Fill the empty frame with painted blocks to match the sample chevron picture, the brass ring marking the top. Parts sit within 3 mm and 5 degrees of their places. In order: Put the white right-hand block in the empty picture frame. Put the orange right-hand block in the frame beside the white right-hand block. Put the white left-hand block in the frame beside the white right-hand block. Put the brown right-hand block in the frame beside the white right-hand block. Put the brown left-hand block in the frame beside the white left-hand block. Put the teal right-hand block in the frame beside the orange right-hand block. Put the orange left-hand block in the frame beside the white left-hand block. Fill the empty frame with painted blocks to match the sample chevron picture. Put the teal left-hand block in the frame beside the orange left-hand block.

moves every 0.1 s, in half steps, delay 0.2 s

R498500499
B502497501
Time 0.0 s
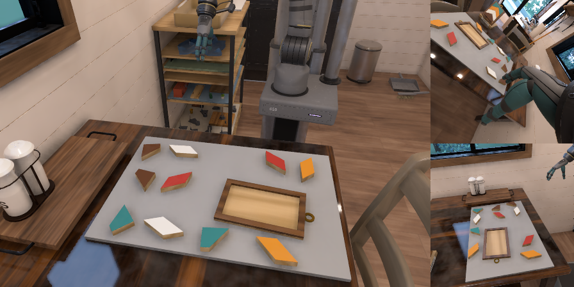C537 R489594499500600500469500405081t513490603i518589604m503590605e571537538

B509488505
B518475509
R494502495 B527463513
B533455516
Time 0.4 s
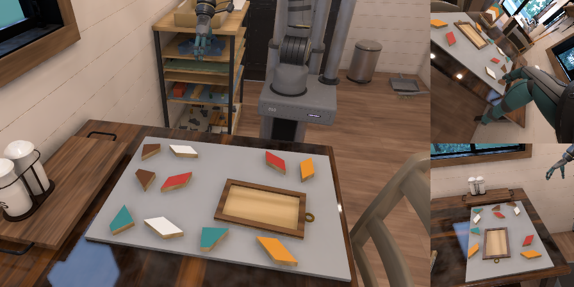C537 R485593496500600500471500404081t513490603i518589604m503590605e565537535

B536451518
B537450519
B535453518
B530459515
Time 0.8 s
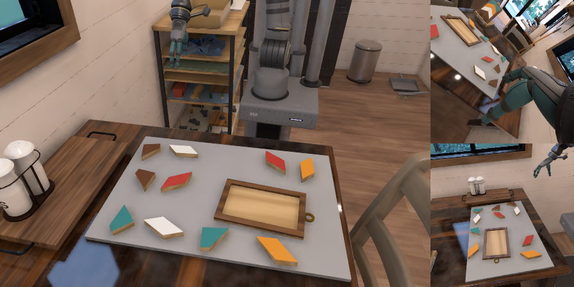C537 R464594484500600500475500403081t513490603i518589604m503590605e543537527

B523469511
B514481507
hold
hold
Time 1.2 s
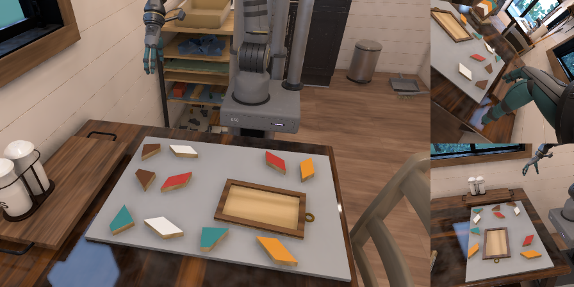C537 R449594474500600500479500402081t513490603i518589604m503590605e527537520

hold
hold
hold
R497508500t500504501i500497501m500496500
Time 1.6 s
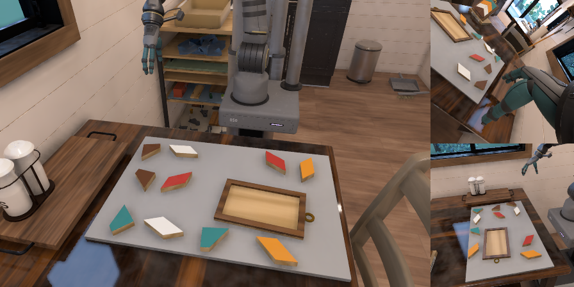C537 R450593474500600500479500402081t513490603i518589604m503590605e527537521

R496520502500498500500t500509501i500491501m500491500
R495552496500496500500t500511501i500489501m500488500
R500582480500492500500t500513500i500488500m500488500
R523608445500492500500t500511500i500490500m500488500
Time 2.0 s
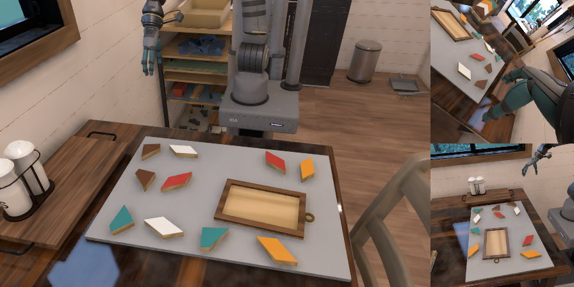C537 R449597474500600500480500402071t513497605i518581606m503582605e526536519

R549620407500490500500t500504500i500498500m500499500
R574626376500492500500t501516499i500489499m500493499
R585628364500492500500t500503500i500497500m500496500
R584628373502494501500t500511500i500494500
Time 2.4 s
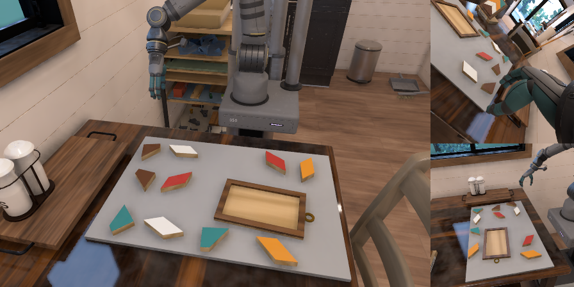C537 R456618461500600500486500401053t513508605i518572606m503574605e523536509

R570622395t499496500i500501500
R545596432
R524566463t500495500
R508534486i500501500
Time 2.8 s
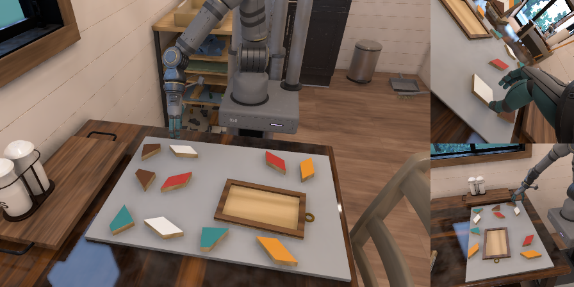C537 R469640441500600501488501401044t513512605i518568605m503569605e522539488

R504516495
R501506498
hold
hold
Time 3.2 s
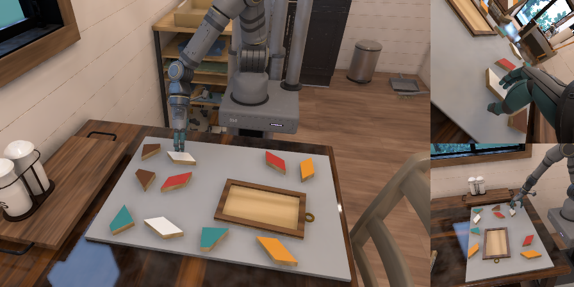C537 R471644439500600500488500401047t513510605i518569605m503569605e521540483

hold
R499496492
R497496483
R494496461500502500500
R492496444500504500500
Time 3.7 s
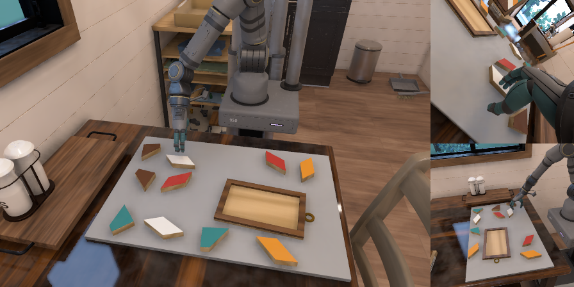C537 R471644438500600500488500401047t513510605i518569605m503569605e521541483

R492498437
R493502445498504499500
R496504465
R497502483
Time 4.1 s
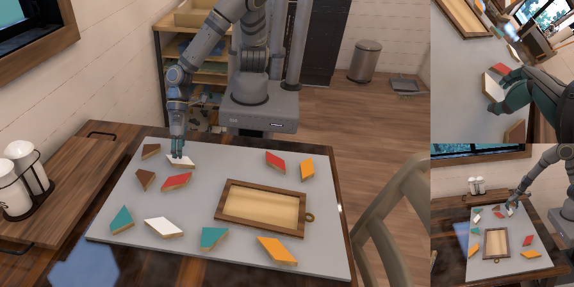C537 R469644428500600500486500401047t513510605i518569605m503569605e522543477

hold
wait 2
R500502500
R500508500
R500512500
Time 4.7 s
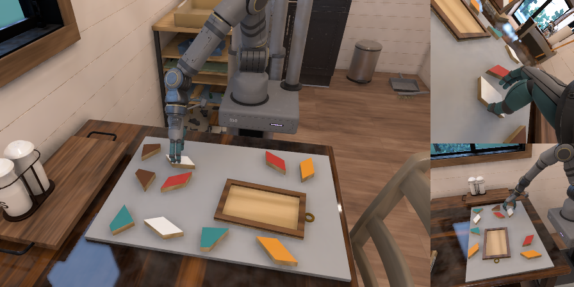C537 R469644426500600500485500401047t513510605i518569605m503569605e522544476

R498514499502500501500
R498512499
R498512499
R500514500
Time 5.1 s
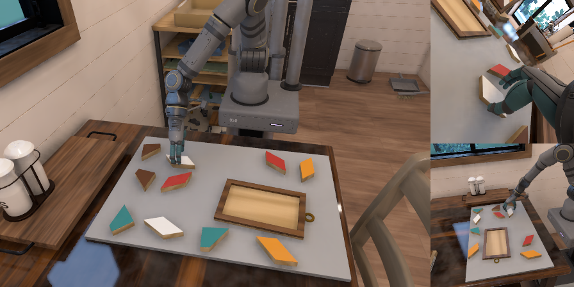C537 R469646426500600500485500401047t513510605i518569605m503569605e521545474

R500514500
R500514500
R500512500
R500514500
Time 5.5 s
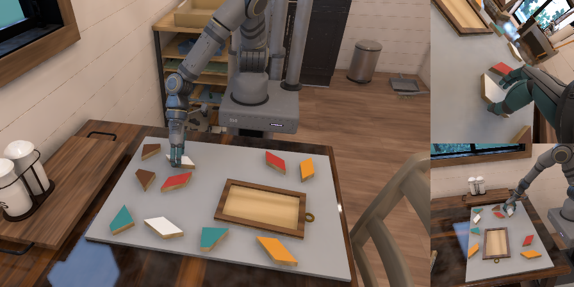C537 R469649426500600500485500401047t513510605i518569605m503569605e520546473

R500514500
R498514499
R498512499
R498512499
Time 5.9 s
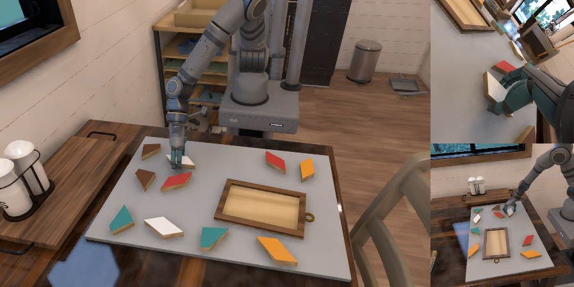C537 R469651426500600500485500401047t513510605i518569605m503569605e520547471

R500500500m500501500
hold
hold
hold
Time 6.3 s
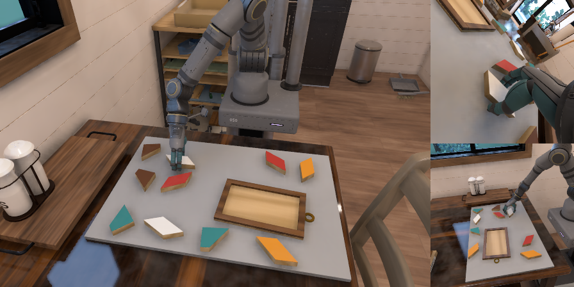C537 R469652426500600500485500401047t513509605i518569605m504569605e520547471

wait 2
R500496500500502500500t500503500i500497500m500497500
R500492500t500505500i500495500m500495500
R500492500i500495500
Rt500504500i500495500m500495500
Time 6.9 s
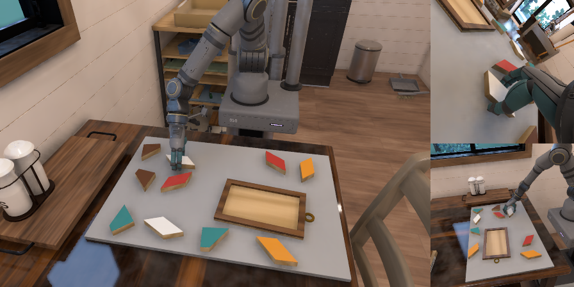C537 R469651426500600500485500401043t513511605i518567605m504567605e520547471

Rt500504500i500495500m500495500
R500496500t500504500i500495500
R500486500t500501500i500499500m500501500
R500472500t501511498i500494499m500498499
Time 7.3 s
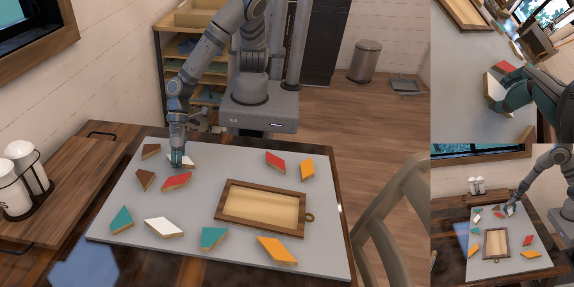C537 R469651426500600500484500401036t513514605i518562605m504563605e520547472

R504456495498498499500t501522495i500488497m500494498
R512446487498494499500t502528491i499483495m500491497
R533452465500484500500t502526492
R558466438500474500500t503527492i499481495m500489497
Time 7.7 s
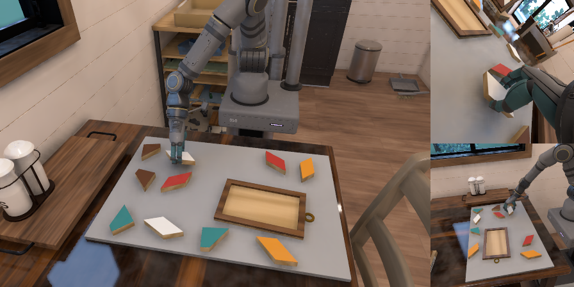C537 R470644425500600499486499401033t513517604i518562605m504562605e522543477

R585484408500462500500
R602494391500456500500
R611498383500450500500i500482495
R615500381500448500500e529534444
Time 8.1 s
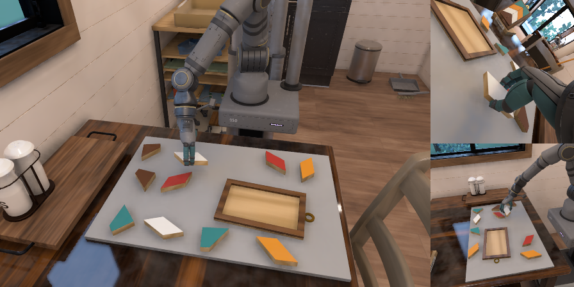C537 R483640411500600500506500400032t513516604i517561605m503561605e526543476

R613500380500448500500e531542438
R614502383500450500500
R604506393498454499500
R588512408498462499500
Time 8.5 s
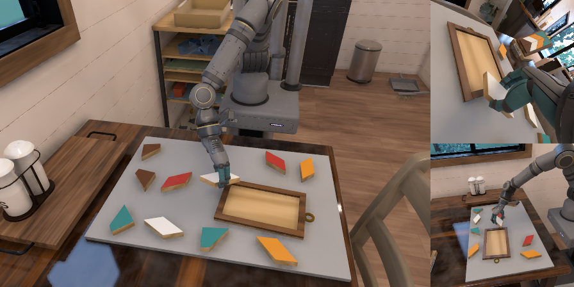C537 R504640390499600501538501407032t513516604i518561605m503562605e531550465

R560518435498472499500
R536518462498484499500
R513514485
hold
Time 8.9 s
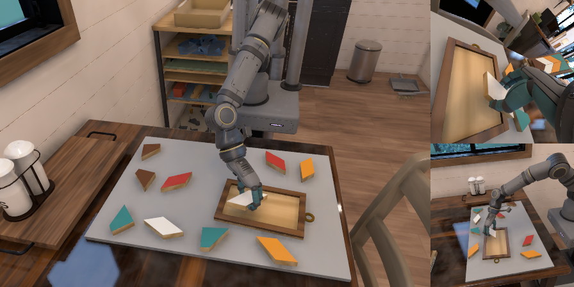C537 R517642377500600500555501416032t513516604i518561605m503562605e532557458

R498502499
hold
hold
R499500502500498500500
R499502504501496498500
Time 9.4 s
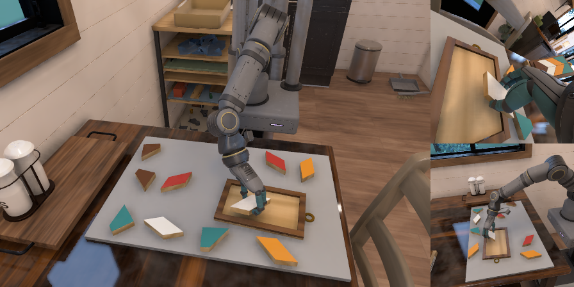C537 R518644376500600500556500417032t513516604i518561605m503562605e532559456

R502508504t501527492
R500514503
R500516500
R497516500
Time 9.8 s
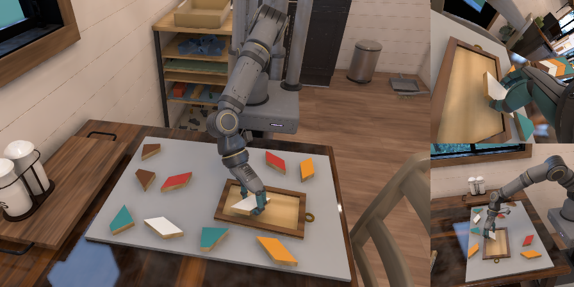C537 R518645376501600500557500418032t513516604i518561605m503562605e532560456

R498516499
R498516499t501521495i499486497m500493499
R498514499t500507499i500495499m500497499
R498510499t500499500i500501500m500501500
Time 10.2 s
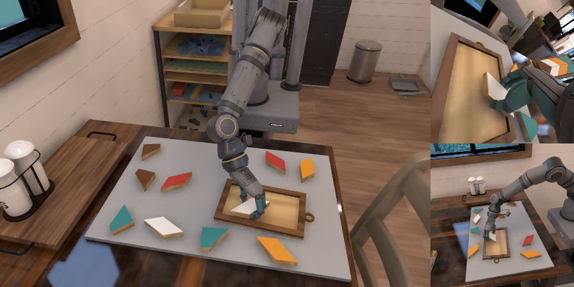C537 R518648376501600500557500418032t512516604i518561605m503562605e531561455

Rt500499500m500501500
Rt500499500i500502500m500502500
Rt500499500i500502500m500503500
Rt500494500i500506500m500507500
Rm500508500
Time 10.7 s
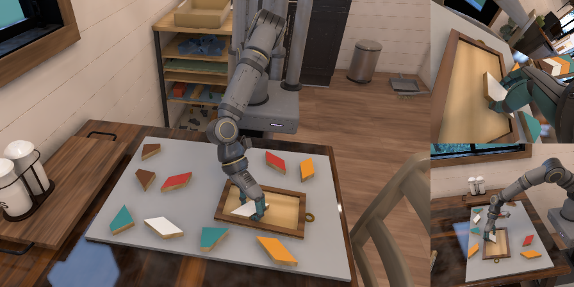C537 R518649376501600500557500418037t513514605i518564605m503563605e531562454

Rt500497500i500503500m500508500
Ri500501500m500507500
Rt500501500m500506500
hold
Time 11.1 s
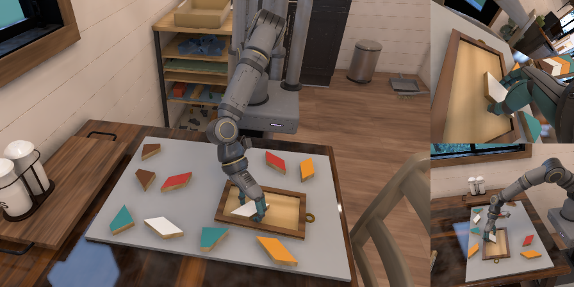C537 R518650376501600500557500418047t512509605i518568605m503569605e531562454

Rt500501500
Rm500503501
Rm500502501
Rm500501501
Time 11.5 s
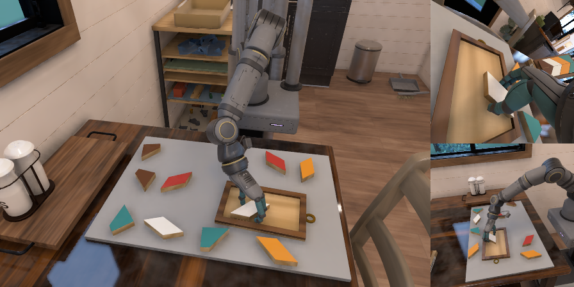C537 R518649376501600500557500418048t513510605i518568605m504572605e531562454

Rm500500501
R500498500m500499500
R500488500m500497500
R499476502m500496499
R504462505500498500500m500496500
R512454514500492500500t500499500i500501500m500498500e513476519
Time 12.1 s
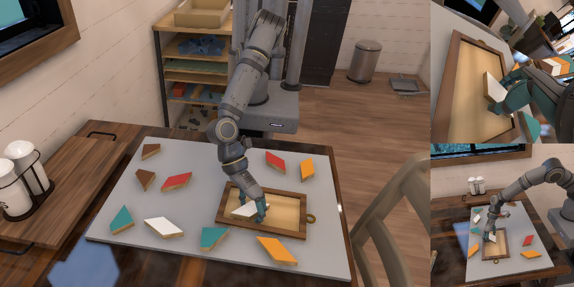C537 R518648376501600500557500418047t513510605i518568605m504572606e531561455

R538458533500480500500e519466529
R563470556500468500500e522460538
R593486583500454500500e522454551
R610494601500446500500e523452557
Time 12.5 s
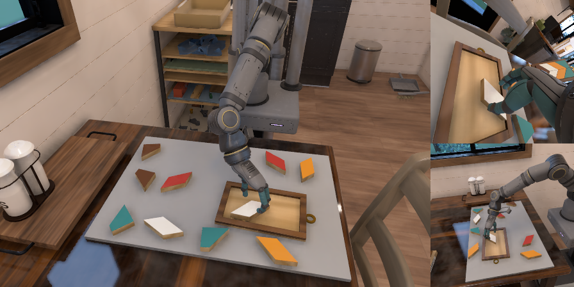C537 R522641379501600500563500422046t512510605i518569605m504569606e534555460

R621498609500440500500
R624502611500438500500
R623510610500438500500
R616518605502440501500
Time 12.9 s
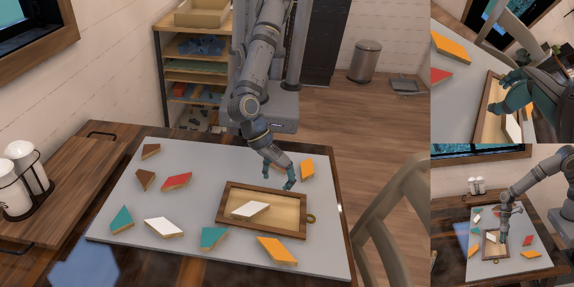C537 R542640397500600499585500447047t512510605i518569605m504569606e538547470

R596524586503452500500
R570526564503464500500
R538520536501480498500
R517512517
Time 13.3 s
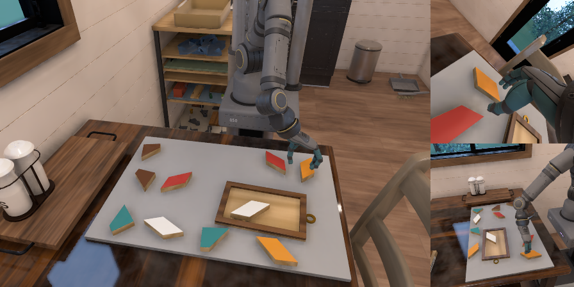C537 R561643415500600500598500479047t512510605i518569605m504569606e540544475

R503506502
hold
R498500499
hold
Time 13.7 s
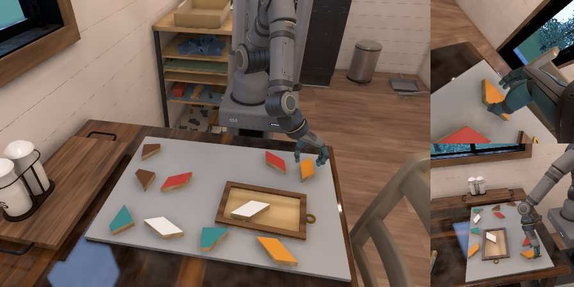C537 R565646418500600500599500485047t512510605i518569605m504569606e541544475

hold
hold
hold
R497498498
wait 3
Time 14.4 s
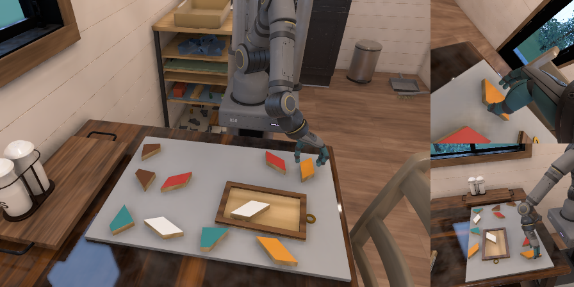C537 R565646418500600500599500485047t512510605i518569605m504569606e541544475

R494492495500502500500
R482486487500508500500
R457476464500520500500
R432472440500534500500
R407474417500548500500e490512480
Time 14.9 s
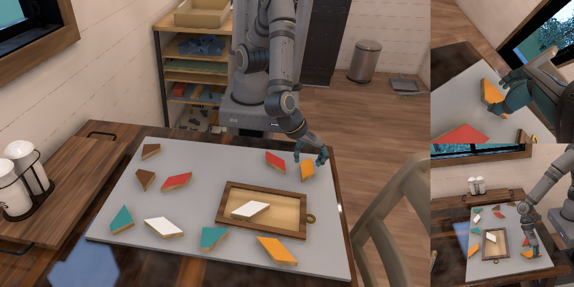C537 R563644416500600500598500482047t512510605i518569605m504569606e540544475

R391482405500556500500e489520467
R384492397500560500500e489528454
R381498395500560500500e484534448
R383508396498560499500e482542444
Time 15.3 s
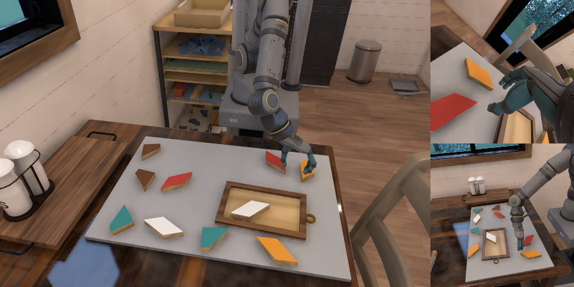C537 R547640401500600500589500454047t512510605i518569605m504569606e538547470

R391514402498558499500
R409518421497548500500
R434518441499534502500
R462516467499520502500
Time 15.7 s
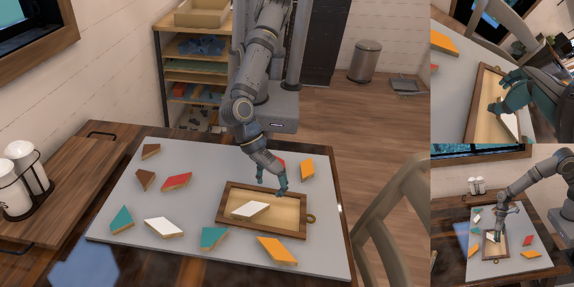C537 R526641383501600501566500425047t512510605i518569605m504569606e534555460

R482510484
hold
hold
hold
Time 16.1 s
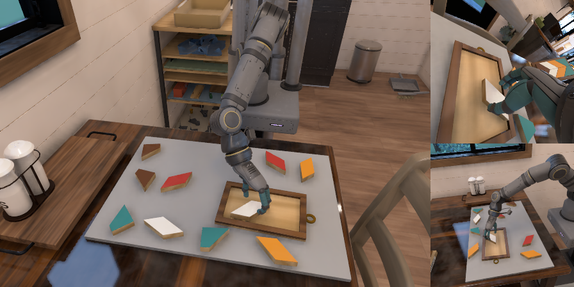C537 R520644377500600500557500418047t512510605i518569605m504569606e533558457

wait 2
R500516500
R500530500t500503500i500497500m500497500
R500532500t500505500i500495500m500495500
R500518500m500495500
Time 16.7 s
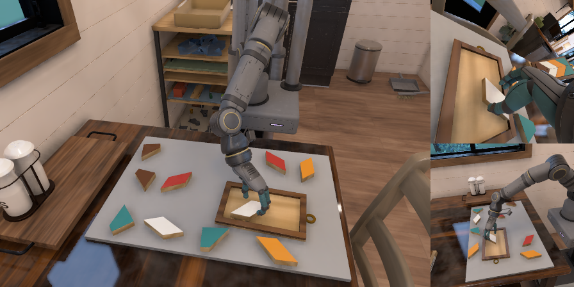C537 R520646377500600500557500418046t512510605i518569605m504568606e533559456

Rt500504500i500495500m500494500
Rt500504500i500495500m500494500
Rt500504500i500495500m500494500
Rt500501500i500499500m500499500
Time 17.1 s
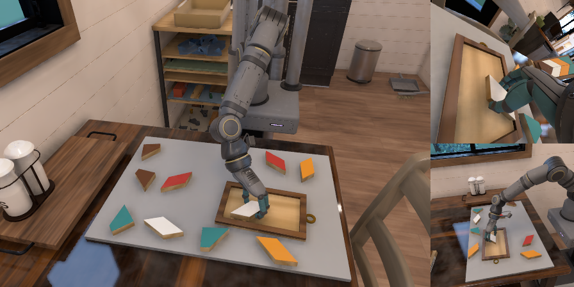C537 R520649377500600500557500418036t513514605i518562606m504562606e533560456

R498494499t501511498i500494498m500496498
R500490497t502521495i500488497m500493497
R502486494500496500500t502529491i499483495m500490496
R503488490t502527492
R502494491500496500500t502528492i499482495m500489497
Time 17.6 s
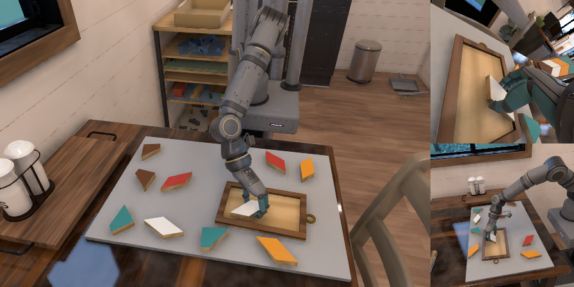C537 R520648377500600500557500418033t513515605i518561605m504561605e533560456

Rt502527492
hold
hold
R500504500502496501500
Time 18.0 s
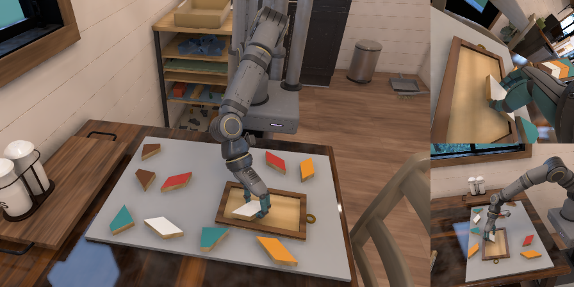C537 R520647375500600500559500419032t513516605i517561605m503561605e533560455

R501510498500494503500t501521495i500487497m500492498
R500512497500494503500t500507499i500495499m500497499
R500510497t500499500i500501500m500501500
R498504499t500499500i500501500m500501500
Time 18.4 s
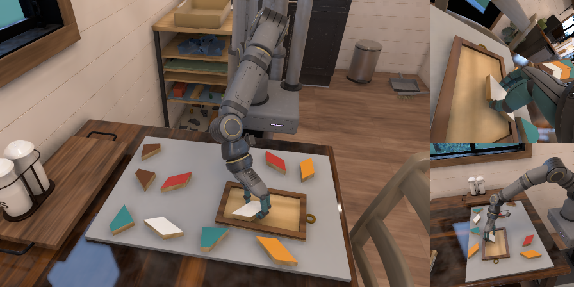C537 R520648375499600500561501421033t513516605i517561605m503561606e533562454

Rt500499500i500502500m500502500
Rt500499500i500502500m500503500
Rt500495500i500506500m500506500
Ri500506500
Rt500497500i500504500
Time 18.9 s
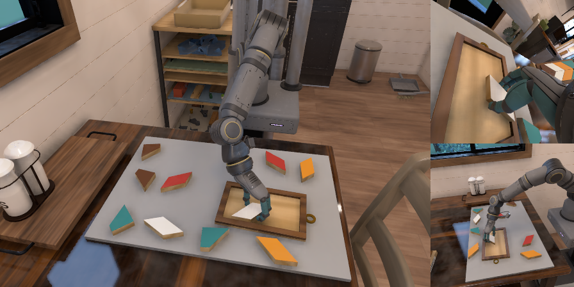C537 R520649375499600500561501421038t513513605i517564605m503564606e532562454

R500498500t500500499
R500488500
R499476502t500501500
R504462505500498500500
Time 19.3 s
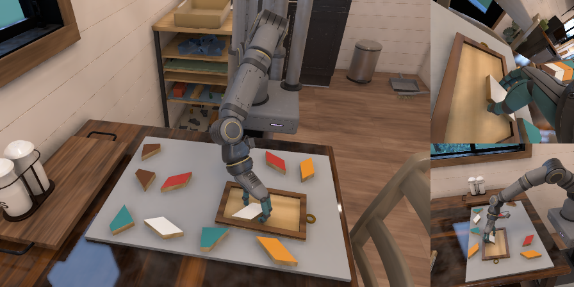C537 R520649375499600500561501421046t513510604i517568605m503568606e532562454

R511456513500494500500t500499500i500501500m500501499
R535462533500482500500e517468527
R561474559501470498500m500501500e522460538
R587486584501456498500e524454548
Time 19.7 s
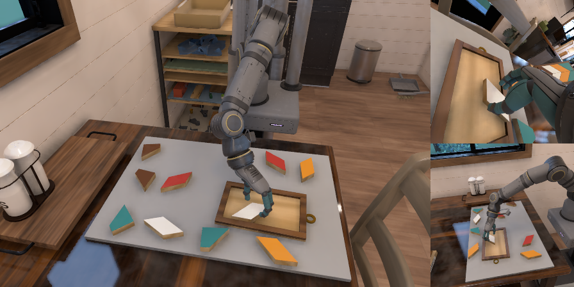C537 R522642376498600500563501422046t513510604i517569605m503569605e534558458

R604494601501448498500
R614498611501442498500
R617502614501440498500
R616510613501442498500
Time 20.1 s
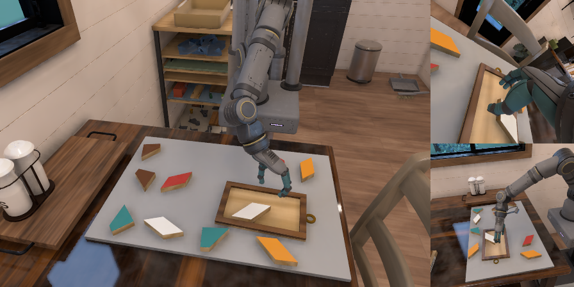C537 R538640391499600500582501442047t513509604i517569605m503570605e538549467

R609518608501446498500
R589524588501454498500
R564526565501466498500
R537520534501480498500
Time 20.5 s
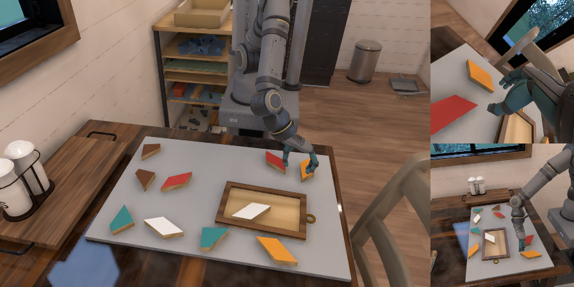C537 R558642411500600499597500474048t513509604i517569605m503569605e540544475

R517512517
hold
hold
R498500499
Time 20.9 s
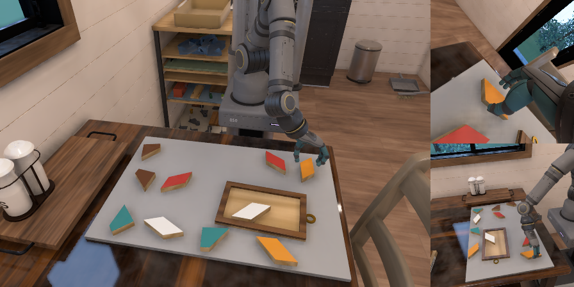C537 R565645418500600500599500486048t513509604i517569605m503569605e541544475

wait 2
R498516499
R498530499502500501500t500504500i500497500m500497500e514516481
R498530499t500506500i500495500m500495500
R498516499m500495500
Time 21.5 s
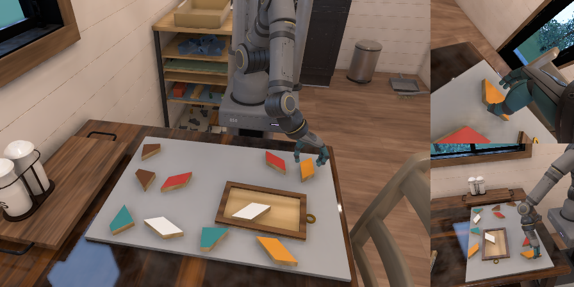C537 R565647418500600500599500486047t513509604i517569605m503569605e542545473

Rt500504500i500495500m500495500
Rt500504500i500495500m500495500
Rm500495500
R500498500t500500501i501500500m500499500
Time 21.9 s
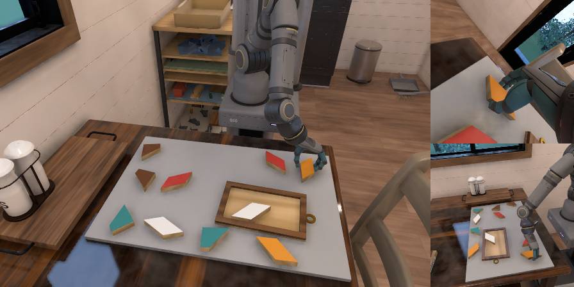C537 R565650418500600500599500486037t513514604i517564605m503564606e543547472

R500486500t501510499i500494499m500497499
R498470499t502521495i500488497m501494497
R495450494500502500500t502528492i499484496m501491497
R487440483500508503500t502526492i499484496
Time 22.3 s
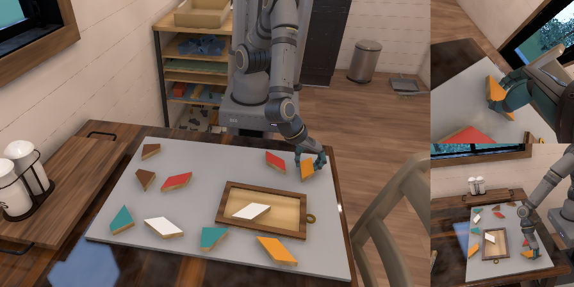C537 R565648418500600500599500486034t513516605i518562605m503562605e542546473

R470446456502520507500t502527491i499482495m500489497
R452462427503536512500
R431482395505550516500t502526492
R416494374507562520500
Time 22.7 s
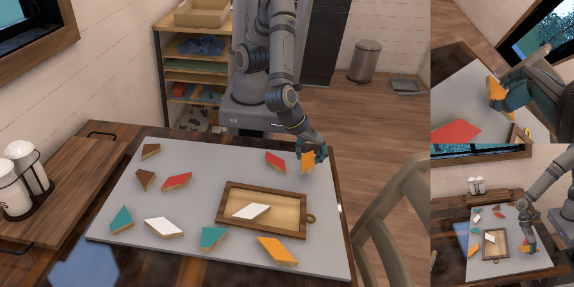C537 R561639411496600502597504475032t513517604i517562605m503562605e541544476

R408500362510568520500e522558427
R407502360512568521500e523574418
R414508370511562518500
R427514387511554516500
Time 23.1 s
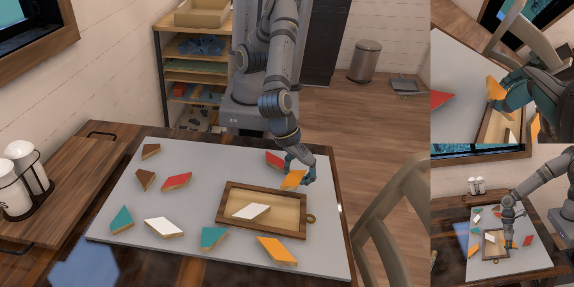C537 R545638388486598512578518440032t513517604i517562605m503562605e544553464

R446518421507538510500
R469520455504522505500
R486516482502510501500
R495510494
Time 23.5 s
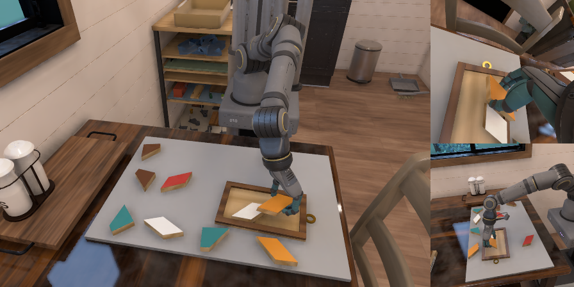C537 R534641372484596522558528424032t513517604i517562605m503562605e543567453

hold
R498500499497500500500
hold
hold
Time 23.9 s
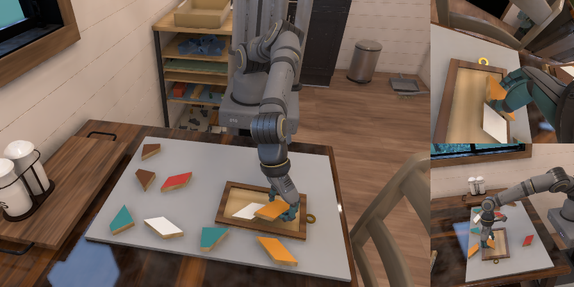C537 R534642371484596523557528422032t513517604i517562605m503562605e543568452

hold
R499498502504496501500
R499500502506494502500
R499506502
R500512500
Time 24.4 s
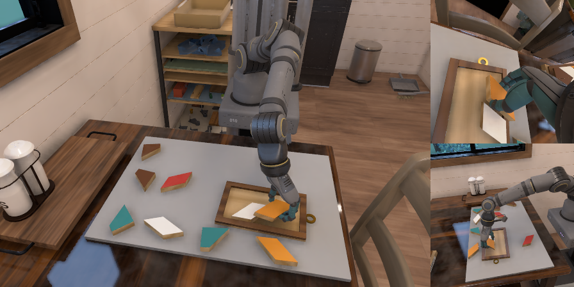C537 R534642371483596523558528423032t513517604i517562605m503562605e543568451

R499514502
R497514500t501527491
R497516500
R496516499t500521495i500486497m500492498
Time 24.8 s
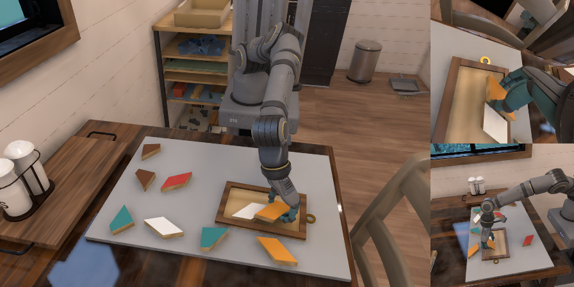C537 R534644371482595524558530425032t513517604i517562605m503562605e543570451

R496514499t500507499i500495499m500497499
R496510499t501499500i500501500m500501500
Rt501499500
R496502502t501499500i500502500m500502500
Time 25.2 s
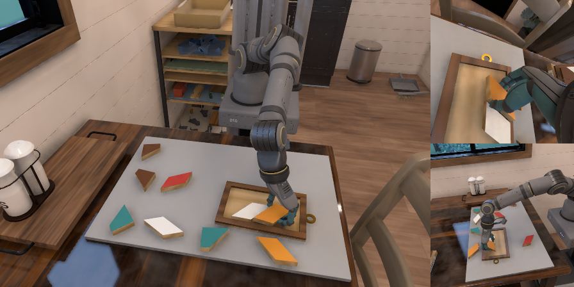C537 R533647371482595524558530424034t512516605i517562605m503562605e542571450

R493500502t500498500i500502500m500502500
R490498503t500494500i500506500m500506500
R493498502t500495500i500506500
Rt500497500i500503500m500503500
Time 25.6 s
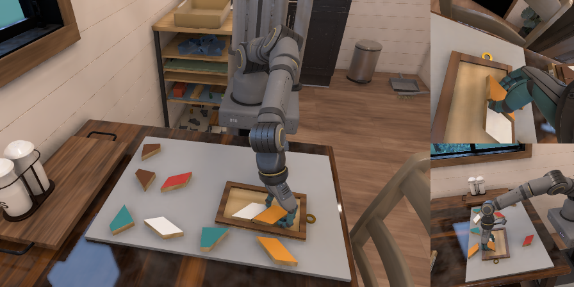C537 R533648371482595524558530424039t513513605i517565605m503565605e542571450

hold
Rt500501500
Ri501499500
hold
R500490497
R501480496
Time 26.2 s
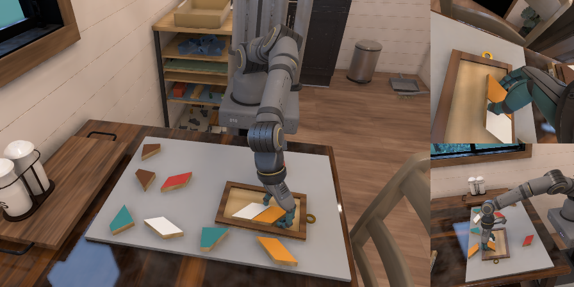C537 R532648372482595524558530424045t513510605i518568605m503569605e542570450

R495468496500504500500
R484462498498510499500t500499500i500501500m500501500
R452466497495526496500
R417476498492542494500e484484505
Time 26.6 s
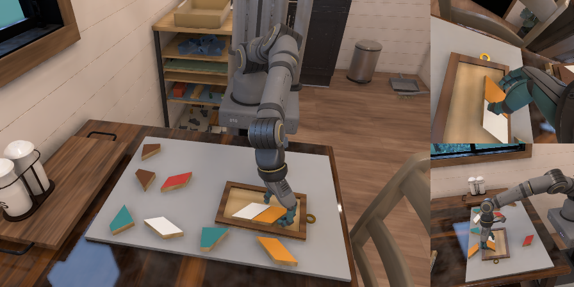C537 R531643371483596524557530423045t513510605i518568605m503569605e542569451

R380488494488562493500
R363494491485574494500
R352498488482582497500
R351500487483584500500
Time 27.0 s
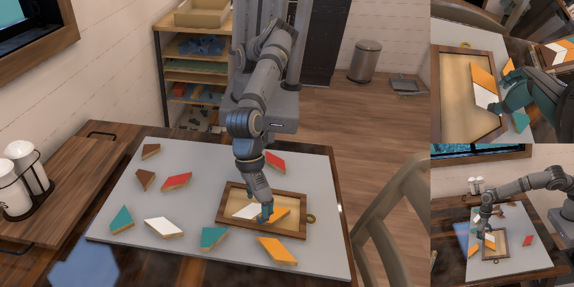C537 R514640370494597522528522407047t513510605i518569605m503569605e537567451

R349502489482586501500
R352504488482584504500e481532481
R355508488482582507500e485546477
R365516488483578510500
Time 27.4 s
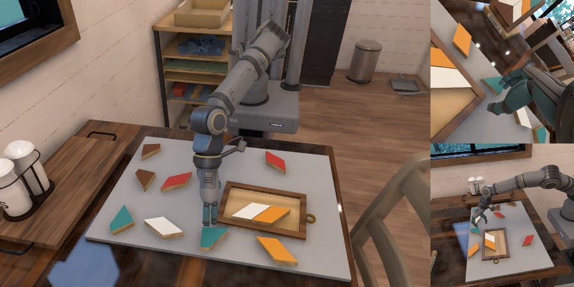C537 R487640367504599511476512404047t513510605i518569605m503569605e532569450

R388524490486564509500
R419528492490548507500
R455522494495526506500
R480514497498512503500
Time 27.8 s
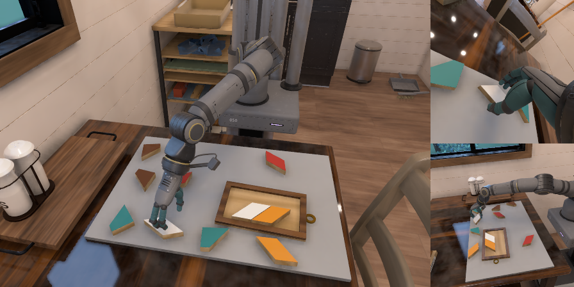C537 R466644365502600501439502421047t513510605i518569605m503569605e528579445

hold
hold
hold
hold
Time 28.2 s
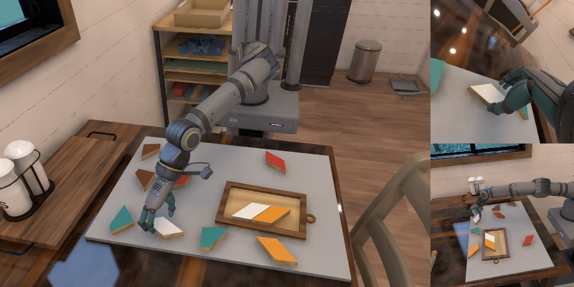C537 R463646365500600500434500425047t513510605i518569605m503569605e528582444

hold
hold
hold
R502500501
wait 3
R497514500
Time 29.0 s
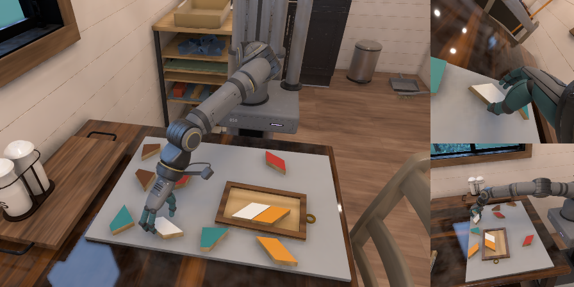C537 R463646365500600500434500424047t513510605i518569605m503569605e528582444

R497528500t500503500i500497500m500497500
R497530500t500505500i500495500m500495500
R500516500
R500504500t500505500i500495500m500495500
Rt500504500i500495500m500495500
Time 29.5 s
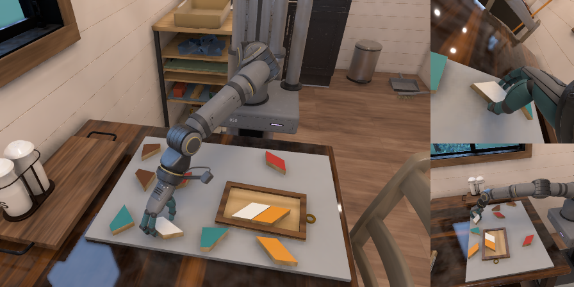C537 R463650365500600500434500424041t513513605i518566605m503566605e528583444

Rt500504500m500495500
R499498502t500501500i499500500m500499500
R500486500t500511498i499494499m501497499
R502472501500502500500t501522494i499488497m501494497
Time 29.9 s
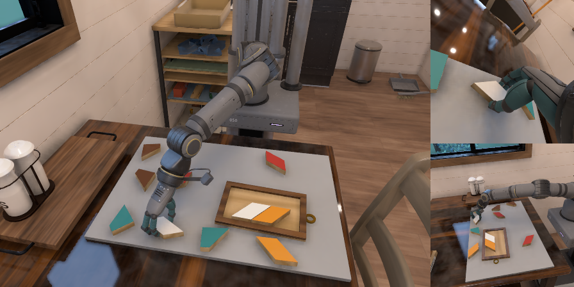C537 R463650365500600500434500424036t513514605i518562605m503562606e528583444

R506454502t502528492i500483496m501491497
R514444508500504500500t502526492m500491497
R540450517500508500500t502527492i500481495m500489497
R571466528500516500500i499482495e584470517
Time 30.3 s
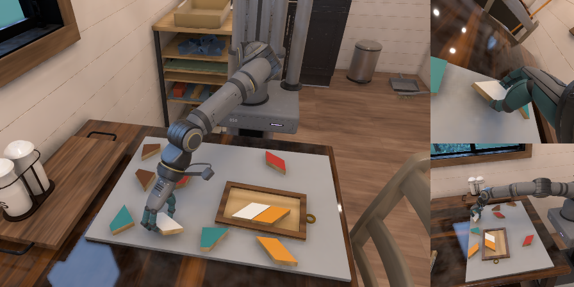C537 R464644365500600500434500425033t513517604i518562605m504562605e529580445

R605484540500522500500e617476527
R624492547500528500500
R635498552502530501500
R638498555502530501500
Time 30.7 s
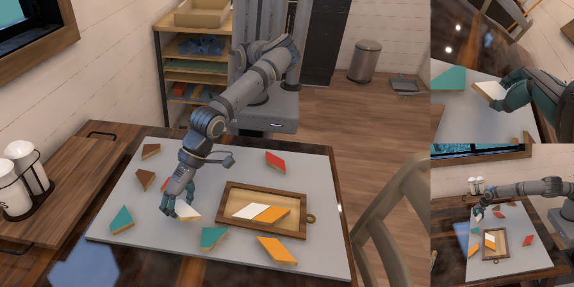C537 R481639371500600500425500434032t513517605i518561605m503562605e548575449

R638500555502530501500
R636502555501530498500e613530569
R625508550501528498500
R608512542500524500500
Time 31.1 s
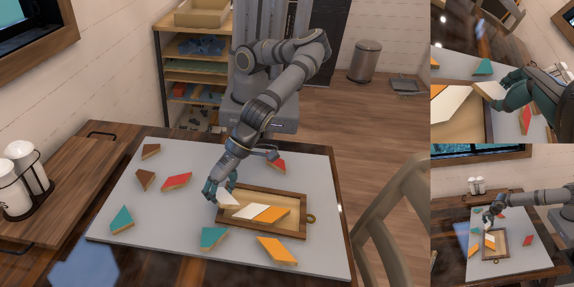C537 R506639381500600500414500449032t513517605i518561605m503562605e570577460

R575518530502516501500
R543518519502510501500
R517516507
R506510502501502498500
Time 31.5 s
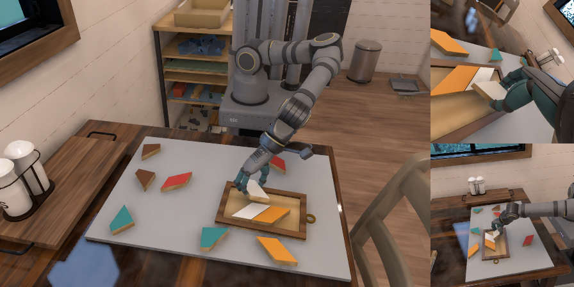C537 R520642387499600500409499459032t513517605i518561605m503562605e580581468

hold
hold
hold
hold
hold
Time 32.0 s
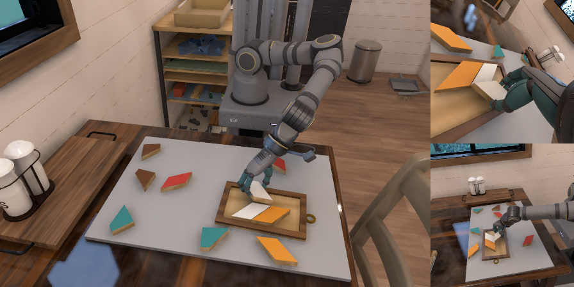C537 R522643388500600500408500460032t513517605i518561605m503562605e581583469

R496498499
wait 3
R496506502497500500500
R498514503494498498500
R498518503
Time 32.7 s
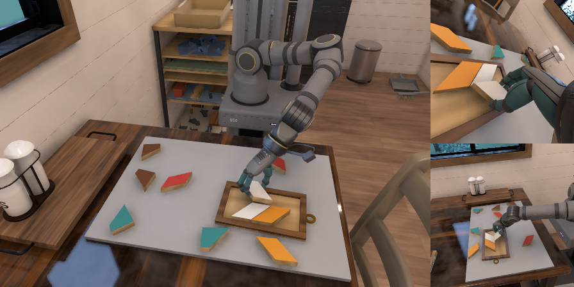C537 R522643388500600500408500460032t513517605i518561605m503562605e581583469

R498516499
R497516498
R498518499t502521495i500487497m500493499
R497514500t501507499i500495500m500497500
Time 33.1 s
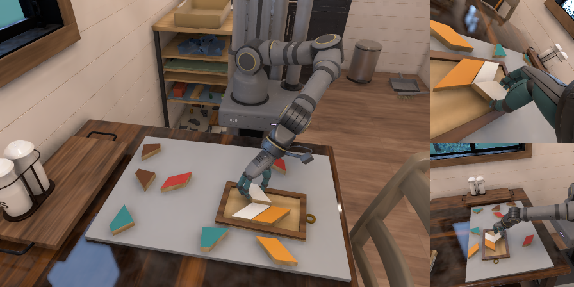C537 R522647388501600498409500459032t513517605i518561605m503562605e581583469

R497510500t500499500i500501500m500501500
Rt500499500i500501500
Rt500498500i500502500m500502500
Rt500498500i500502500m500503500
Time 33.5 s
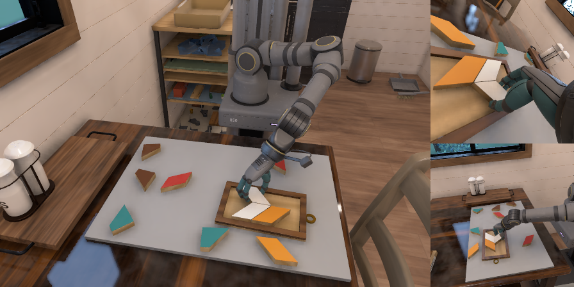C537 R521649388501600498409500459036t513514605i518563605m503563605e581584469

Rt500494500i500506500m500506500
Rt500495500i500505500m500504500
Rt500497500i500503500
R500498500
R500490500t500501500
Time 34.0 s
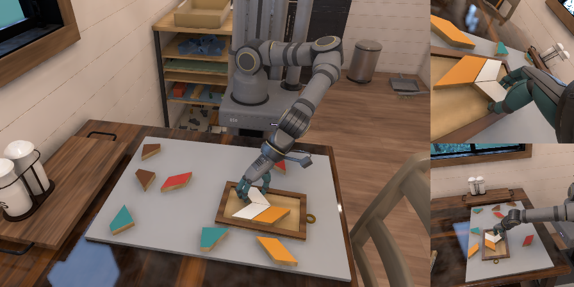C537 R521649388501600498409500459046t513509605i518568606m503568606e581584469

R497478500
R490464503500502500500
R480456507500506500500t500498500i500503500m500503500
R449460515500514500500t500492500i500508500m500509500e490490493
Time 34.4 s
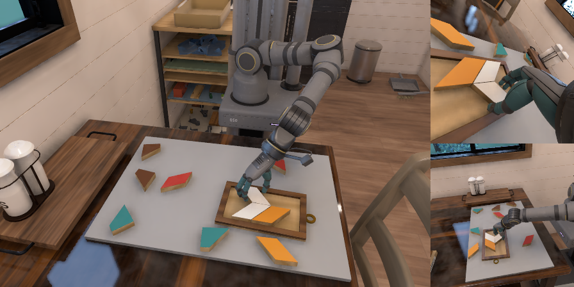C537 R521646388501600498409500459046t513510605i518568606m503568606e581583469

R414472526500524500500t500491500i500509500m500509500e479496477
R376486538503536500500e465506457
R352494545503544500500
R337500549503546500500
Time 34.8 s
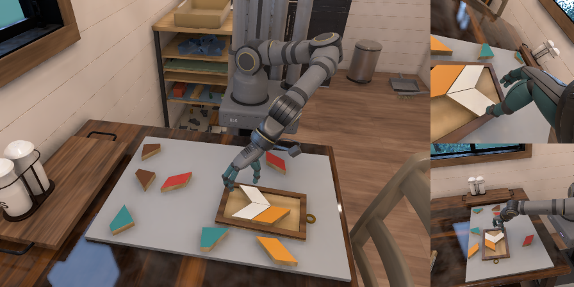C537 R508640392500600498404500472062t513502605i518577606m503577606e578581466

R333500551502546501500
R332502553502546501500
R335502552502548501500e403522436
R339510550500546500500e392530441
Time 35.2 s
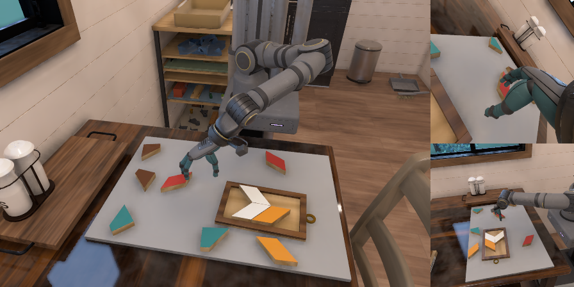C537 R479640401500600499400500501064t513501605i518577606m503577606e564582454

R348518547500544500500e386536449
R374524539500536500500
R409524530502526501500
R448520516502514501500
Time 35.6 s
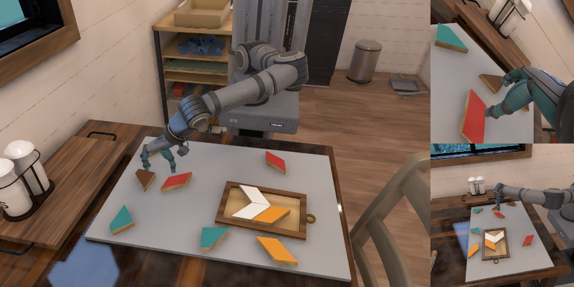C537 R451643409501600500404501528064t513501605i518577606m503577606e544588444

R477512508499506502500
hold
hold
R500500500500500500500
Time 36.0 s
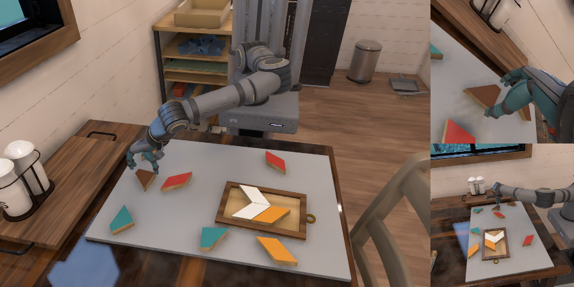C537 R444646412500600500406500534064t513501605i518577606m503577606e538590443

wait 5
R501498498
hold
hold
hold
R499516502
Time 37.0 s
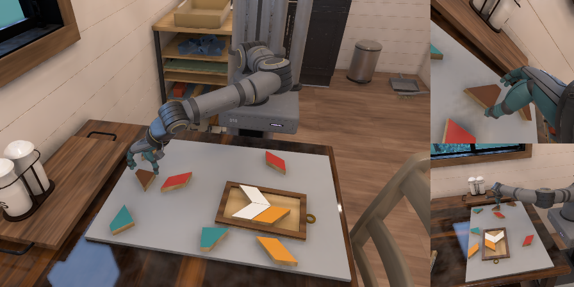C537 R445646412500600500406500534064t513501605i518577606m503577606e539590443

R499532502t500502500i500498500m500497500
R499532502t500504500i500496500m500495500
R500518500
Rt500504500i500496500m500495500
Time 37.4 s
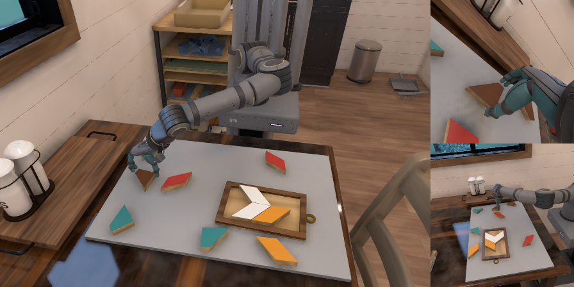C537 R445649412500600500406500534062t513502605i518577606m503576606e538591443

Rt500504500i500496500m500495500
Rt500504500i500496500m500495500
R499498502t500499500i500496500m500499500
R499486502t499500500i500501500
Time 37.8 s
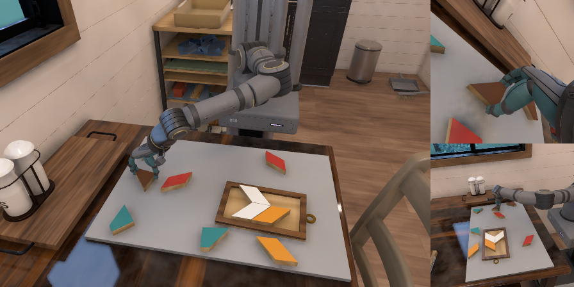C537 R445650412500600500406500534053t513506605i518571606m503571606e538592443

R500472500500498500500t500511500i500495500m500496499
R505454496500496500500t501523498i499488499m500493499
R514444491500488500500t502529495i499482497m500490498
R542450476500466500500e544464515
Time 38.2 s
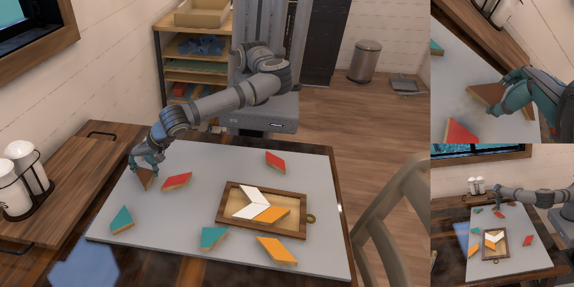C537 R445647412500600500406500534052t513506605i518571606m503570605e539591443

R572464459500442500500t501528495i500481497m501488498
R605482441500416503500t501527495
R625492428500400503500
R639500423499390502500
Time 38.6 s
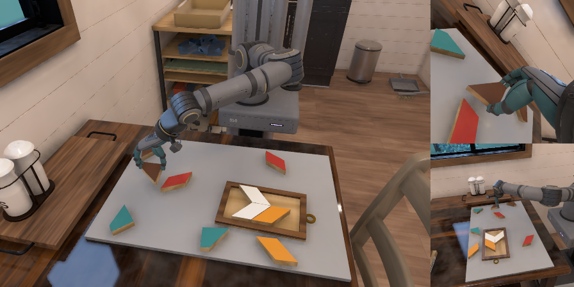C537 R456639405500600500400500503049t513508605i518570605m504570605e549581447

R640500422500388500500
R641502423500388500500e474394563
R637502422499390502500e442406552
R628506428497398500500e424428536
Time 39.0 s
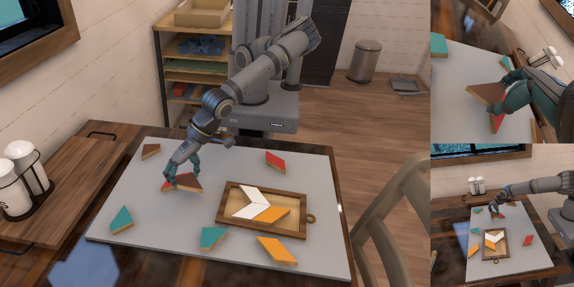C537 R482639391499600499421499438049t513508605i518569605m504570605e554563459

R608508438497410500500
R575512456498436499500
R543512472498462499500
R517512487
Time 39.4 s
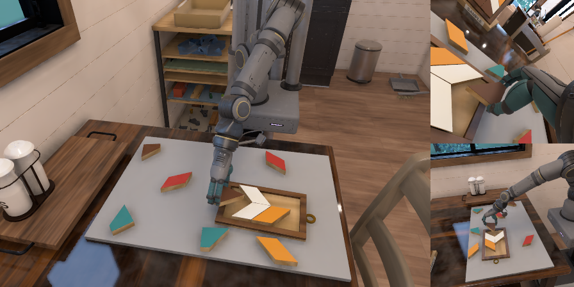C537 R502641379498600498467497406049t513508605i518569605m504570605e541553464

R504508495
hold
R497502500
hold
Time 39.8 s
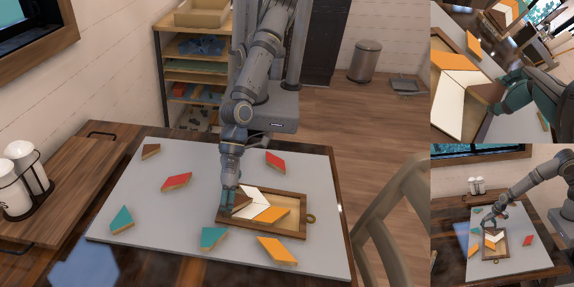C537 R505643378499600497474497404049t513508605i518569605m504570605e539553463

hold
hold
R494500501496496492500t502528494i499482497
R492500501493494485500
R490504503
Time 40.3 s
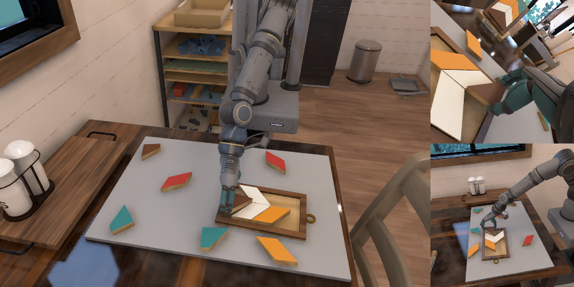C537 R505643378500600497474497403049t513508605i518569605m504570605e538553463

R496510502498496493500
R502516501
R503516500
R501516498
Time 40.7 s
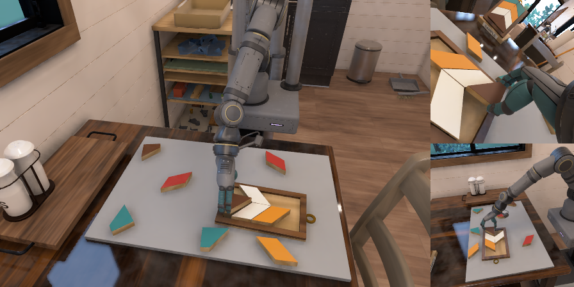C537 R504645378506600494477496403049t513508604i518569605m504570605e532552463

R501516498t502521497i500486498m500492498
R497514498t501507500i500495500m500497500
R497510498t500499500i500501500m500501500
Ri500502500m500502500
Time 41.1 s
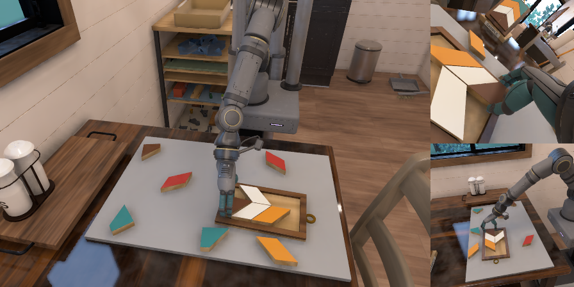C537 R504648378506600495477496403050t514507604i518569605m504570605e530553462

Rt500499500i500502500m500502500
Rt500499500i500502500m500503500
Rt500495500i500506500m500506500
Rt499495500m500508500
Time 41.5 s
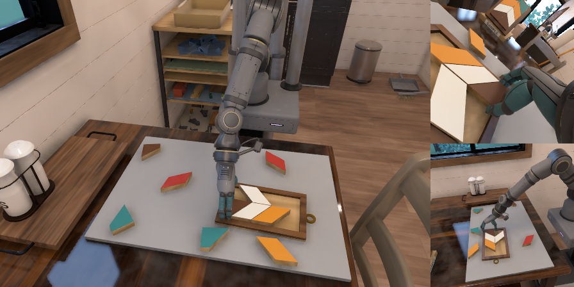C537 R504648378506600494477496403055t514505604i518572605m504572605e530553461

Rt499497500i500504500
Rt499500500i500501500m500502500
R499490502m500499500
R499480502t500501500m500498500
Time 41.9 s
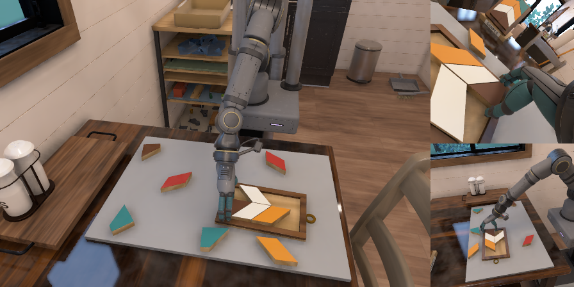C537 R504648378506600494477496403065t513501604i518577605m504579605e530553461

R494464505500502500500
R488458513500508500500t500499500i500501500m500500499
R467462535500520500500
R445476561502534501500m500501500
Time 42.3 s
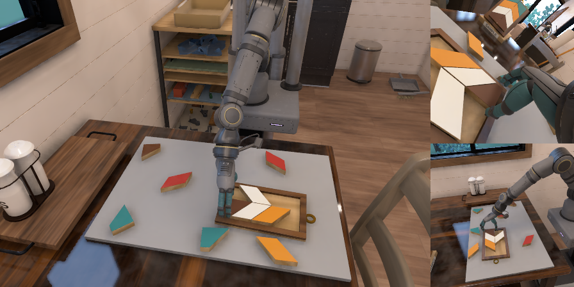C537 R503644378506600494476496403063t513501604i518577605m504577605e531552463

R420488588503550502500
R406496604503560502500
R396500615503564502500
R393502618504566501500
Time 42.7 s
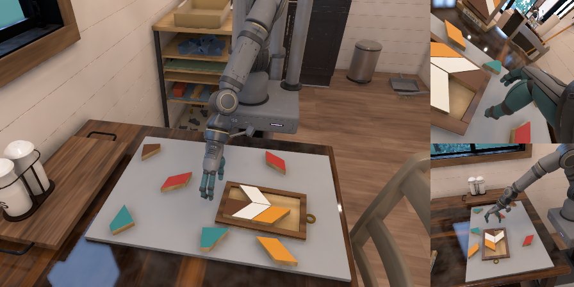C537 R491640392504600494450497413065t513500604i518578605m504578605e534546471

R392502619506566502500e550514492
R393502618506568502500
R392500617506568502500
R392502617506566502500
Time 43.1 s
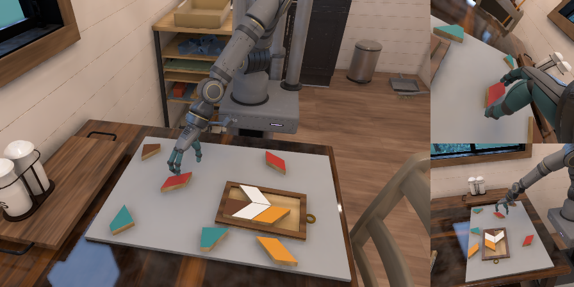C537 R472640414501600496420498441065t513500604i518578605m504578605e540547471

R393510615506566499500
R399518610506562499500
R416524590506552499500
R440526565504536501500
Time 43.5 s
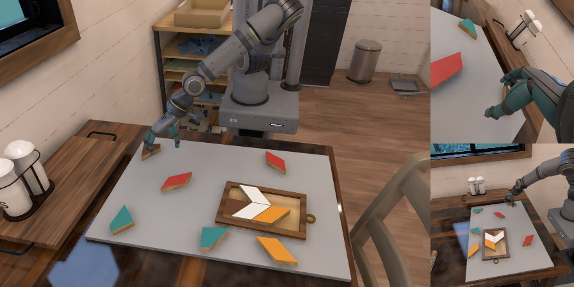C537 R453642434500600498403500478065t513500604i518578605m504578605e542554462

R466520537502522501500
R485512517
R496506505
hold
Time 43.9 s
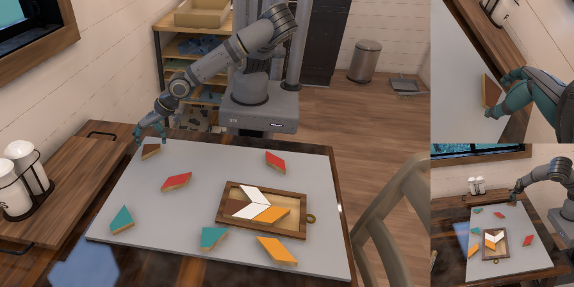C537 R445645443500600499400500495065t513500604i518578605m504578605e538559457

hold
hold
R498514499
R498528499t500503500i500498500m500497500
R498528499501500498500t500505500i500496500m500495500
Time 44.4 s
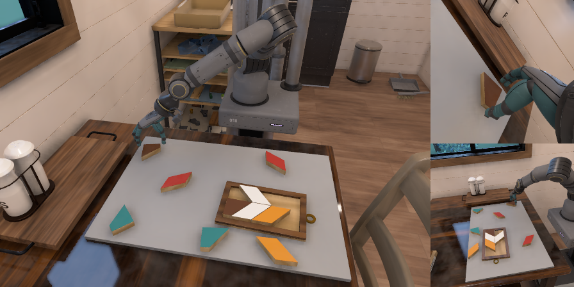C537 R445646443500600500400500495065t513500604i518578605m504578605e538559457

R500516500i500496500
R500506500t500505500i500495500m500495500
Rt500505500i500495500m500495500
Rt500505500i500495500m500495500
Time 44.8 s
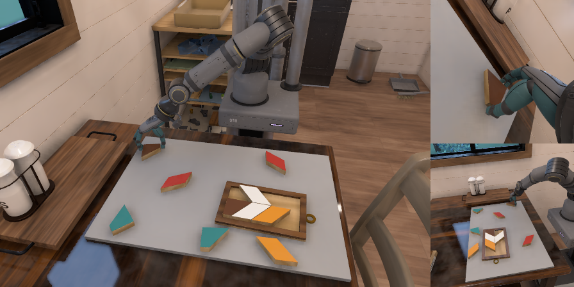C537 R445650443500600500400500495056t513505604i518574605m504573605e536560456

R500498500t500501500i499500500m499500500
R500486500t500510500i499494500m500497500
R500472500t501521498i499488499m500494499e520502500
R504454495500496500500t502529495i500482498m500490498
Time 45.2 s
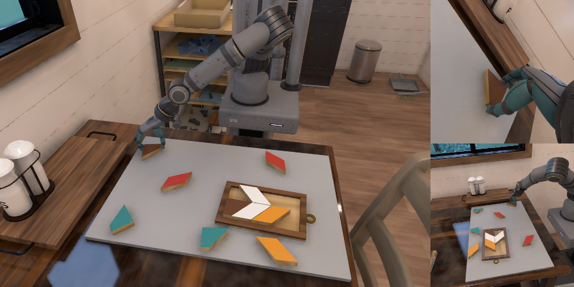C537 R445650443501600500400501495053t513506605i517572605m503572605e536560456

R513444489500492500500
R537450470500478500500t502528494i500481497m500489498
R562466449500464503500
R591484423500448503500
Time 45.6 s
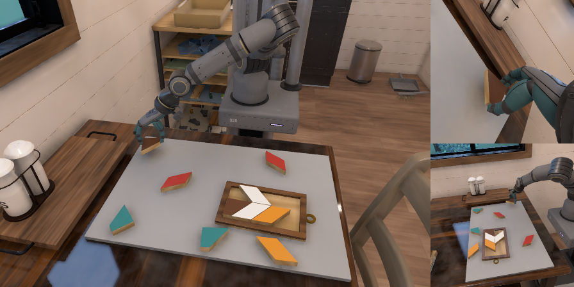C537 R447641441500600500401500490049t513509605i518571605m503571605e542558459

R609494409499438502500
R620498402500432500500
R622500401500430500500
R624500400499428502500
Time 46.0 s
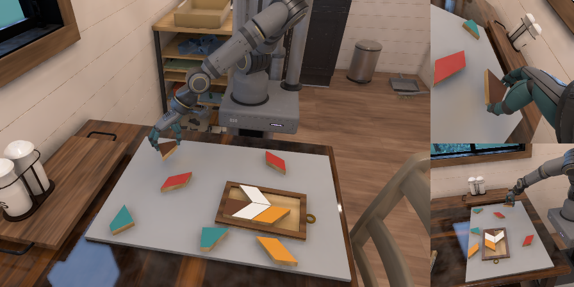C537 R466639426499600500411499455049t513509605i518571605m503571605e546549470

R622500399497428500500
R622498399496430499500e457478525
R618498401498430499500
R609504409498436499500
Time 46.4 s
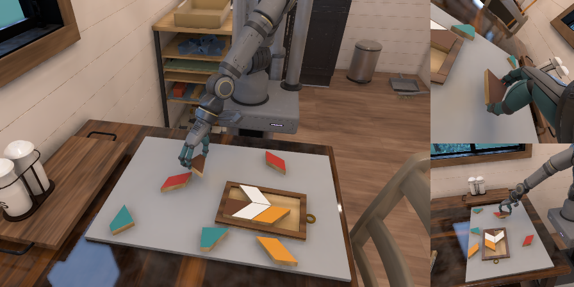C537 R488639408498600499439498421049t513509605i518571605m503571605e541543478

R595510421498444499500
R566514444497462498500
R539516467498478499500
R515512486498490499500
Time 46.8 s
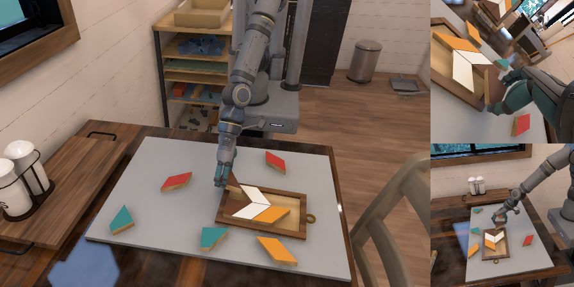C537 R506641394498600497470497405049t513509605i518571605m503571605e535544475

R505508494
hold
hold
hold
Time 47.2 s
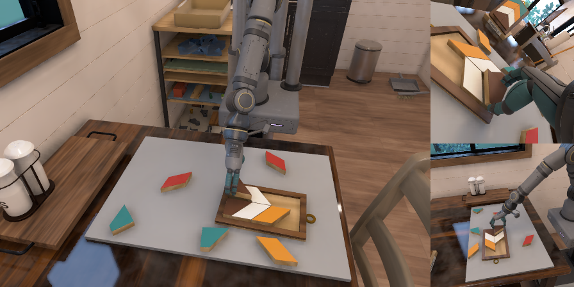C537 R508643392499600497475497403049t513509605i518571605m503571605e532544474

R496502502500498497500
R495504504498496496500t501528494
R493512502
R497516500500498497500e448504499
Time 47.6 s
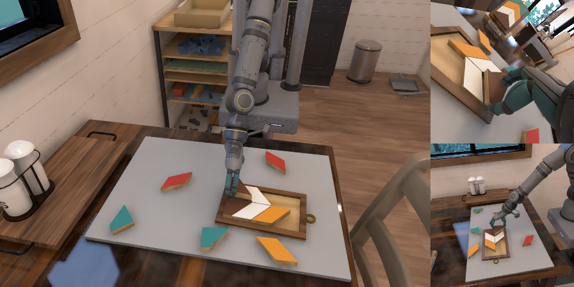C537 R508643392500600497475497403049t513509605i518571605m503571605e531544474

R504520498e444506498
R505514496497500500500e436508505
R504508501490500503500e422510515
R503504502484500505500t501521497i500486499m501492499e417514521
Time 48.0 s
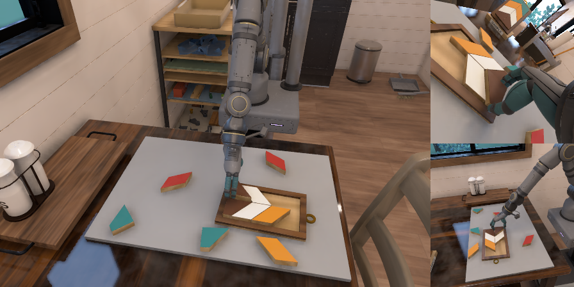C537 R508646392501600496476496403049t512509604i518570605m503571605e519545475

R502504501482500504500t500507500i500495500m500497500
R502504501486500502500t500499500i500501500m500501500
Rt500499500i500502500
Rt500499500i500502500m500502500
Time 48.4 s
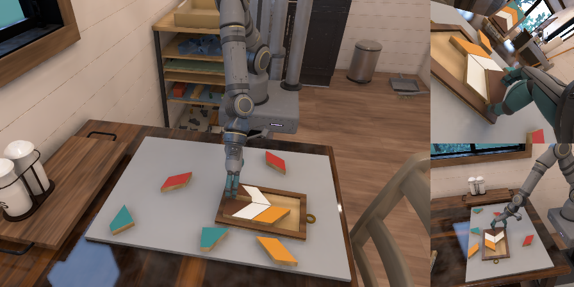C537 R508646392497599487476486404052t512507605i518571605m503571605e507547478

R501500498t500499500i500502500m500503500
Rt501494500i500505500m500506500
Ri500506500
Rt501496500i500504500m500503500
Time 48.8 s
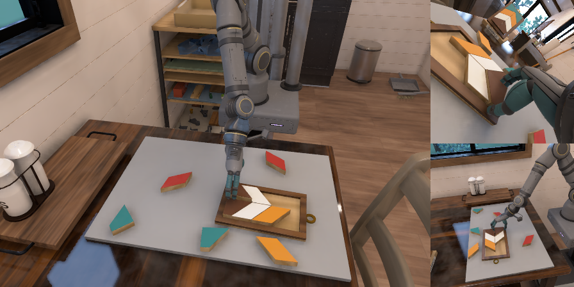C537 R508647392498599486476485404056t512505604i518573605m503574605e506547478

Rt500499500i499500500m500499500
R499490502t500501500i500499500m500499500e497490500
R499474502e497474500
R498454499e500456503
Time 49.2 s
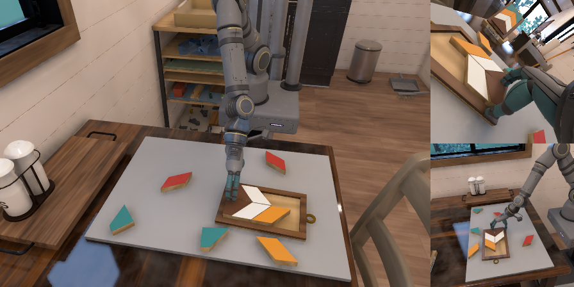C537 R509646392498599486476485404063t512501605i518577605m503577605e506547478

R498442499e506446505
R498440499e509444504
R500444500e505446504
R500456500e497454498
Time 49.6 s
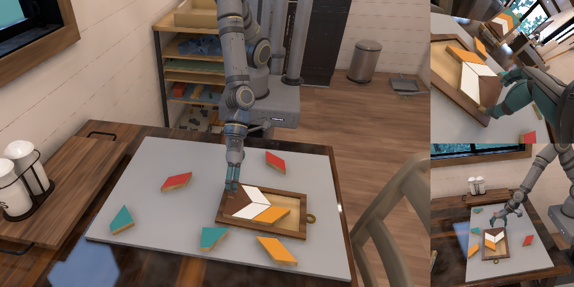C537 R508637392498599485476485404063t512502604i518577605m503577605e507538479

R500470500e488466493
Re489482494
hold
hold
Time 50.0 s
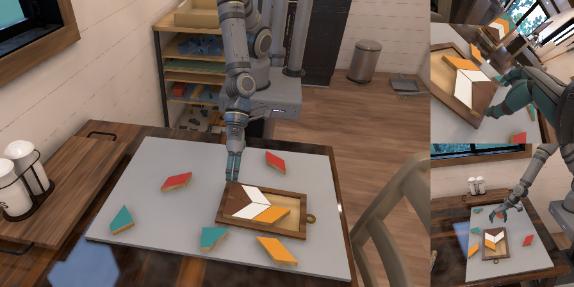C537 R508631392498599486476485404063t512502604i518577605m503577605e506531478

hold
hold
B500499500
B497491500
B492477500
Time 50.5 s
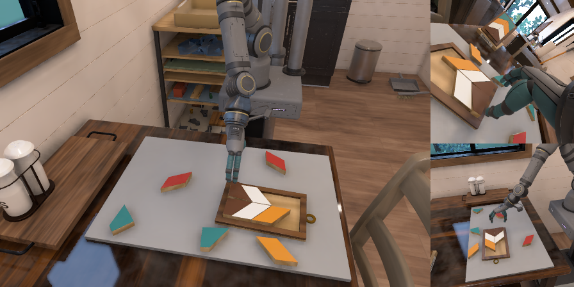C537 R508631392498599486476485404063t512502604i518577605m503577605e506531478

R496498502498500499500 B487465500
R492498504 B487463500
B490473501
B497488501
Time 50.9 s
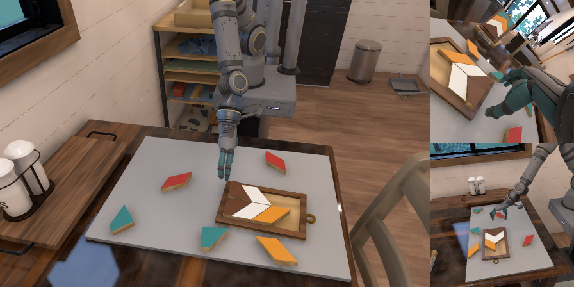C537 R499631397498599485476485404063t512502604i518577605m503577605e495531485

B509499500
B525502500
B540502500
B551501500
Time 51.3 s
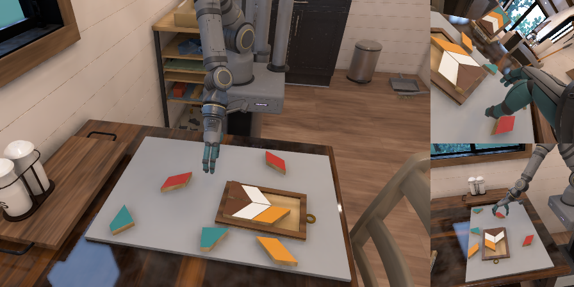C537 R495630400498599485477485404063t512502604i518577605m503577605e492532485

B558502500
B562502500
B562502500
B557501500
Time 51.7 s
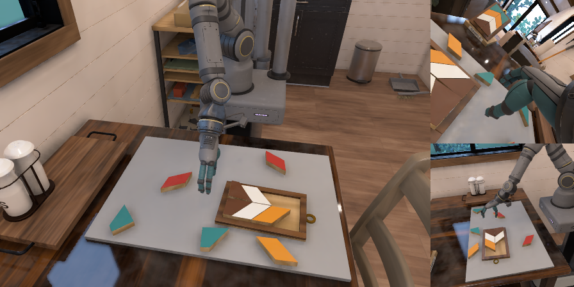C537 R491631377498599485476485404063t512502604i518577605m503577605e487532460

B547501500
B534501500
B519500500
hold
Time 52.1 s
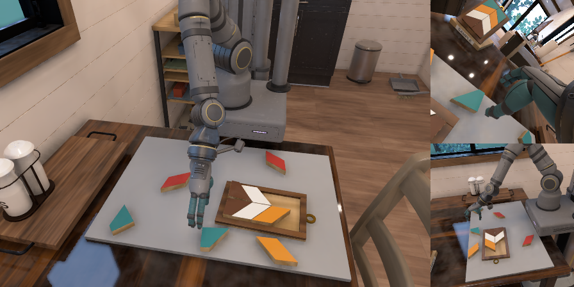C537 R487631355498599485476485404063t512502604i518577605m503577605e484532440

hold
hold
hold
hold
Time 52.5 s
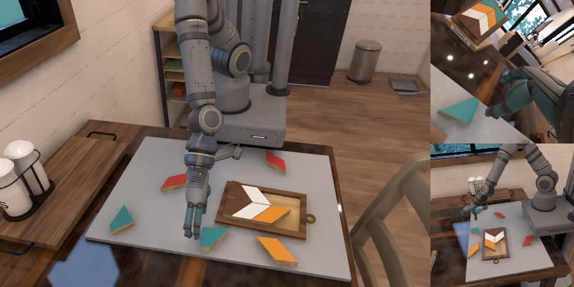C537 R486631353498599485476485404063t512502604i518577605m503577605e483531439

hold
hold
R503508502503496500500t500499500i500501500m500501500
R505518506508490499500
R513542512518482499500
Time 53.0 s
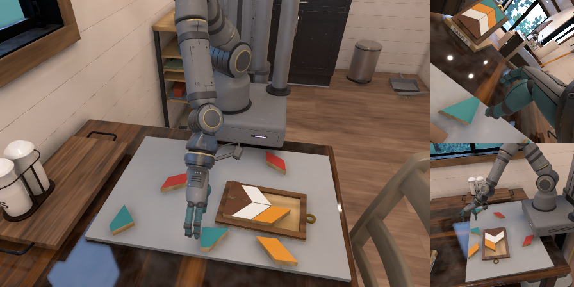C537 R486631353498599485476485404063t512502604i518577605m503577605e483532439

R515562516524476498500
R515566513521480498500
R508556509513486499500
R504534505
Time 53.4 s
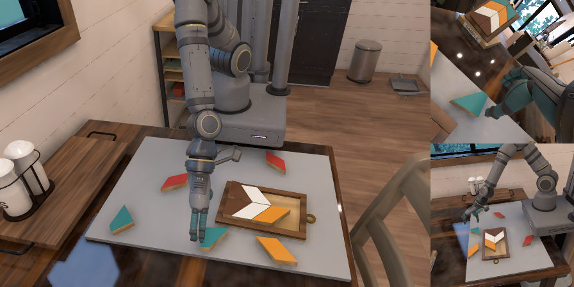C537 R489639355500600496488496401064t512501604i518578606m503578605e483535433

R500518503502498501500
R500506500
hold
hold
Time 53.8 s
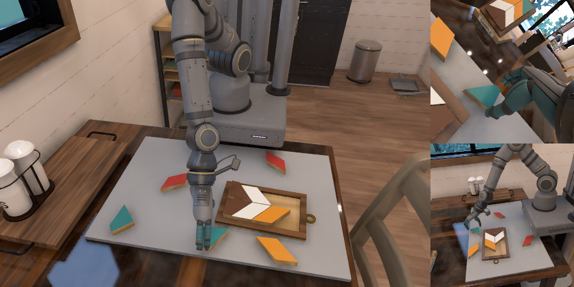C537 R490645356500600500492500400064t512501604i518578606m503578605e481537431

hold
R500516500
R501530498t500503500i500498500m500497500
R501530498t500505500i500496500m500495500
R500516500i500496500
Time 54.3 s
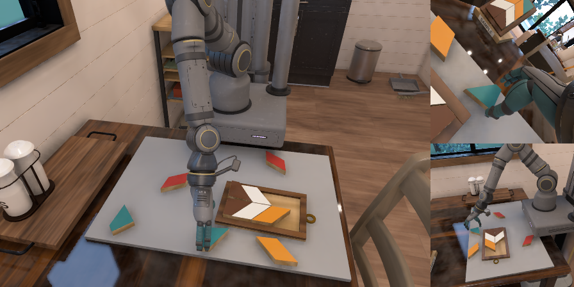C537 R490647356500600500491500400064t512501604i518578606m503578605e480539430

Rt500505500i500496500m500495500
Rt500505500i500496500m500495500
R500500500i500496500m500495500
R500498500t500499500i500495500m500501500
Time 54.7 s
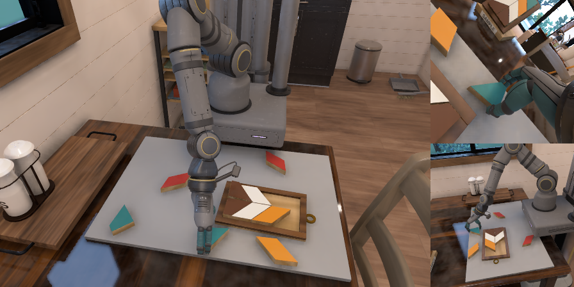C537 R490650356500600500491500400054t513506605i518573605m503572605e478541429

R500486500t500504500i500498500m500499500
R500472500501498498500t501516499i500492500m500495499
R503454500500494500500t502527496i499486498m500491498
R504444501500488500500t502529495i499483498m500490498
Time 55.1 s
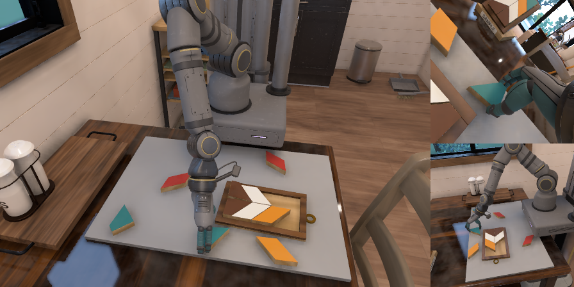C537 R490649356500600500491500400053t513506604i518571605m503572605e480539430

R520450503500468500500t502529494i499481497m500489498
R535466506501444498500m501489498
R552484511503420500500
R559494514502404501500t501528494e464518501
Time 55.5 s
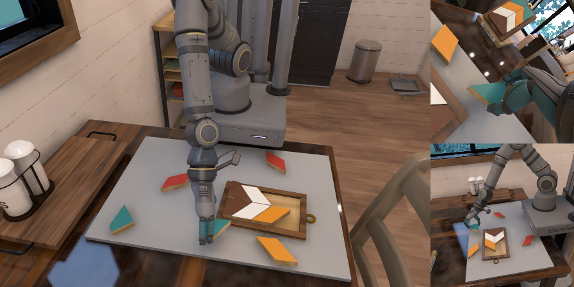C537 R492640356500600500504500400049t513509605i517570605m503571605e483534434

R567498514500394500500e471526489
R569498514501392498500e479532475
R569498514501392498500e489536464
R569498514500392500500
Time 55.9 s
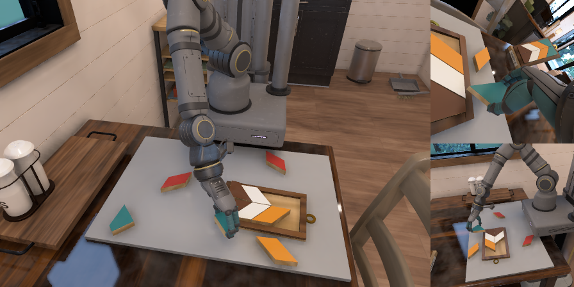C537 R502639359499600501553501415049t513509605i518570605m504571605e479537434

R569500514500392500500
R569500514502392501500
R568500515502392501500
R568500515502392501500
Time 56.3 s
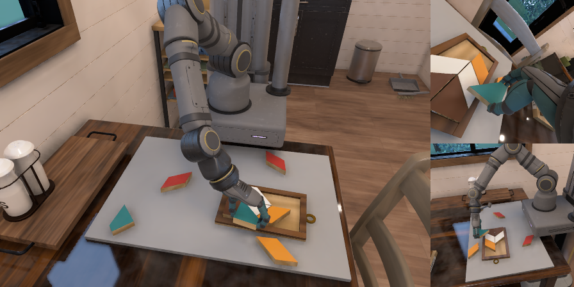C537 R516639361499600500597501476049t513509605i518570605m504571605e479545424

R568500515500392500500
R571500515500392500500
R570500517500392500500
R568500515500394500500
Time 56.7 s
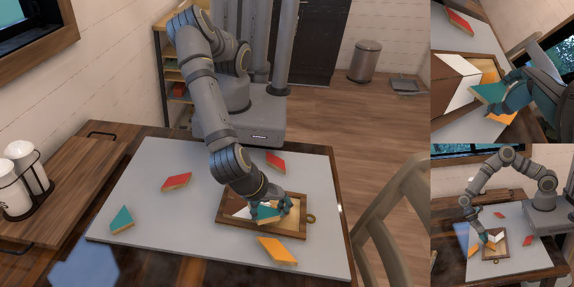C537 R529639364498600499590502543049t512509605i518570605m504571605e487555414

R562506513499404502500
R553512512499418502500
R536516509499442502500
R521516505500466500500
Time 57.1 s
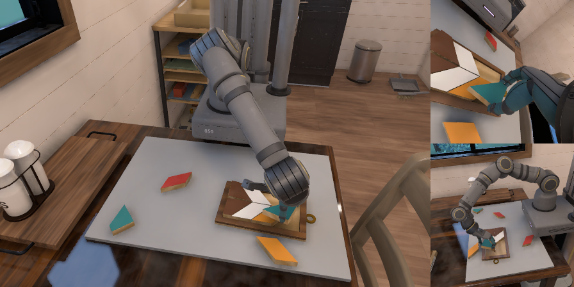C537 R541640366499600497546503589049t512509605i518570605m504571605e501563406

R508512503500486500500
R502508501
hold
hold
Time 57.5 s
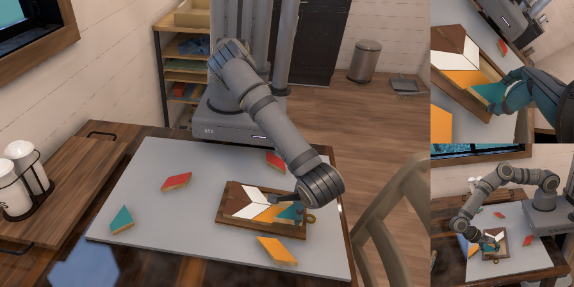C537 R545642367499600497526503597049t512509605i518570605m504571605e505566405

R499498502500500500500
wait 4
R500508500498500506500
R500514500499500512500
R497518500
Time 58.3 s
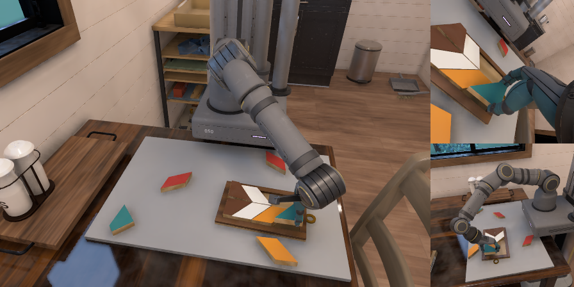C537 R545643367499600497526503597049t512509605i518570605m504571605e505566405

R496516502
R494516501
R497516500t502522497i500486499m500491499
R498514499t500507500i500495500m500497500
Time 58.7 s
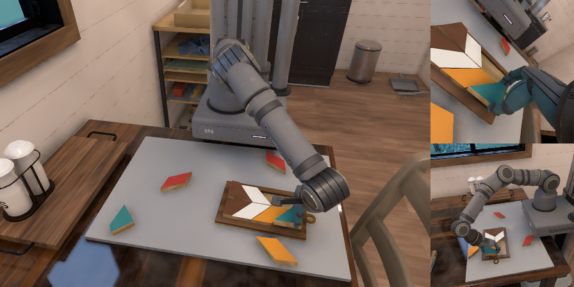C537 R545646367494600497526505597049t512509605i518570605m504571605e507568404

R498512499t500499500i500501500m500501500
Rt500499500i500501500m500501500
Rt500499500i500502500m500502500
Rt500499500i500502500m500503500
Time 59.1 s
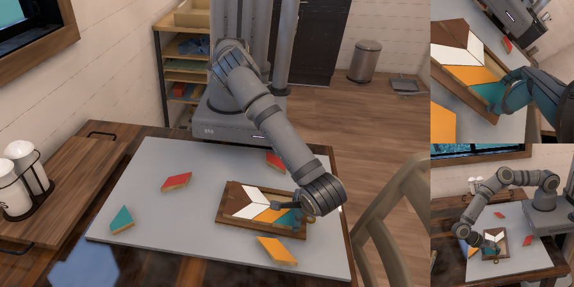C537 R544648367494600497526504597052t513507605i518571606m504571605e507569404

Rt500494500i500506500m500506500
Rm500508500
R500498500t500496500i500503500m499508500
R500488500t500499500m499506500
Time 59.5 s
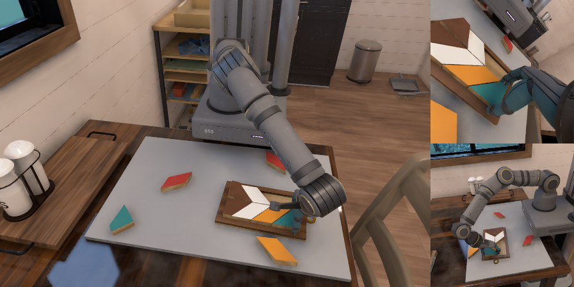C537 R544649367494600497526504597057t513505605i518574606m504574605e507569404

R498478499t500501500
R495464496500506500500m499501500
R490456490500514500500t500502500i500498500m500498500
R474462471501536498500t500504500i500496500m500491500
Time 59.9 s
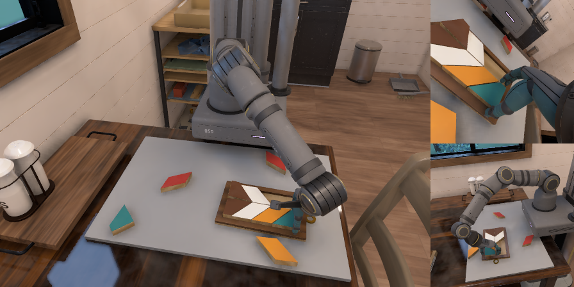C537 R544646367494600497526505597066t512501605i518577606m503582605e507567404

R458476449501558496500m501488500
R441498429502582491500t500504500i500496500
R435512420500594490500t500504500i500496500m500495500
R441522429499586492500t500504500i500496500m500498500
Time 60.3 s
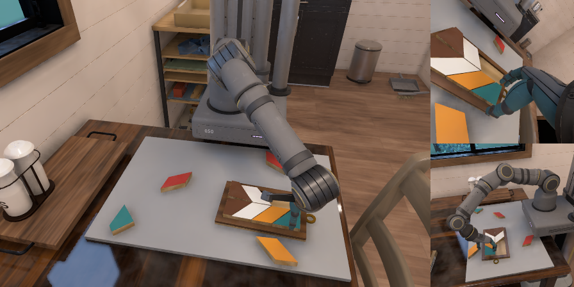C537 R540641361495600499549504587056t513504605i518574606m503573605e501568405

R455524447499566494500t500499500i499500500
R473520470500538497500t500507500i500496500m500497500
R488512486t500501500i500499500m500499500
R495506496498504499500t500505500i500496500m500498500
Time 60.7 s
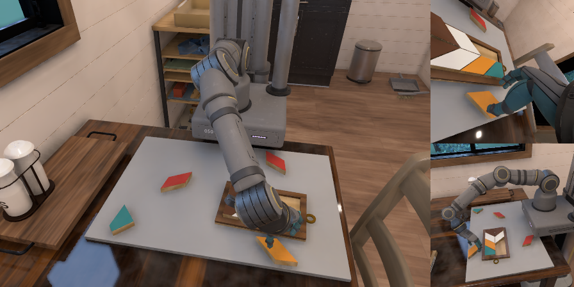C537 R530644349499600500585500553051t513507605i518571606m504570605e494573405

Rt500499500i500501500m500501500
Ri500501500
R500498500i500501500
hold
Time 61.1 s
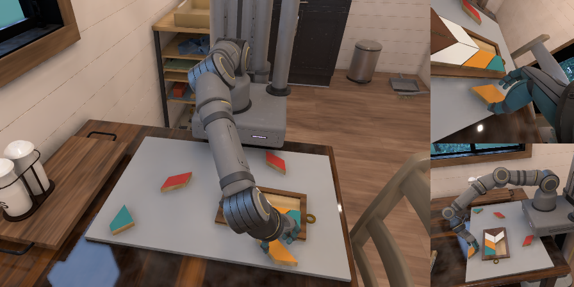C537 R529646348500600500587500549045t513510605i518568606m504569605e494573405

hold
R499514502
R499528502t500503500i500497500m500497500
R500530500t500505500i500495500m500495500
R500518500m500495500
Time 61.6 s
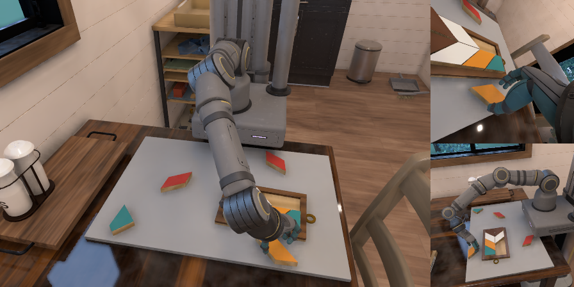C537 R529646348500600500587500549047t513509605i518569606m504569605e494573405

Rt500504500i500495500m500495500
Rt500504500i500494500m500495500
Rt500505500i500494500m500495500
R499496502t500501500i500499500m500499500
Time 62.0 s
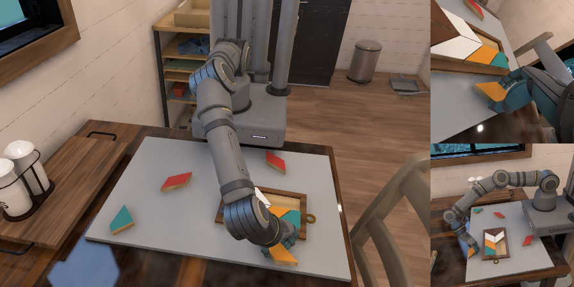C537 R529650348500600500587500550037t513514605i518564606m504564605e494576404

R499484502t501511498i500494499m500498499
R500468500t502522495i499488497m500495498
R500450500500504500500t502528491i499482495m500491497
R500440500501510498500
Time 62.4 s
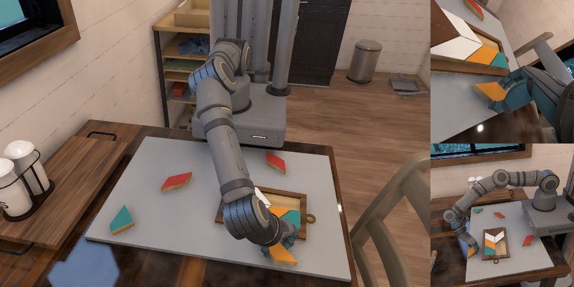C537 R529650348500600500587500549035t513514605i518562606m504562605e494575404

R503446500502532497500t502527491i500480494m500489497
R507462500504554495500t502527492
R512480504502578494500
R513490509502594491500
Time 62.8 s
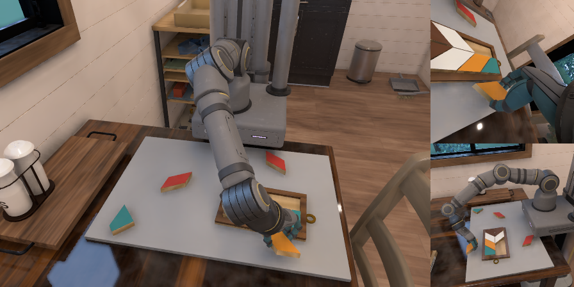C537 R530640348501600500592499539032t513517604i518561606m503562605e490566408

R512496514500604490500
R511498518498608489500
R512498521496608489500
R510500527494606491500
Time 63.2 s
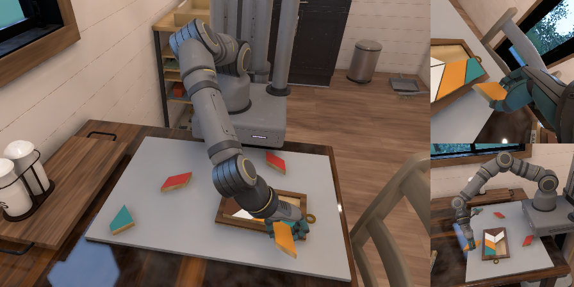C537 R532638349506600499598494481032t513516604i518561605m503561605e482552418

R509500532493606492500
R508502536494606495500
R508500540492606497500
R507500545491606498500e524486498
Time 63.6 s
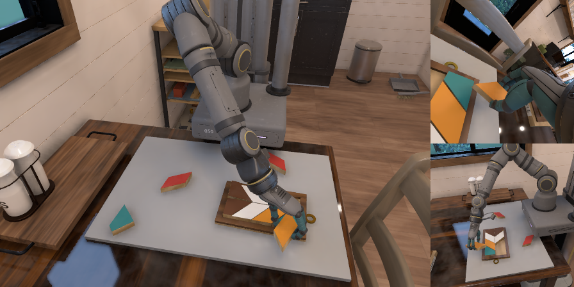C537 R535638354508599491564487425032t513516604i518561605m503561605e480542426

R506500549490606500500
R505500554490606500500
R505500558489606502500
R505500561489608504500e576532444
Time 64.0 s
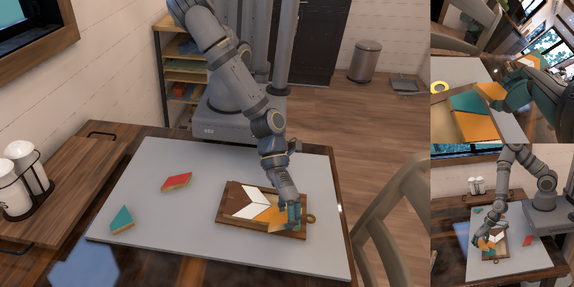C537 R536638361502599483512483402032t513516604i518561605m503561605e484540426

R506500566492608507500e579546439
R506502569494604508500e579554444
R506506566494596508500e573556452
R503514560495584506500
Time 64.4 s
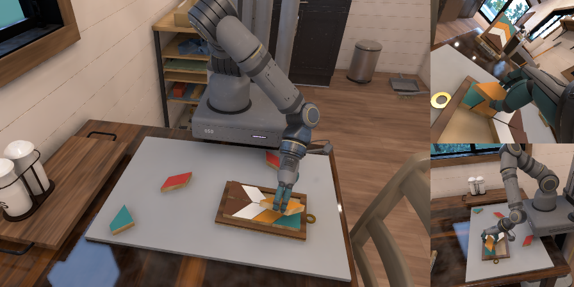C537 R536638373486597481442476422032t513516604i518561605m503561605e500547415

R502518541498560506500
R502520524499534504500e535524486
R500516510500514503500e527506497
Re518494503
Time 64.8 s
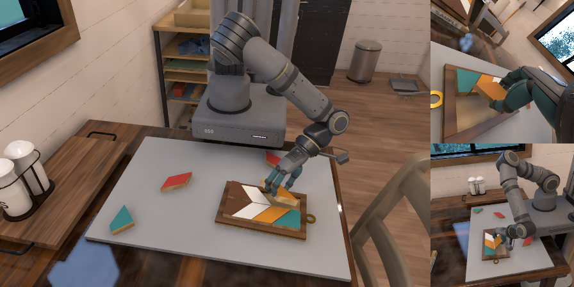C537 R536640384475596488414472458032t513516604i518561605m503561605e509555409

R498504499
hold
hold
hold
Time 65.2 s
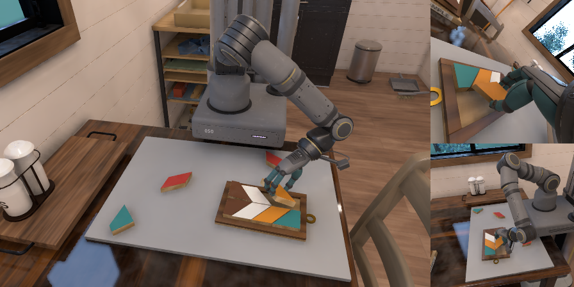C537 R536642384473596489413471461032t513516604i518561605m503561605e511554410

R496498502497502500500
R495500504496502502500
R495506504498502503500
R496514502
R500516497
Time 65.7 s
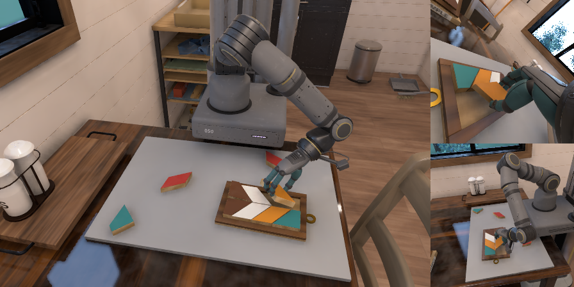C537 R536642385473595487413470462032t513516604i518561605m503561605e512554410

R501516496
R499516494
R497516498t502521495i499486496m501492498
R497512500t501507499i500495499m500497499
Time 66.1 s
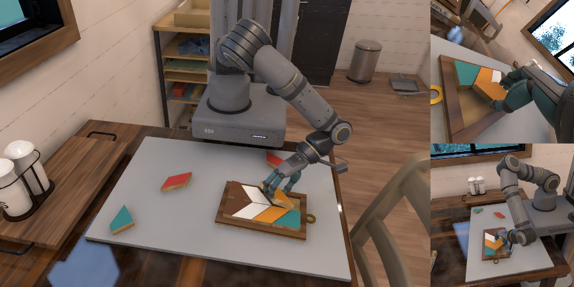C537 R536645384472595488413469462032t513516604i518561605m503561605e513557409

R496508502t500499500i500501500m500501500
Rt500499500i500502500
R496502499t500499500i500502500m500502500
R494500501t500499500i500502500m500503500
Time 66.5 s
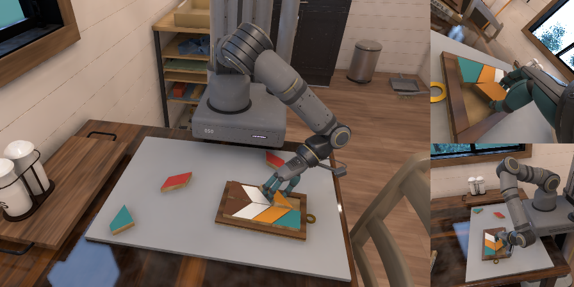C537 R536647384472595488413469462035t513514605i518562605m504562605e513558408

R490500503t500495500i500505500m500506500
Ri500505500
Rt500497500m500503500
hold
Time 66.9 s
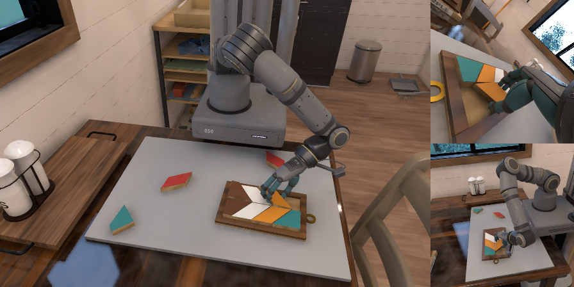C537 R535648384472595488413469462040t513512605i518564605m503565605e513558408

Rt500501500
hold
R498498499
R500490500
R500478503
R498464506500504497500
R487458511502510494500t500503500i499497500m500497500
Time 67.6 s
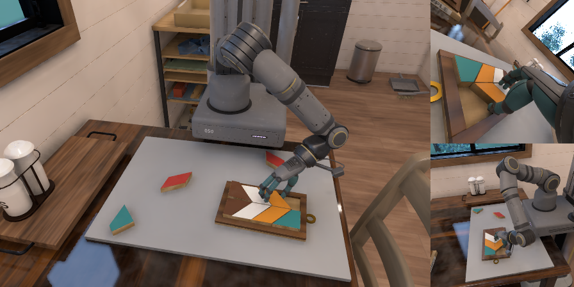C537 R534647384472595488413469462045t513510605i518568605m503568605e512557408

R461464523505530486500t500505500i499495500m500495500
R433476537507550478500m500495500
R408494554507570468500t500505500i500495500m500495500
R400506565503578462500t500505500i500495500m500495500e387468546
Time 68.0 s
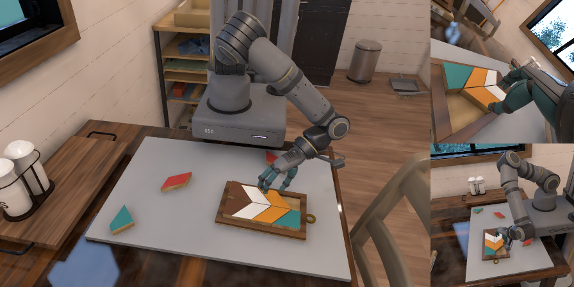C537 R531640388476597492408475472039t513513605i517565605m503565605e505550412

R411516561500570466500i500494500m500495500
R433518547499554474500t500505500i500494500m500495500
R460516528501532486500t500505500i500494500m500495500
R482510511t500505500i500494500m500495500
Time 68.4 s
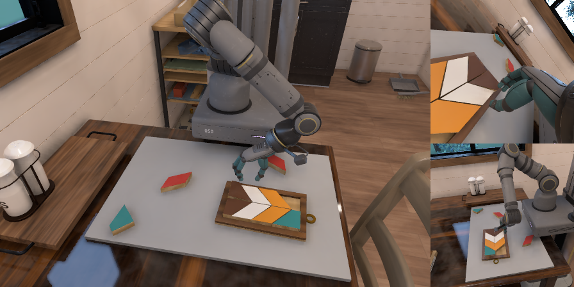C537 R517641397494600500401494510030t513518605i517560606m504560605e490546418

Rt500505500i500494500m500495500
R500502500500500500500t500505500i500494500m500495500
R500500500t500505500i500495500m500495500
Rt500505500m500495500
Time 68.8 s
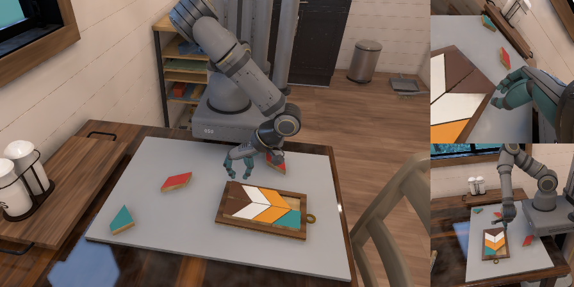C537 R512643401500600500403500524017t513523605i517552606m504554605e485545421

Rt500502500m500499500
Rt500509498i500494498m500497499
R499510502t500503499i500498499m500499499
R498520503501500498500t501509497i500494498m500496499
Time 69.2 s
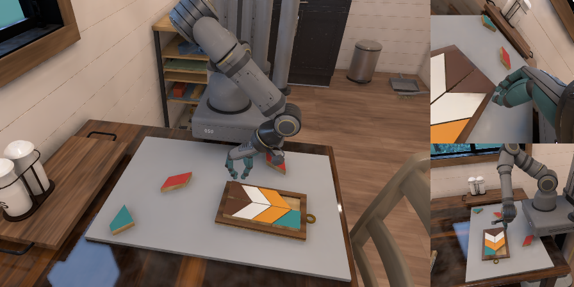C537 R512644401500600500403500524008t513528605i517548606m504549605e485545421

R497522500t500499501i500503501m500499501
R496514495t500503499i500499500m500499500
Rt499497501i500503501m500501500
R500500493m500501500
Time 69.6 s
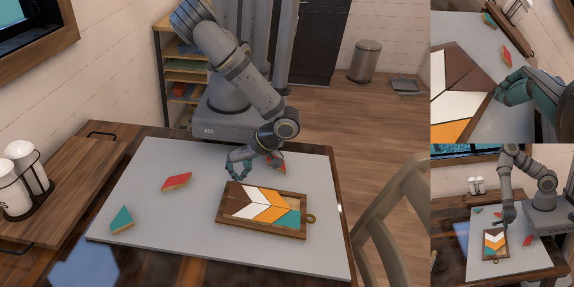C537 R512647401501600501403501524000t513533604i517545605m504547605e485547420

hold
R501500496
R500500497
hold
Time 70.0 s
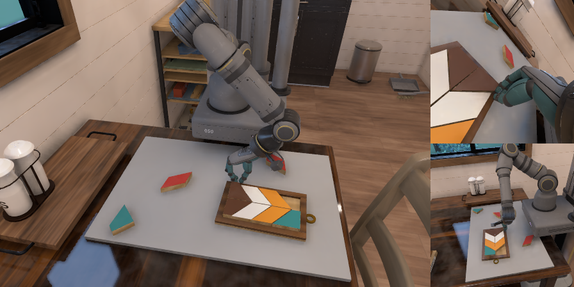C537 R512647400501600500403501524003t513532604i517547605m504548605e485547419

R498496503
R497490508
R498480509
R500474507
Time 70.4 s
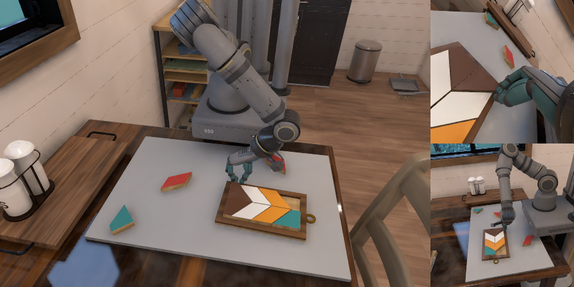C537 R512647400501600500403501524004t513531604i517547605m504548605e485547420

R499480504
hold
hold
hold
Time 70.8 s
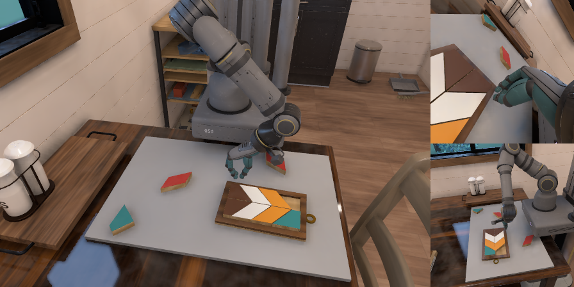C537 R512643401501600500403501524004t513531604i517547605m504548605e485544422

R491496496500498500500t500494500i500506500m500506500
R478492489500494500500t500488500i500512500m500512500
R446486472500482500500t500483500i500517500m500514500
R412484458500472500500t500481500i500519500m500516500
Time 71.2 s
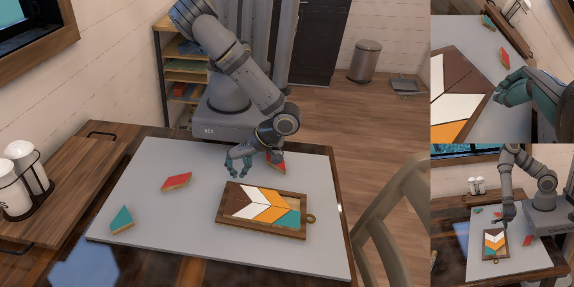C537 R510642401501600500403501523012t512527604i517552605m503552605e484543423

R378486443500462500500t500481500i500519500m500518500e452476562
R358490433500456500500t500485500i500515500m500516500
R346496429499452502500t500490500
R343498427499450502500
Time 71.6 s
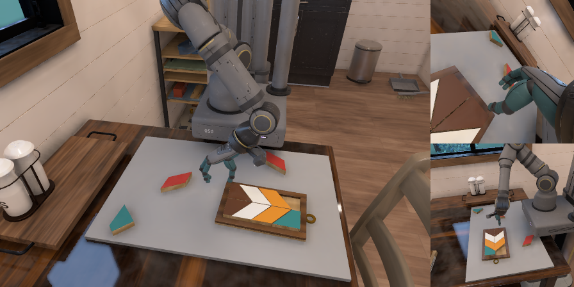C537 R492640391501600501400501502055t512506604i518574606m503573605e476539433

R343500427499450502500
R343502427497450500500e452518539
R347510427497452500500e446532530
R354518432497454500500e446544520
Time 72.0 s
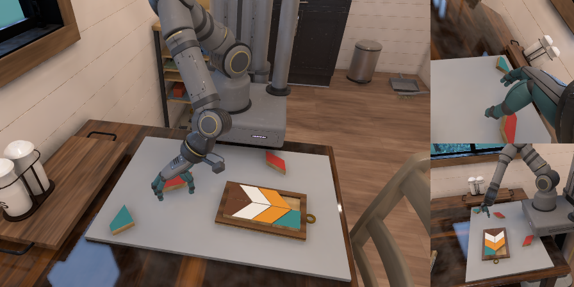C537 R464640378501600501404501472064t512501604i518578605m503577605e469539442

R380524444497462500500
R411526459497472500500
R451520476497484500500
R478514486499492502500
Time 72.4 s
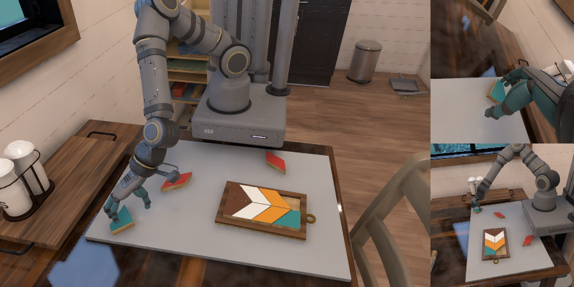C537 R441644368501600501414501449064t512501604i518578605m503577605e460547444

hold
R500502497
hold
hold
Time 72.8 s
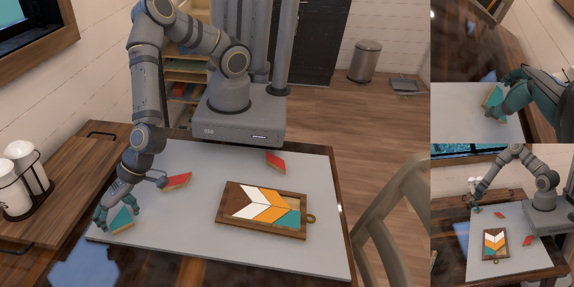C537 R438646366500600500416500446064t512501604i518578605m503577605e459549443

R500516500
R501530498t500503500i500498500m500497500
R501530498498500499500t500505500i500496500m500495500
R500516500t500505500i500496500m500495500
Rt500505500i500496500m500495500
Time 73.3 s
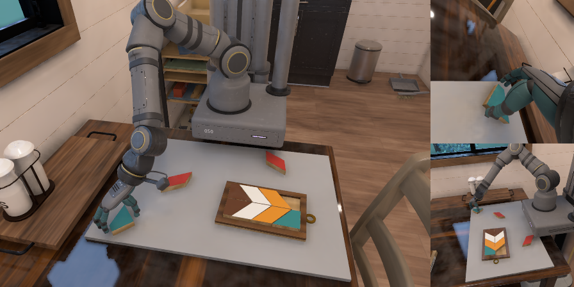C537 R438649366500600500416500446062t512502604i518577605m503576605e458551442

Rt500505500i500496500m500495500
R500500500t500505500i500496500m500495500
R500498500t500499500i500496500m500501500
R500488500t500504500i500498500m500499500
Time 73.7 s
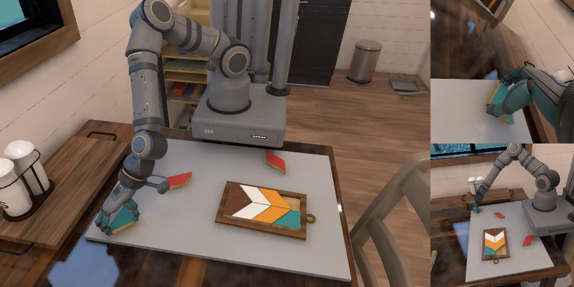C537 R438650366500600500416500446053t513506604i517572605m503571605e458552442

R502472501t501516499i500492500m500495499
R507454500t502527496i500486498m500491498
R516444502500498500500t502529495i500483498m500490498e516464519
R548450506500490500500t502529494i500481497m500488498e520462520
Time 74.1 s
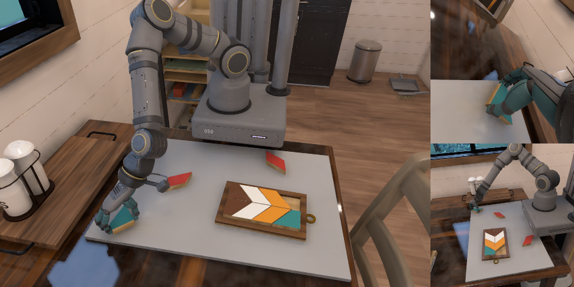C537 R438647366500600500416500446051t513508604i518571606m503571605e459549443

R583464509500484500500e527462515
R621482515499476502500e534462505
R644492517499472502500e535466496
R657498519500470500500e534472490
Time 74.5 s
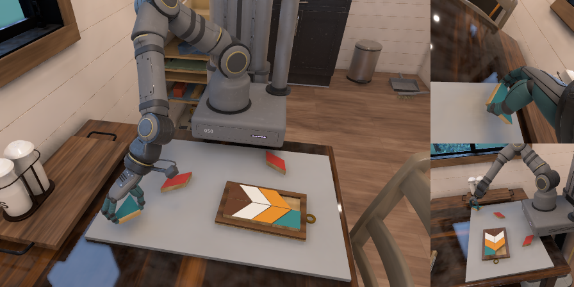C537 R448639367500600499419500441049t513508605i518570605m503571605e464542446

R659500520500470500500e533480482
R659500520500470500500e533486475
R659500520500470500500e532492467
R659500520500470500500e532500459
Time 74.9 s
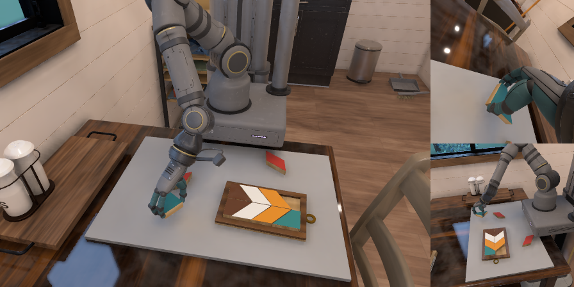C537 R477639371499600498432498427049t513509605i518570605m503571605e470537443

R659500520500468500500e536506452
R659500520500468500500e539512444
R660500519500470500500e546516437
R660500519498470499500e554522433
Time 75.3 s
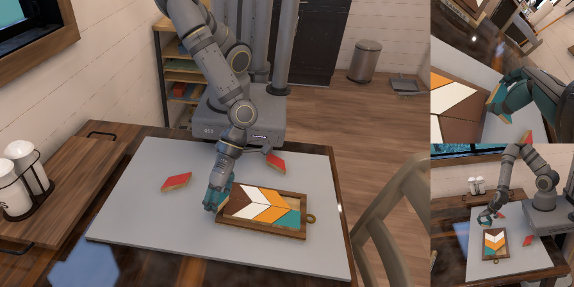C537 R506639375499600498447497415049t513509605i518570605m503571605e477538435

R656502518498470499500e561526433
R643506518498472499500e562530436
R623512516500476500500e560534442
R585516513500482500500
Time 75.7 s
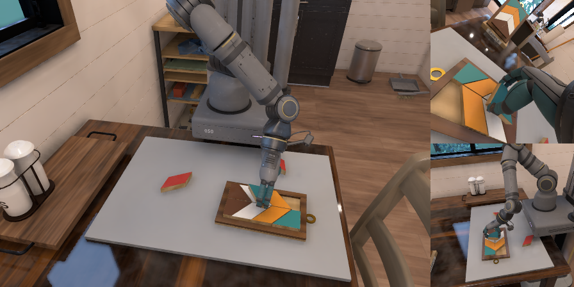C537 R535639378499600497464497407049t513509605i518570605m503571605e487542423

R550518507
R520514503
hold
hold
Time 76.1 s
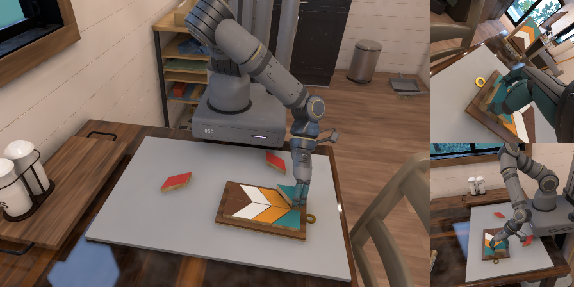C537 R550642380499600497474497404049t513509605i518570605m503571605e494547416

hold
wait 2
R500502500502498507500
R502504501505496514500
R502510501503496512500
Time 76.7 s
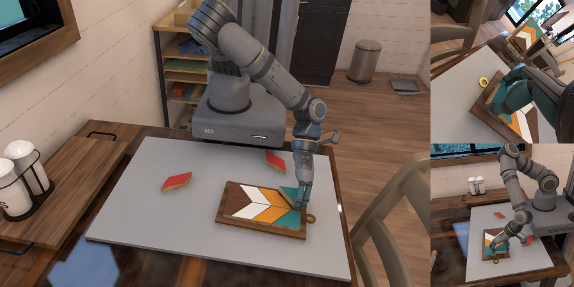C537 R550643380499600497474496404049t513509605i518570605m503571605e495547416

R499516502501498508500
R494516501
R494512501496500502500
R493506502489500502500
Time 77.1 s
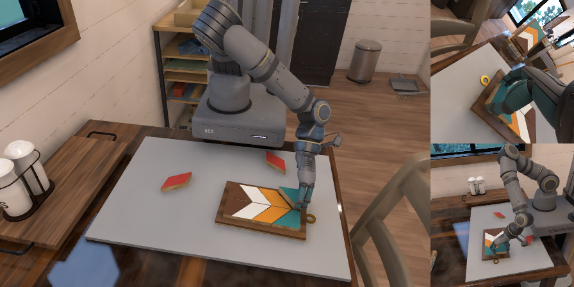C537 R550645380492600498476496403049t513509605i518570605m503571605e498548414

R496506505482500504500t500522497i499486499m501491499
R499504504482500504500t500507500i500495500m500497500
R502504504488500503500t500499500i500501500m500501500
Rt500499500i500501500
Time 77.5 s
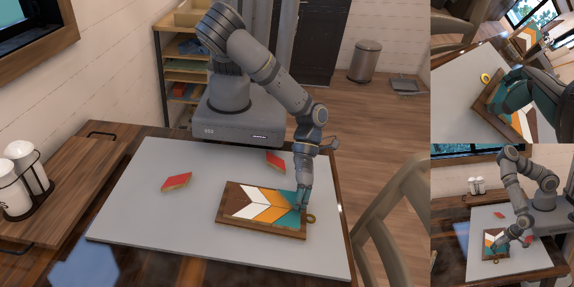C537 R549646381490599491476489404050t513508605i518571605m504571605e501549413

R500500500497500500500t501499500i500502500m500502500
Rt501498500i500502500m500502500
Rt501494500i500506500m500506500
Rt500494500
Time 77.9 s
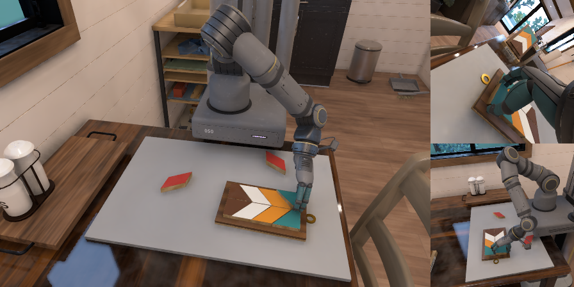C537 R550647381489599487476485404054t513506605i518572605m504572605e502550413

Rt500496500i500503500m500503500
R497496500
R497480500t499500500i500499500m500499500
R499456502e486474519
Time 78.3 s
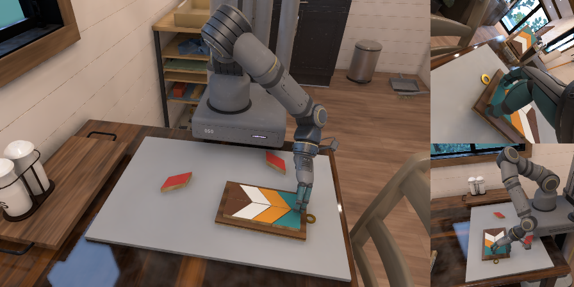C537 R550647381489599487476484404064t513501605i518578605m503578605e502550413

R504428505501496498500t500501500e477454538
R509408514504492498500t500497500i500504500m500504500e470440555
R527396537508478496500t500492500i500508500m500509500e465432571
R548392560513464492500i500508500e455438578
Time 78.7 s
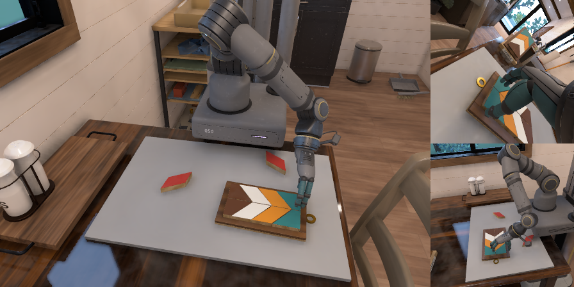C537 R550638381490599487477485404063t513501605i518577605m503577605e498542419

R562394578517452490500e445458568
R564402579520450490500e440484545
R549430561516460492500
R532460538511474496500
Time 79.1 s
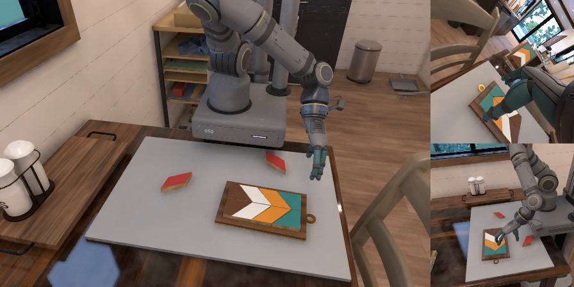C537 R559619393497600493499493400080t512493604i518586605m503585606e489534431

R515486516507488498500
hold
R500498500
hold
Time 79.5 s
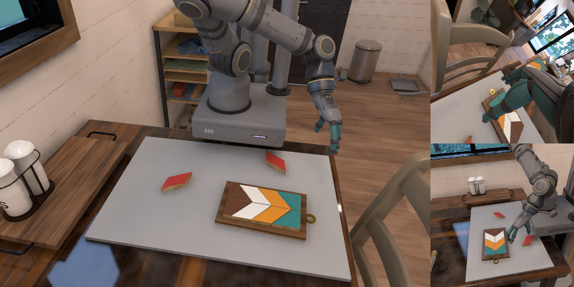C537 R565612400500600500514500401080t512493604i518586605m503586605e486535431

hold
hold
hold
hold
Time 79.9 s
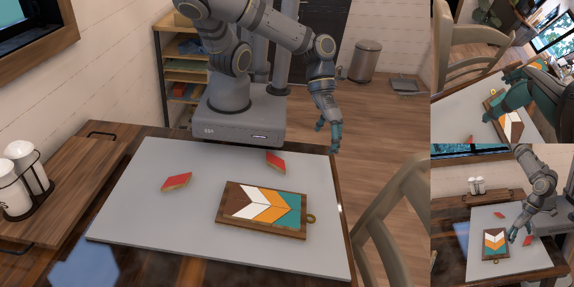C537 R565612400500600500514500401080t512493604i518586605m503586605e486535431

hold
hold
hold
hold
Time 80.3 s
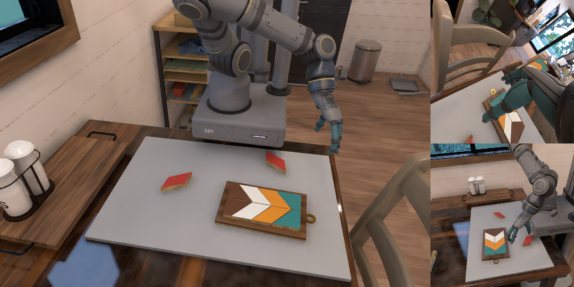C537 R565612400500600500514500401080t512493604i518586605m503586605e486535431

done
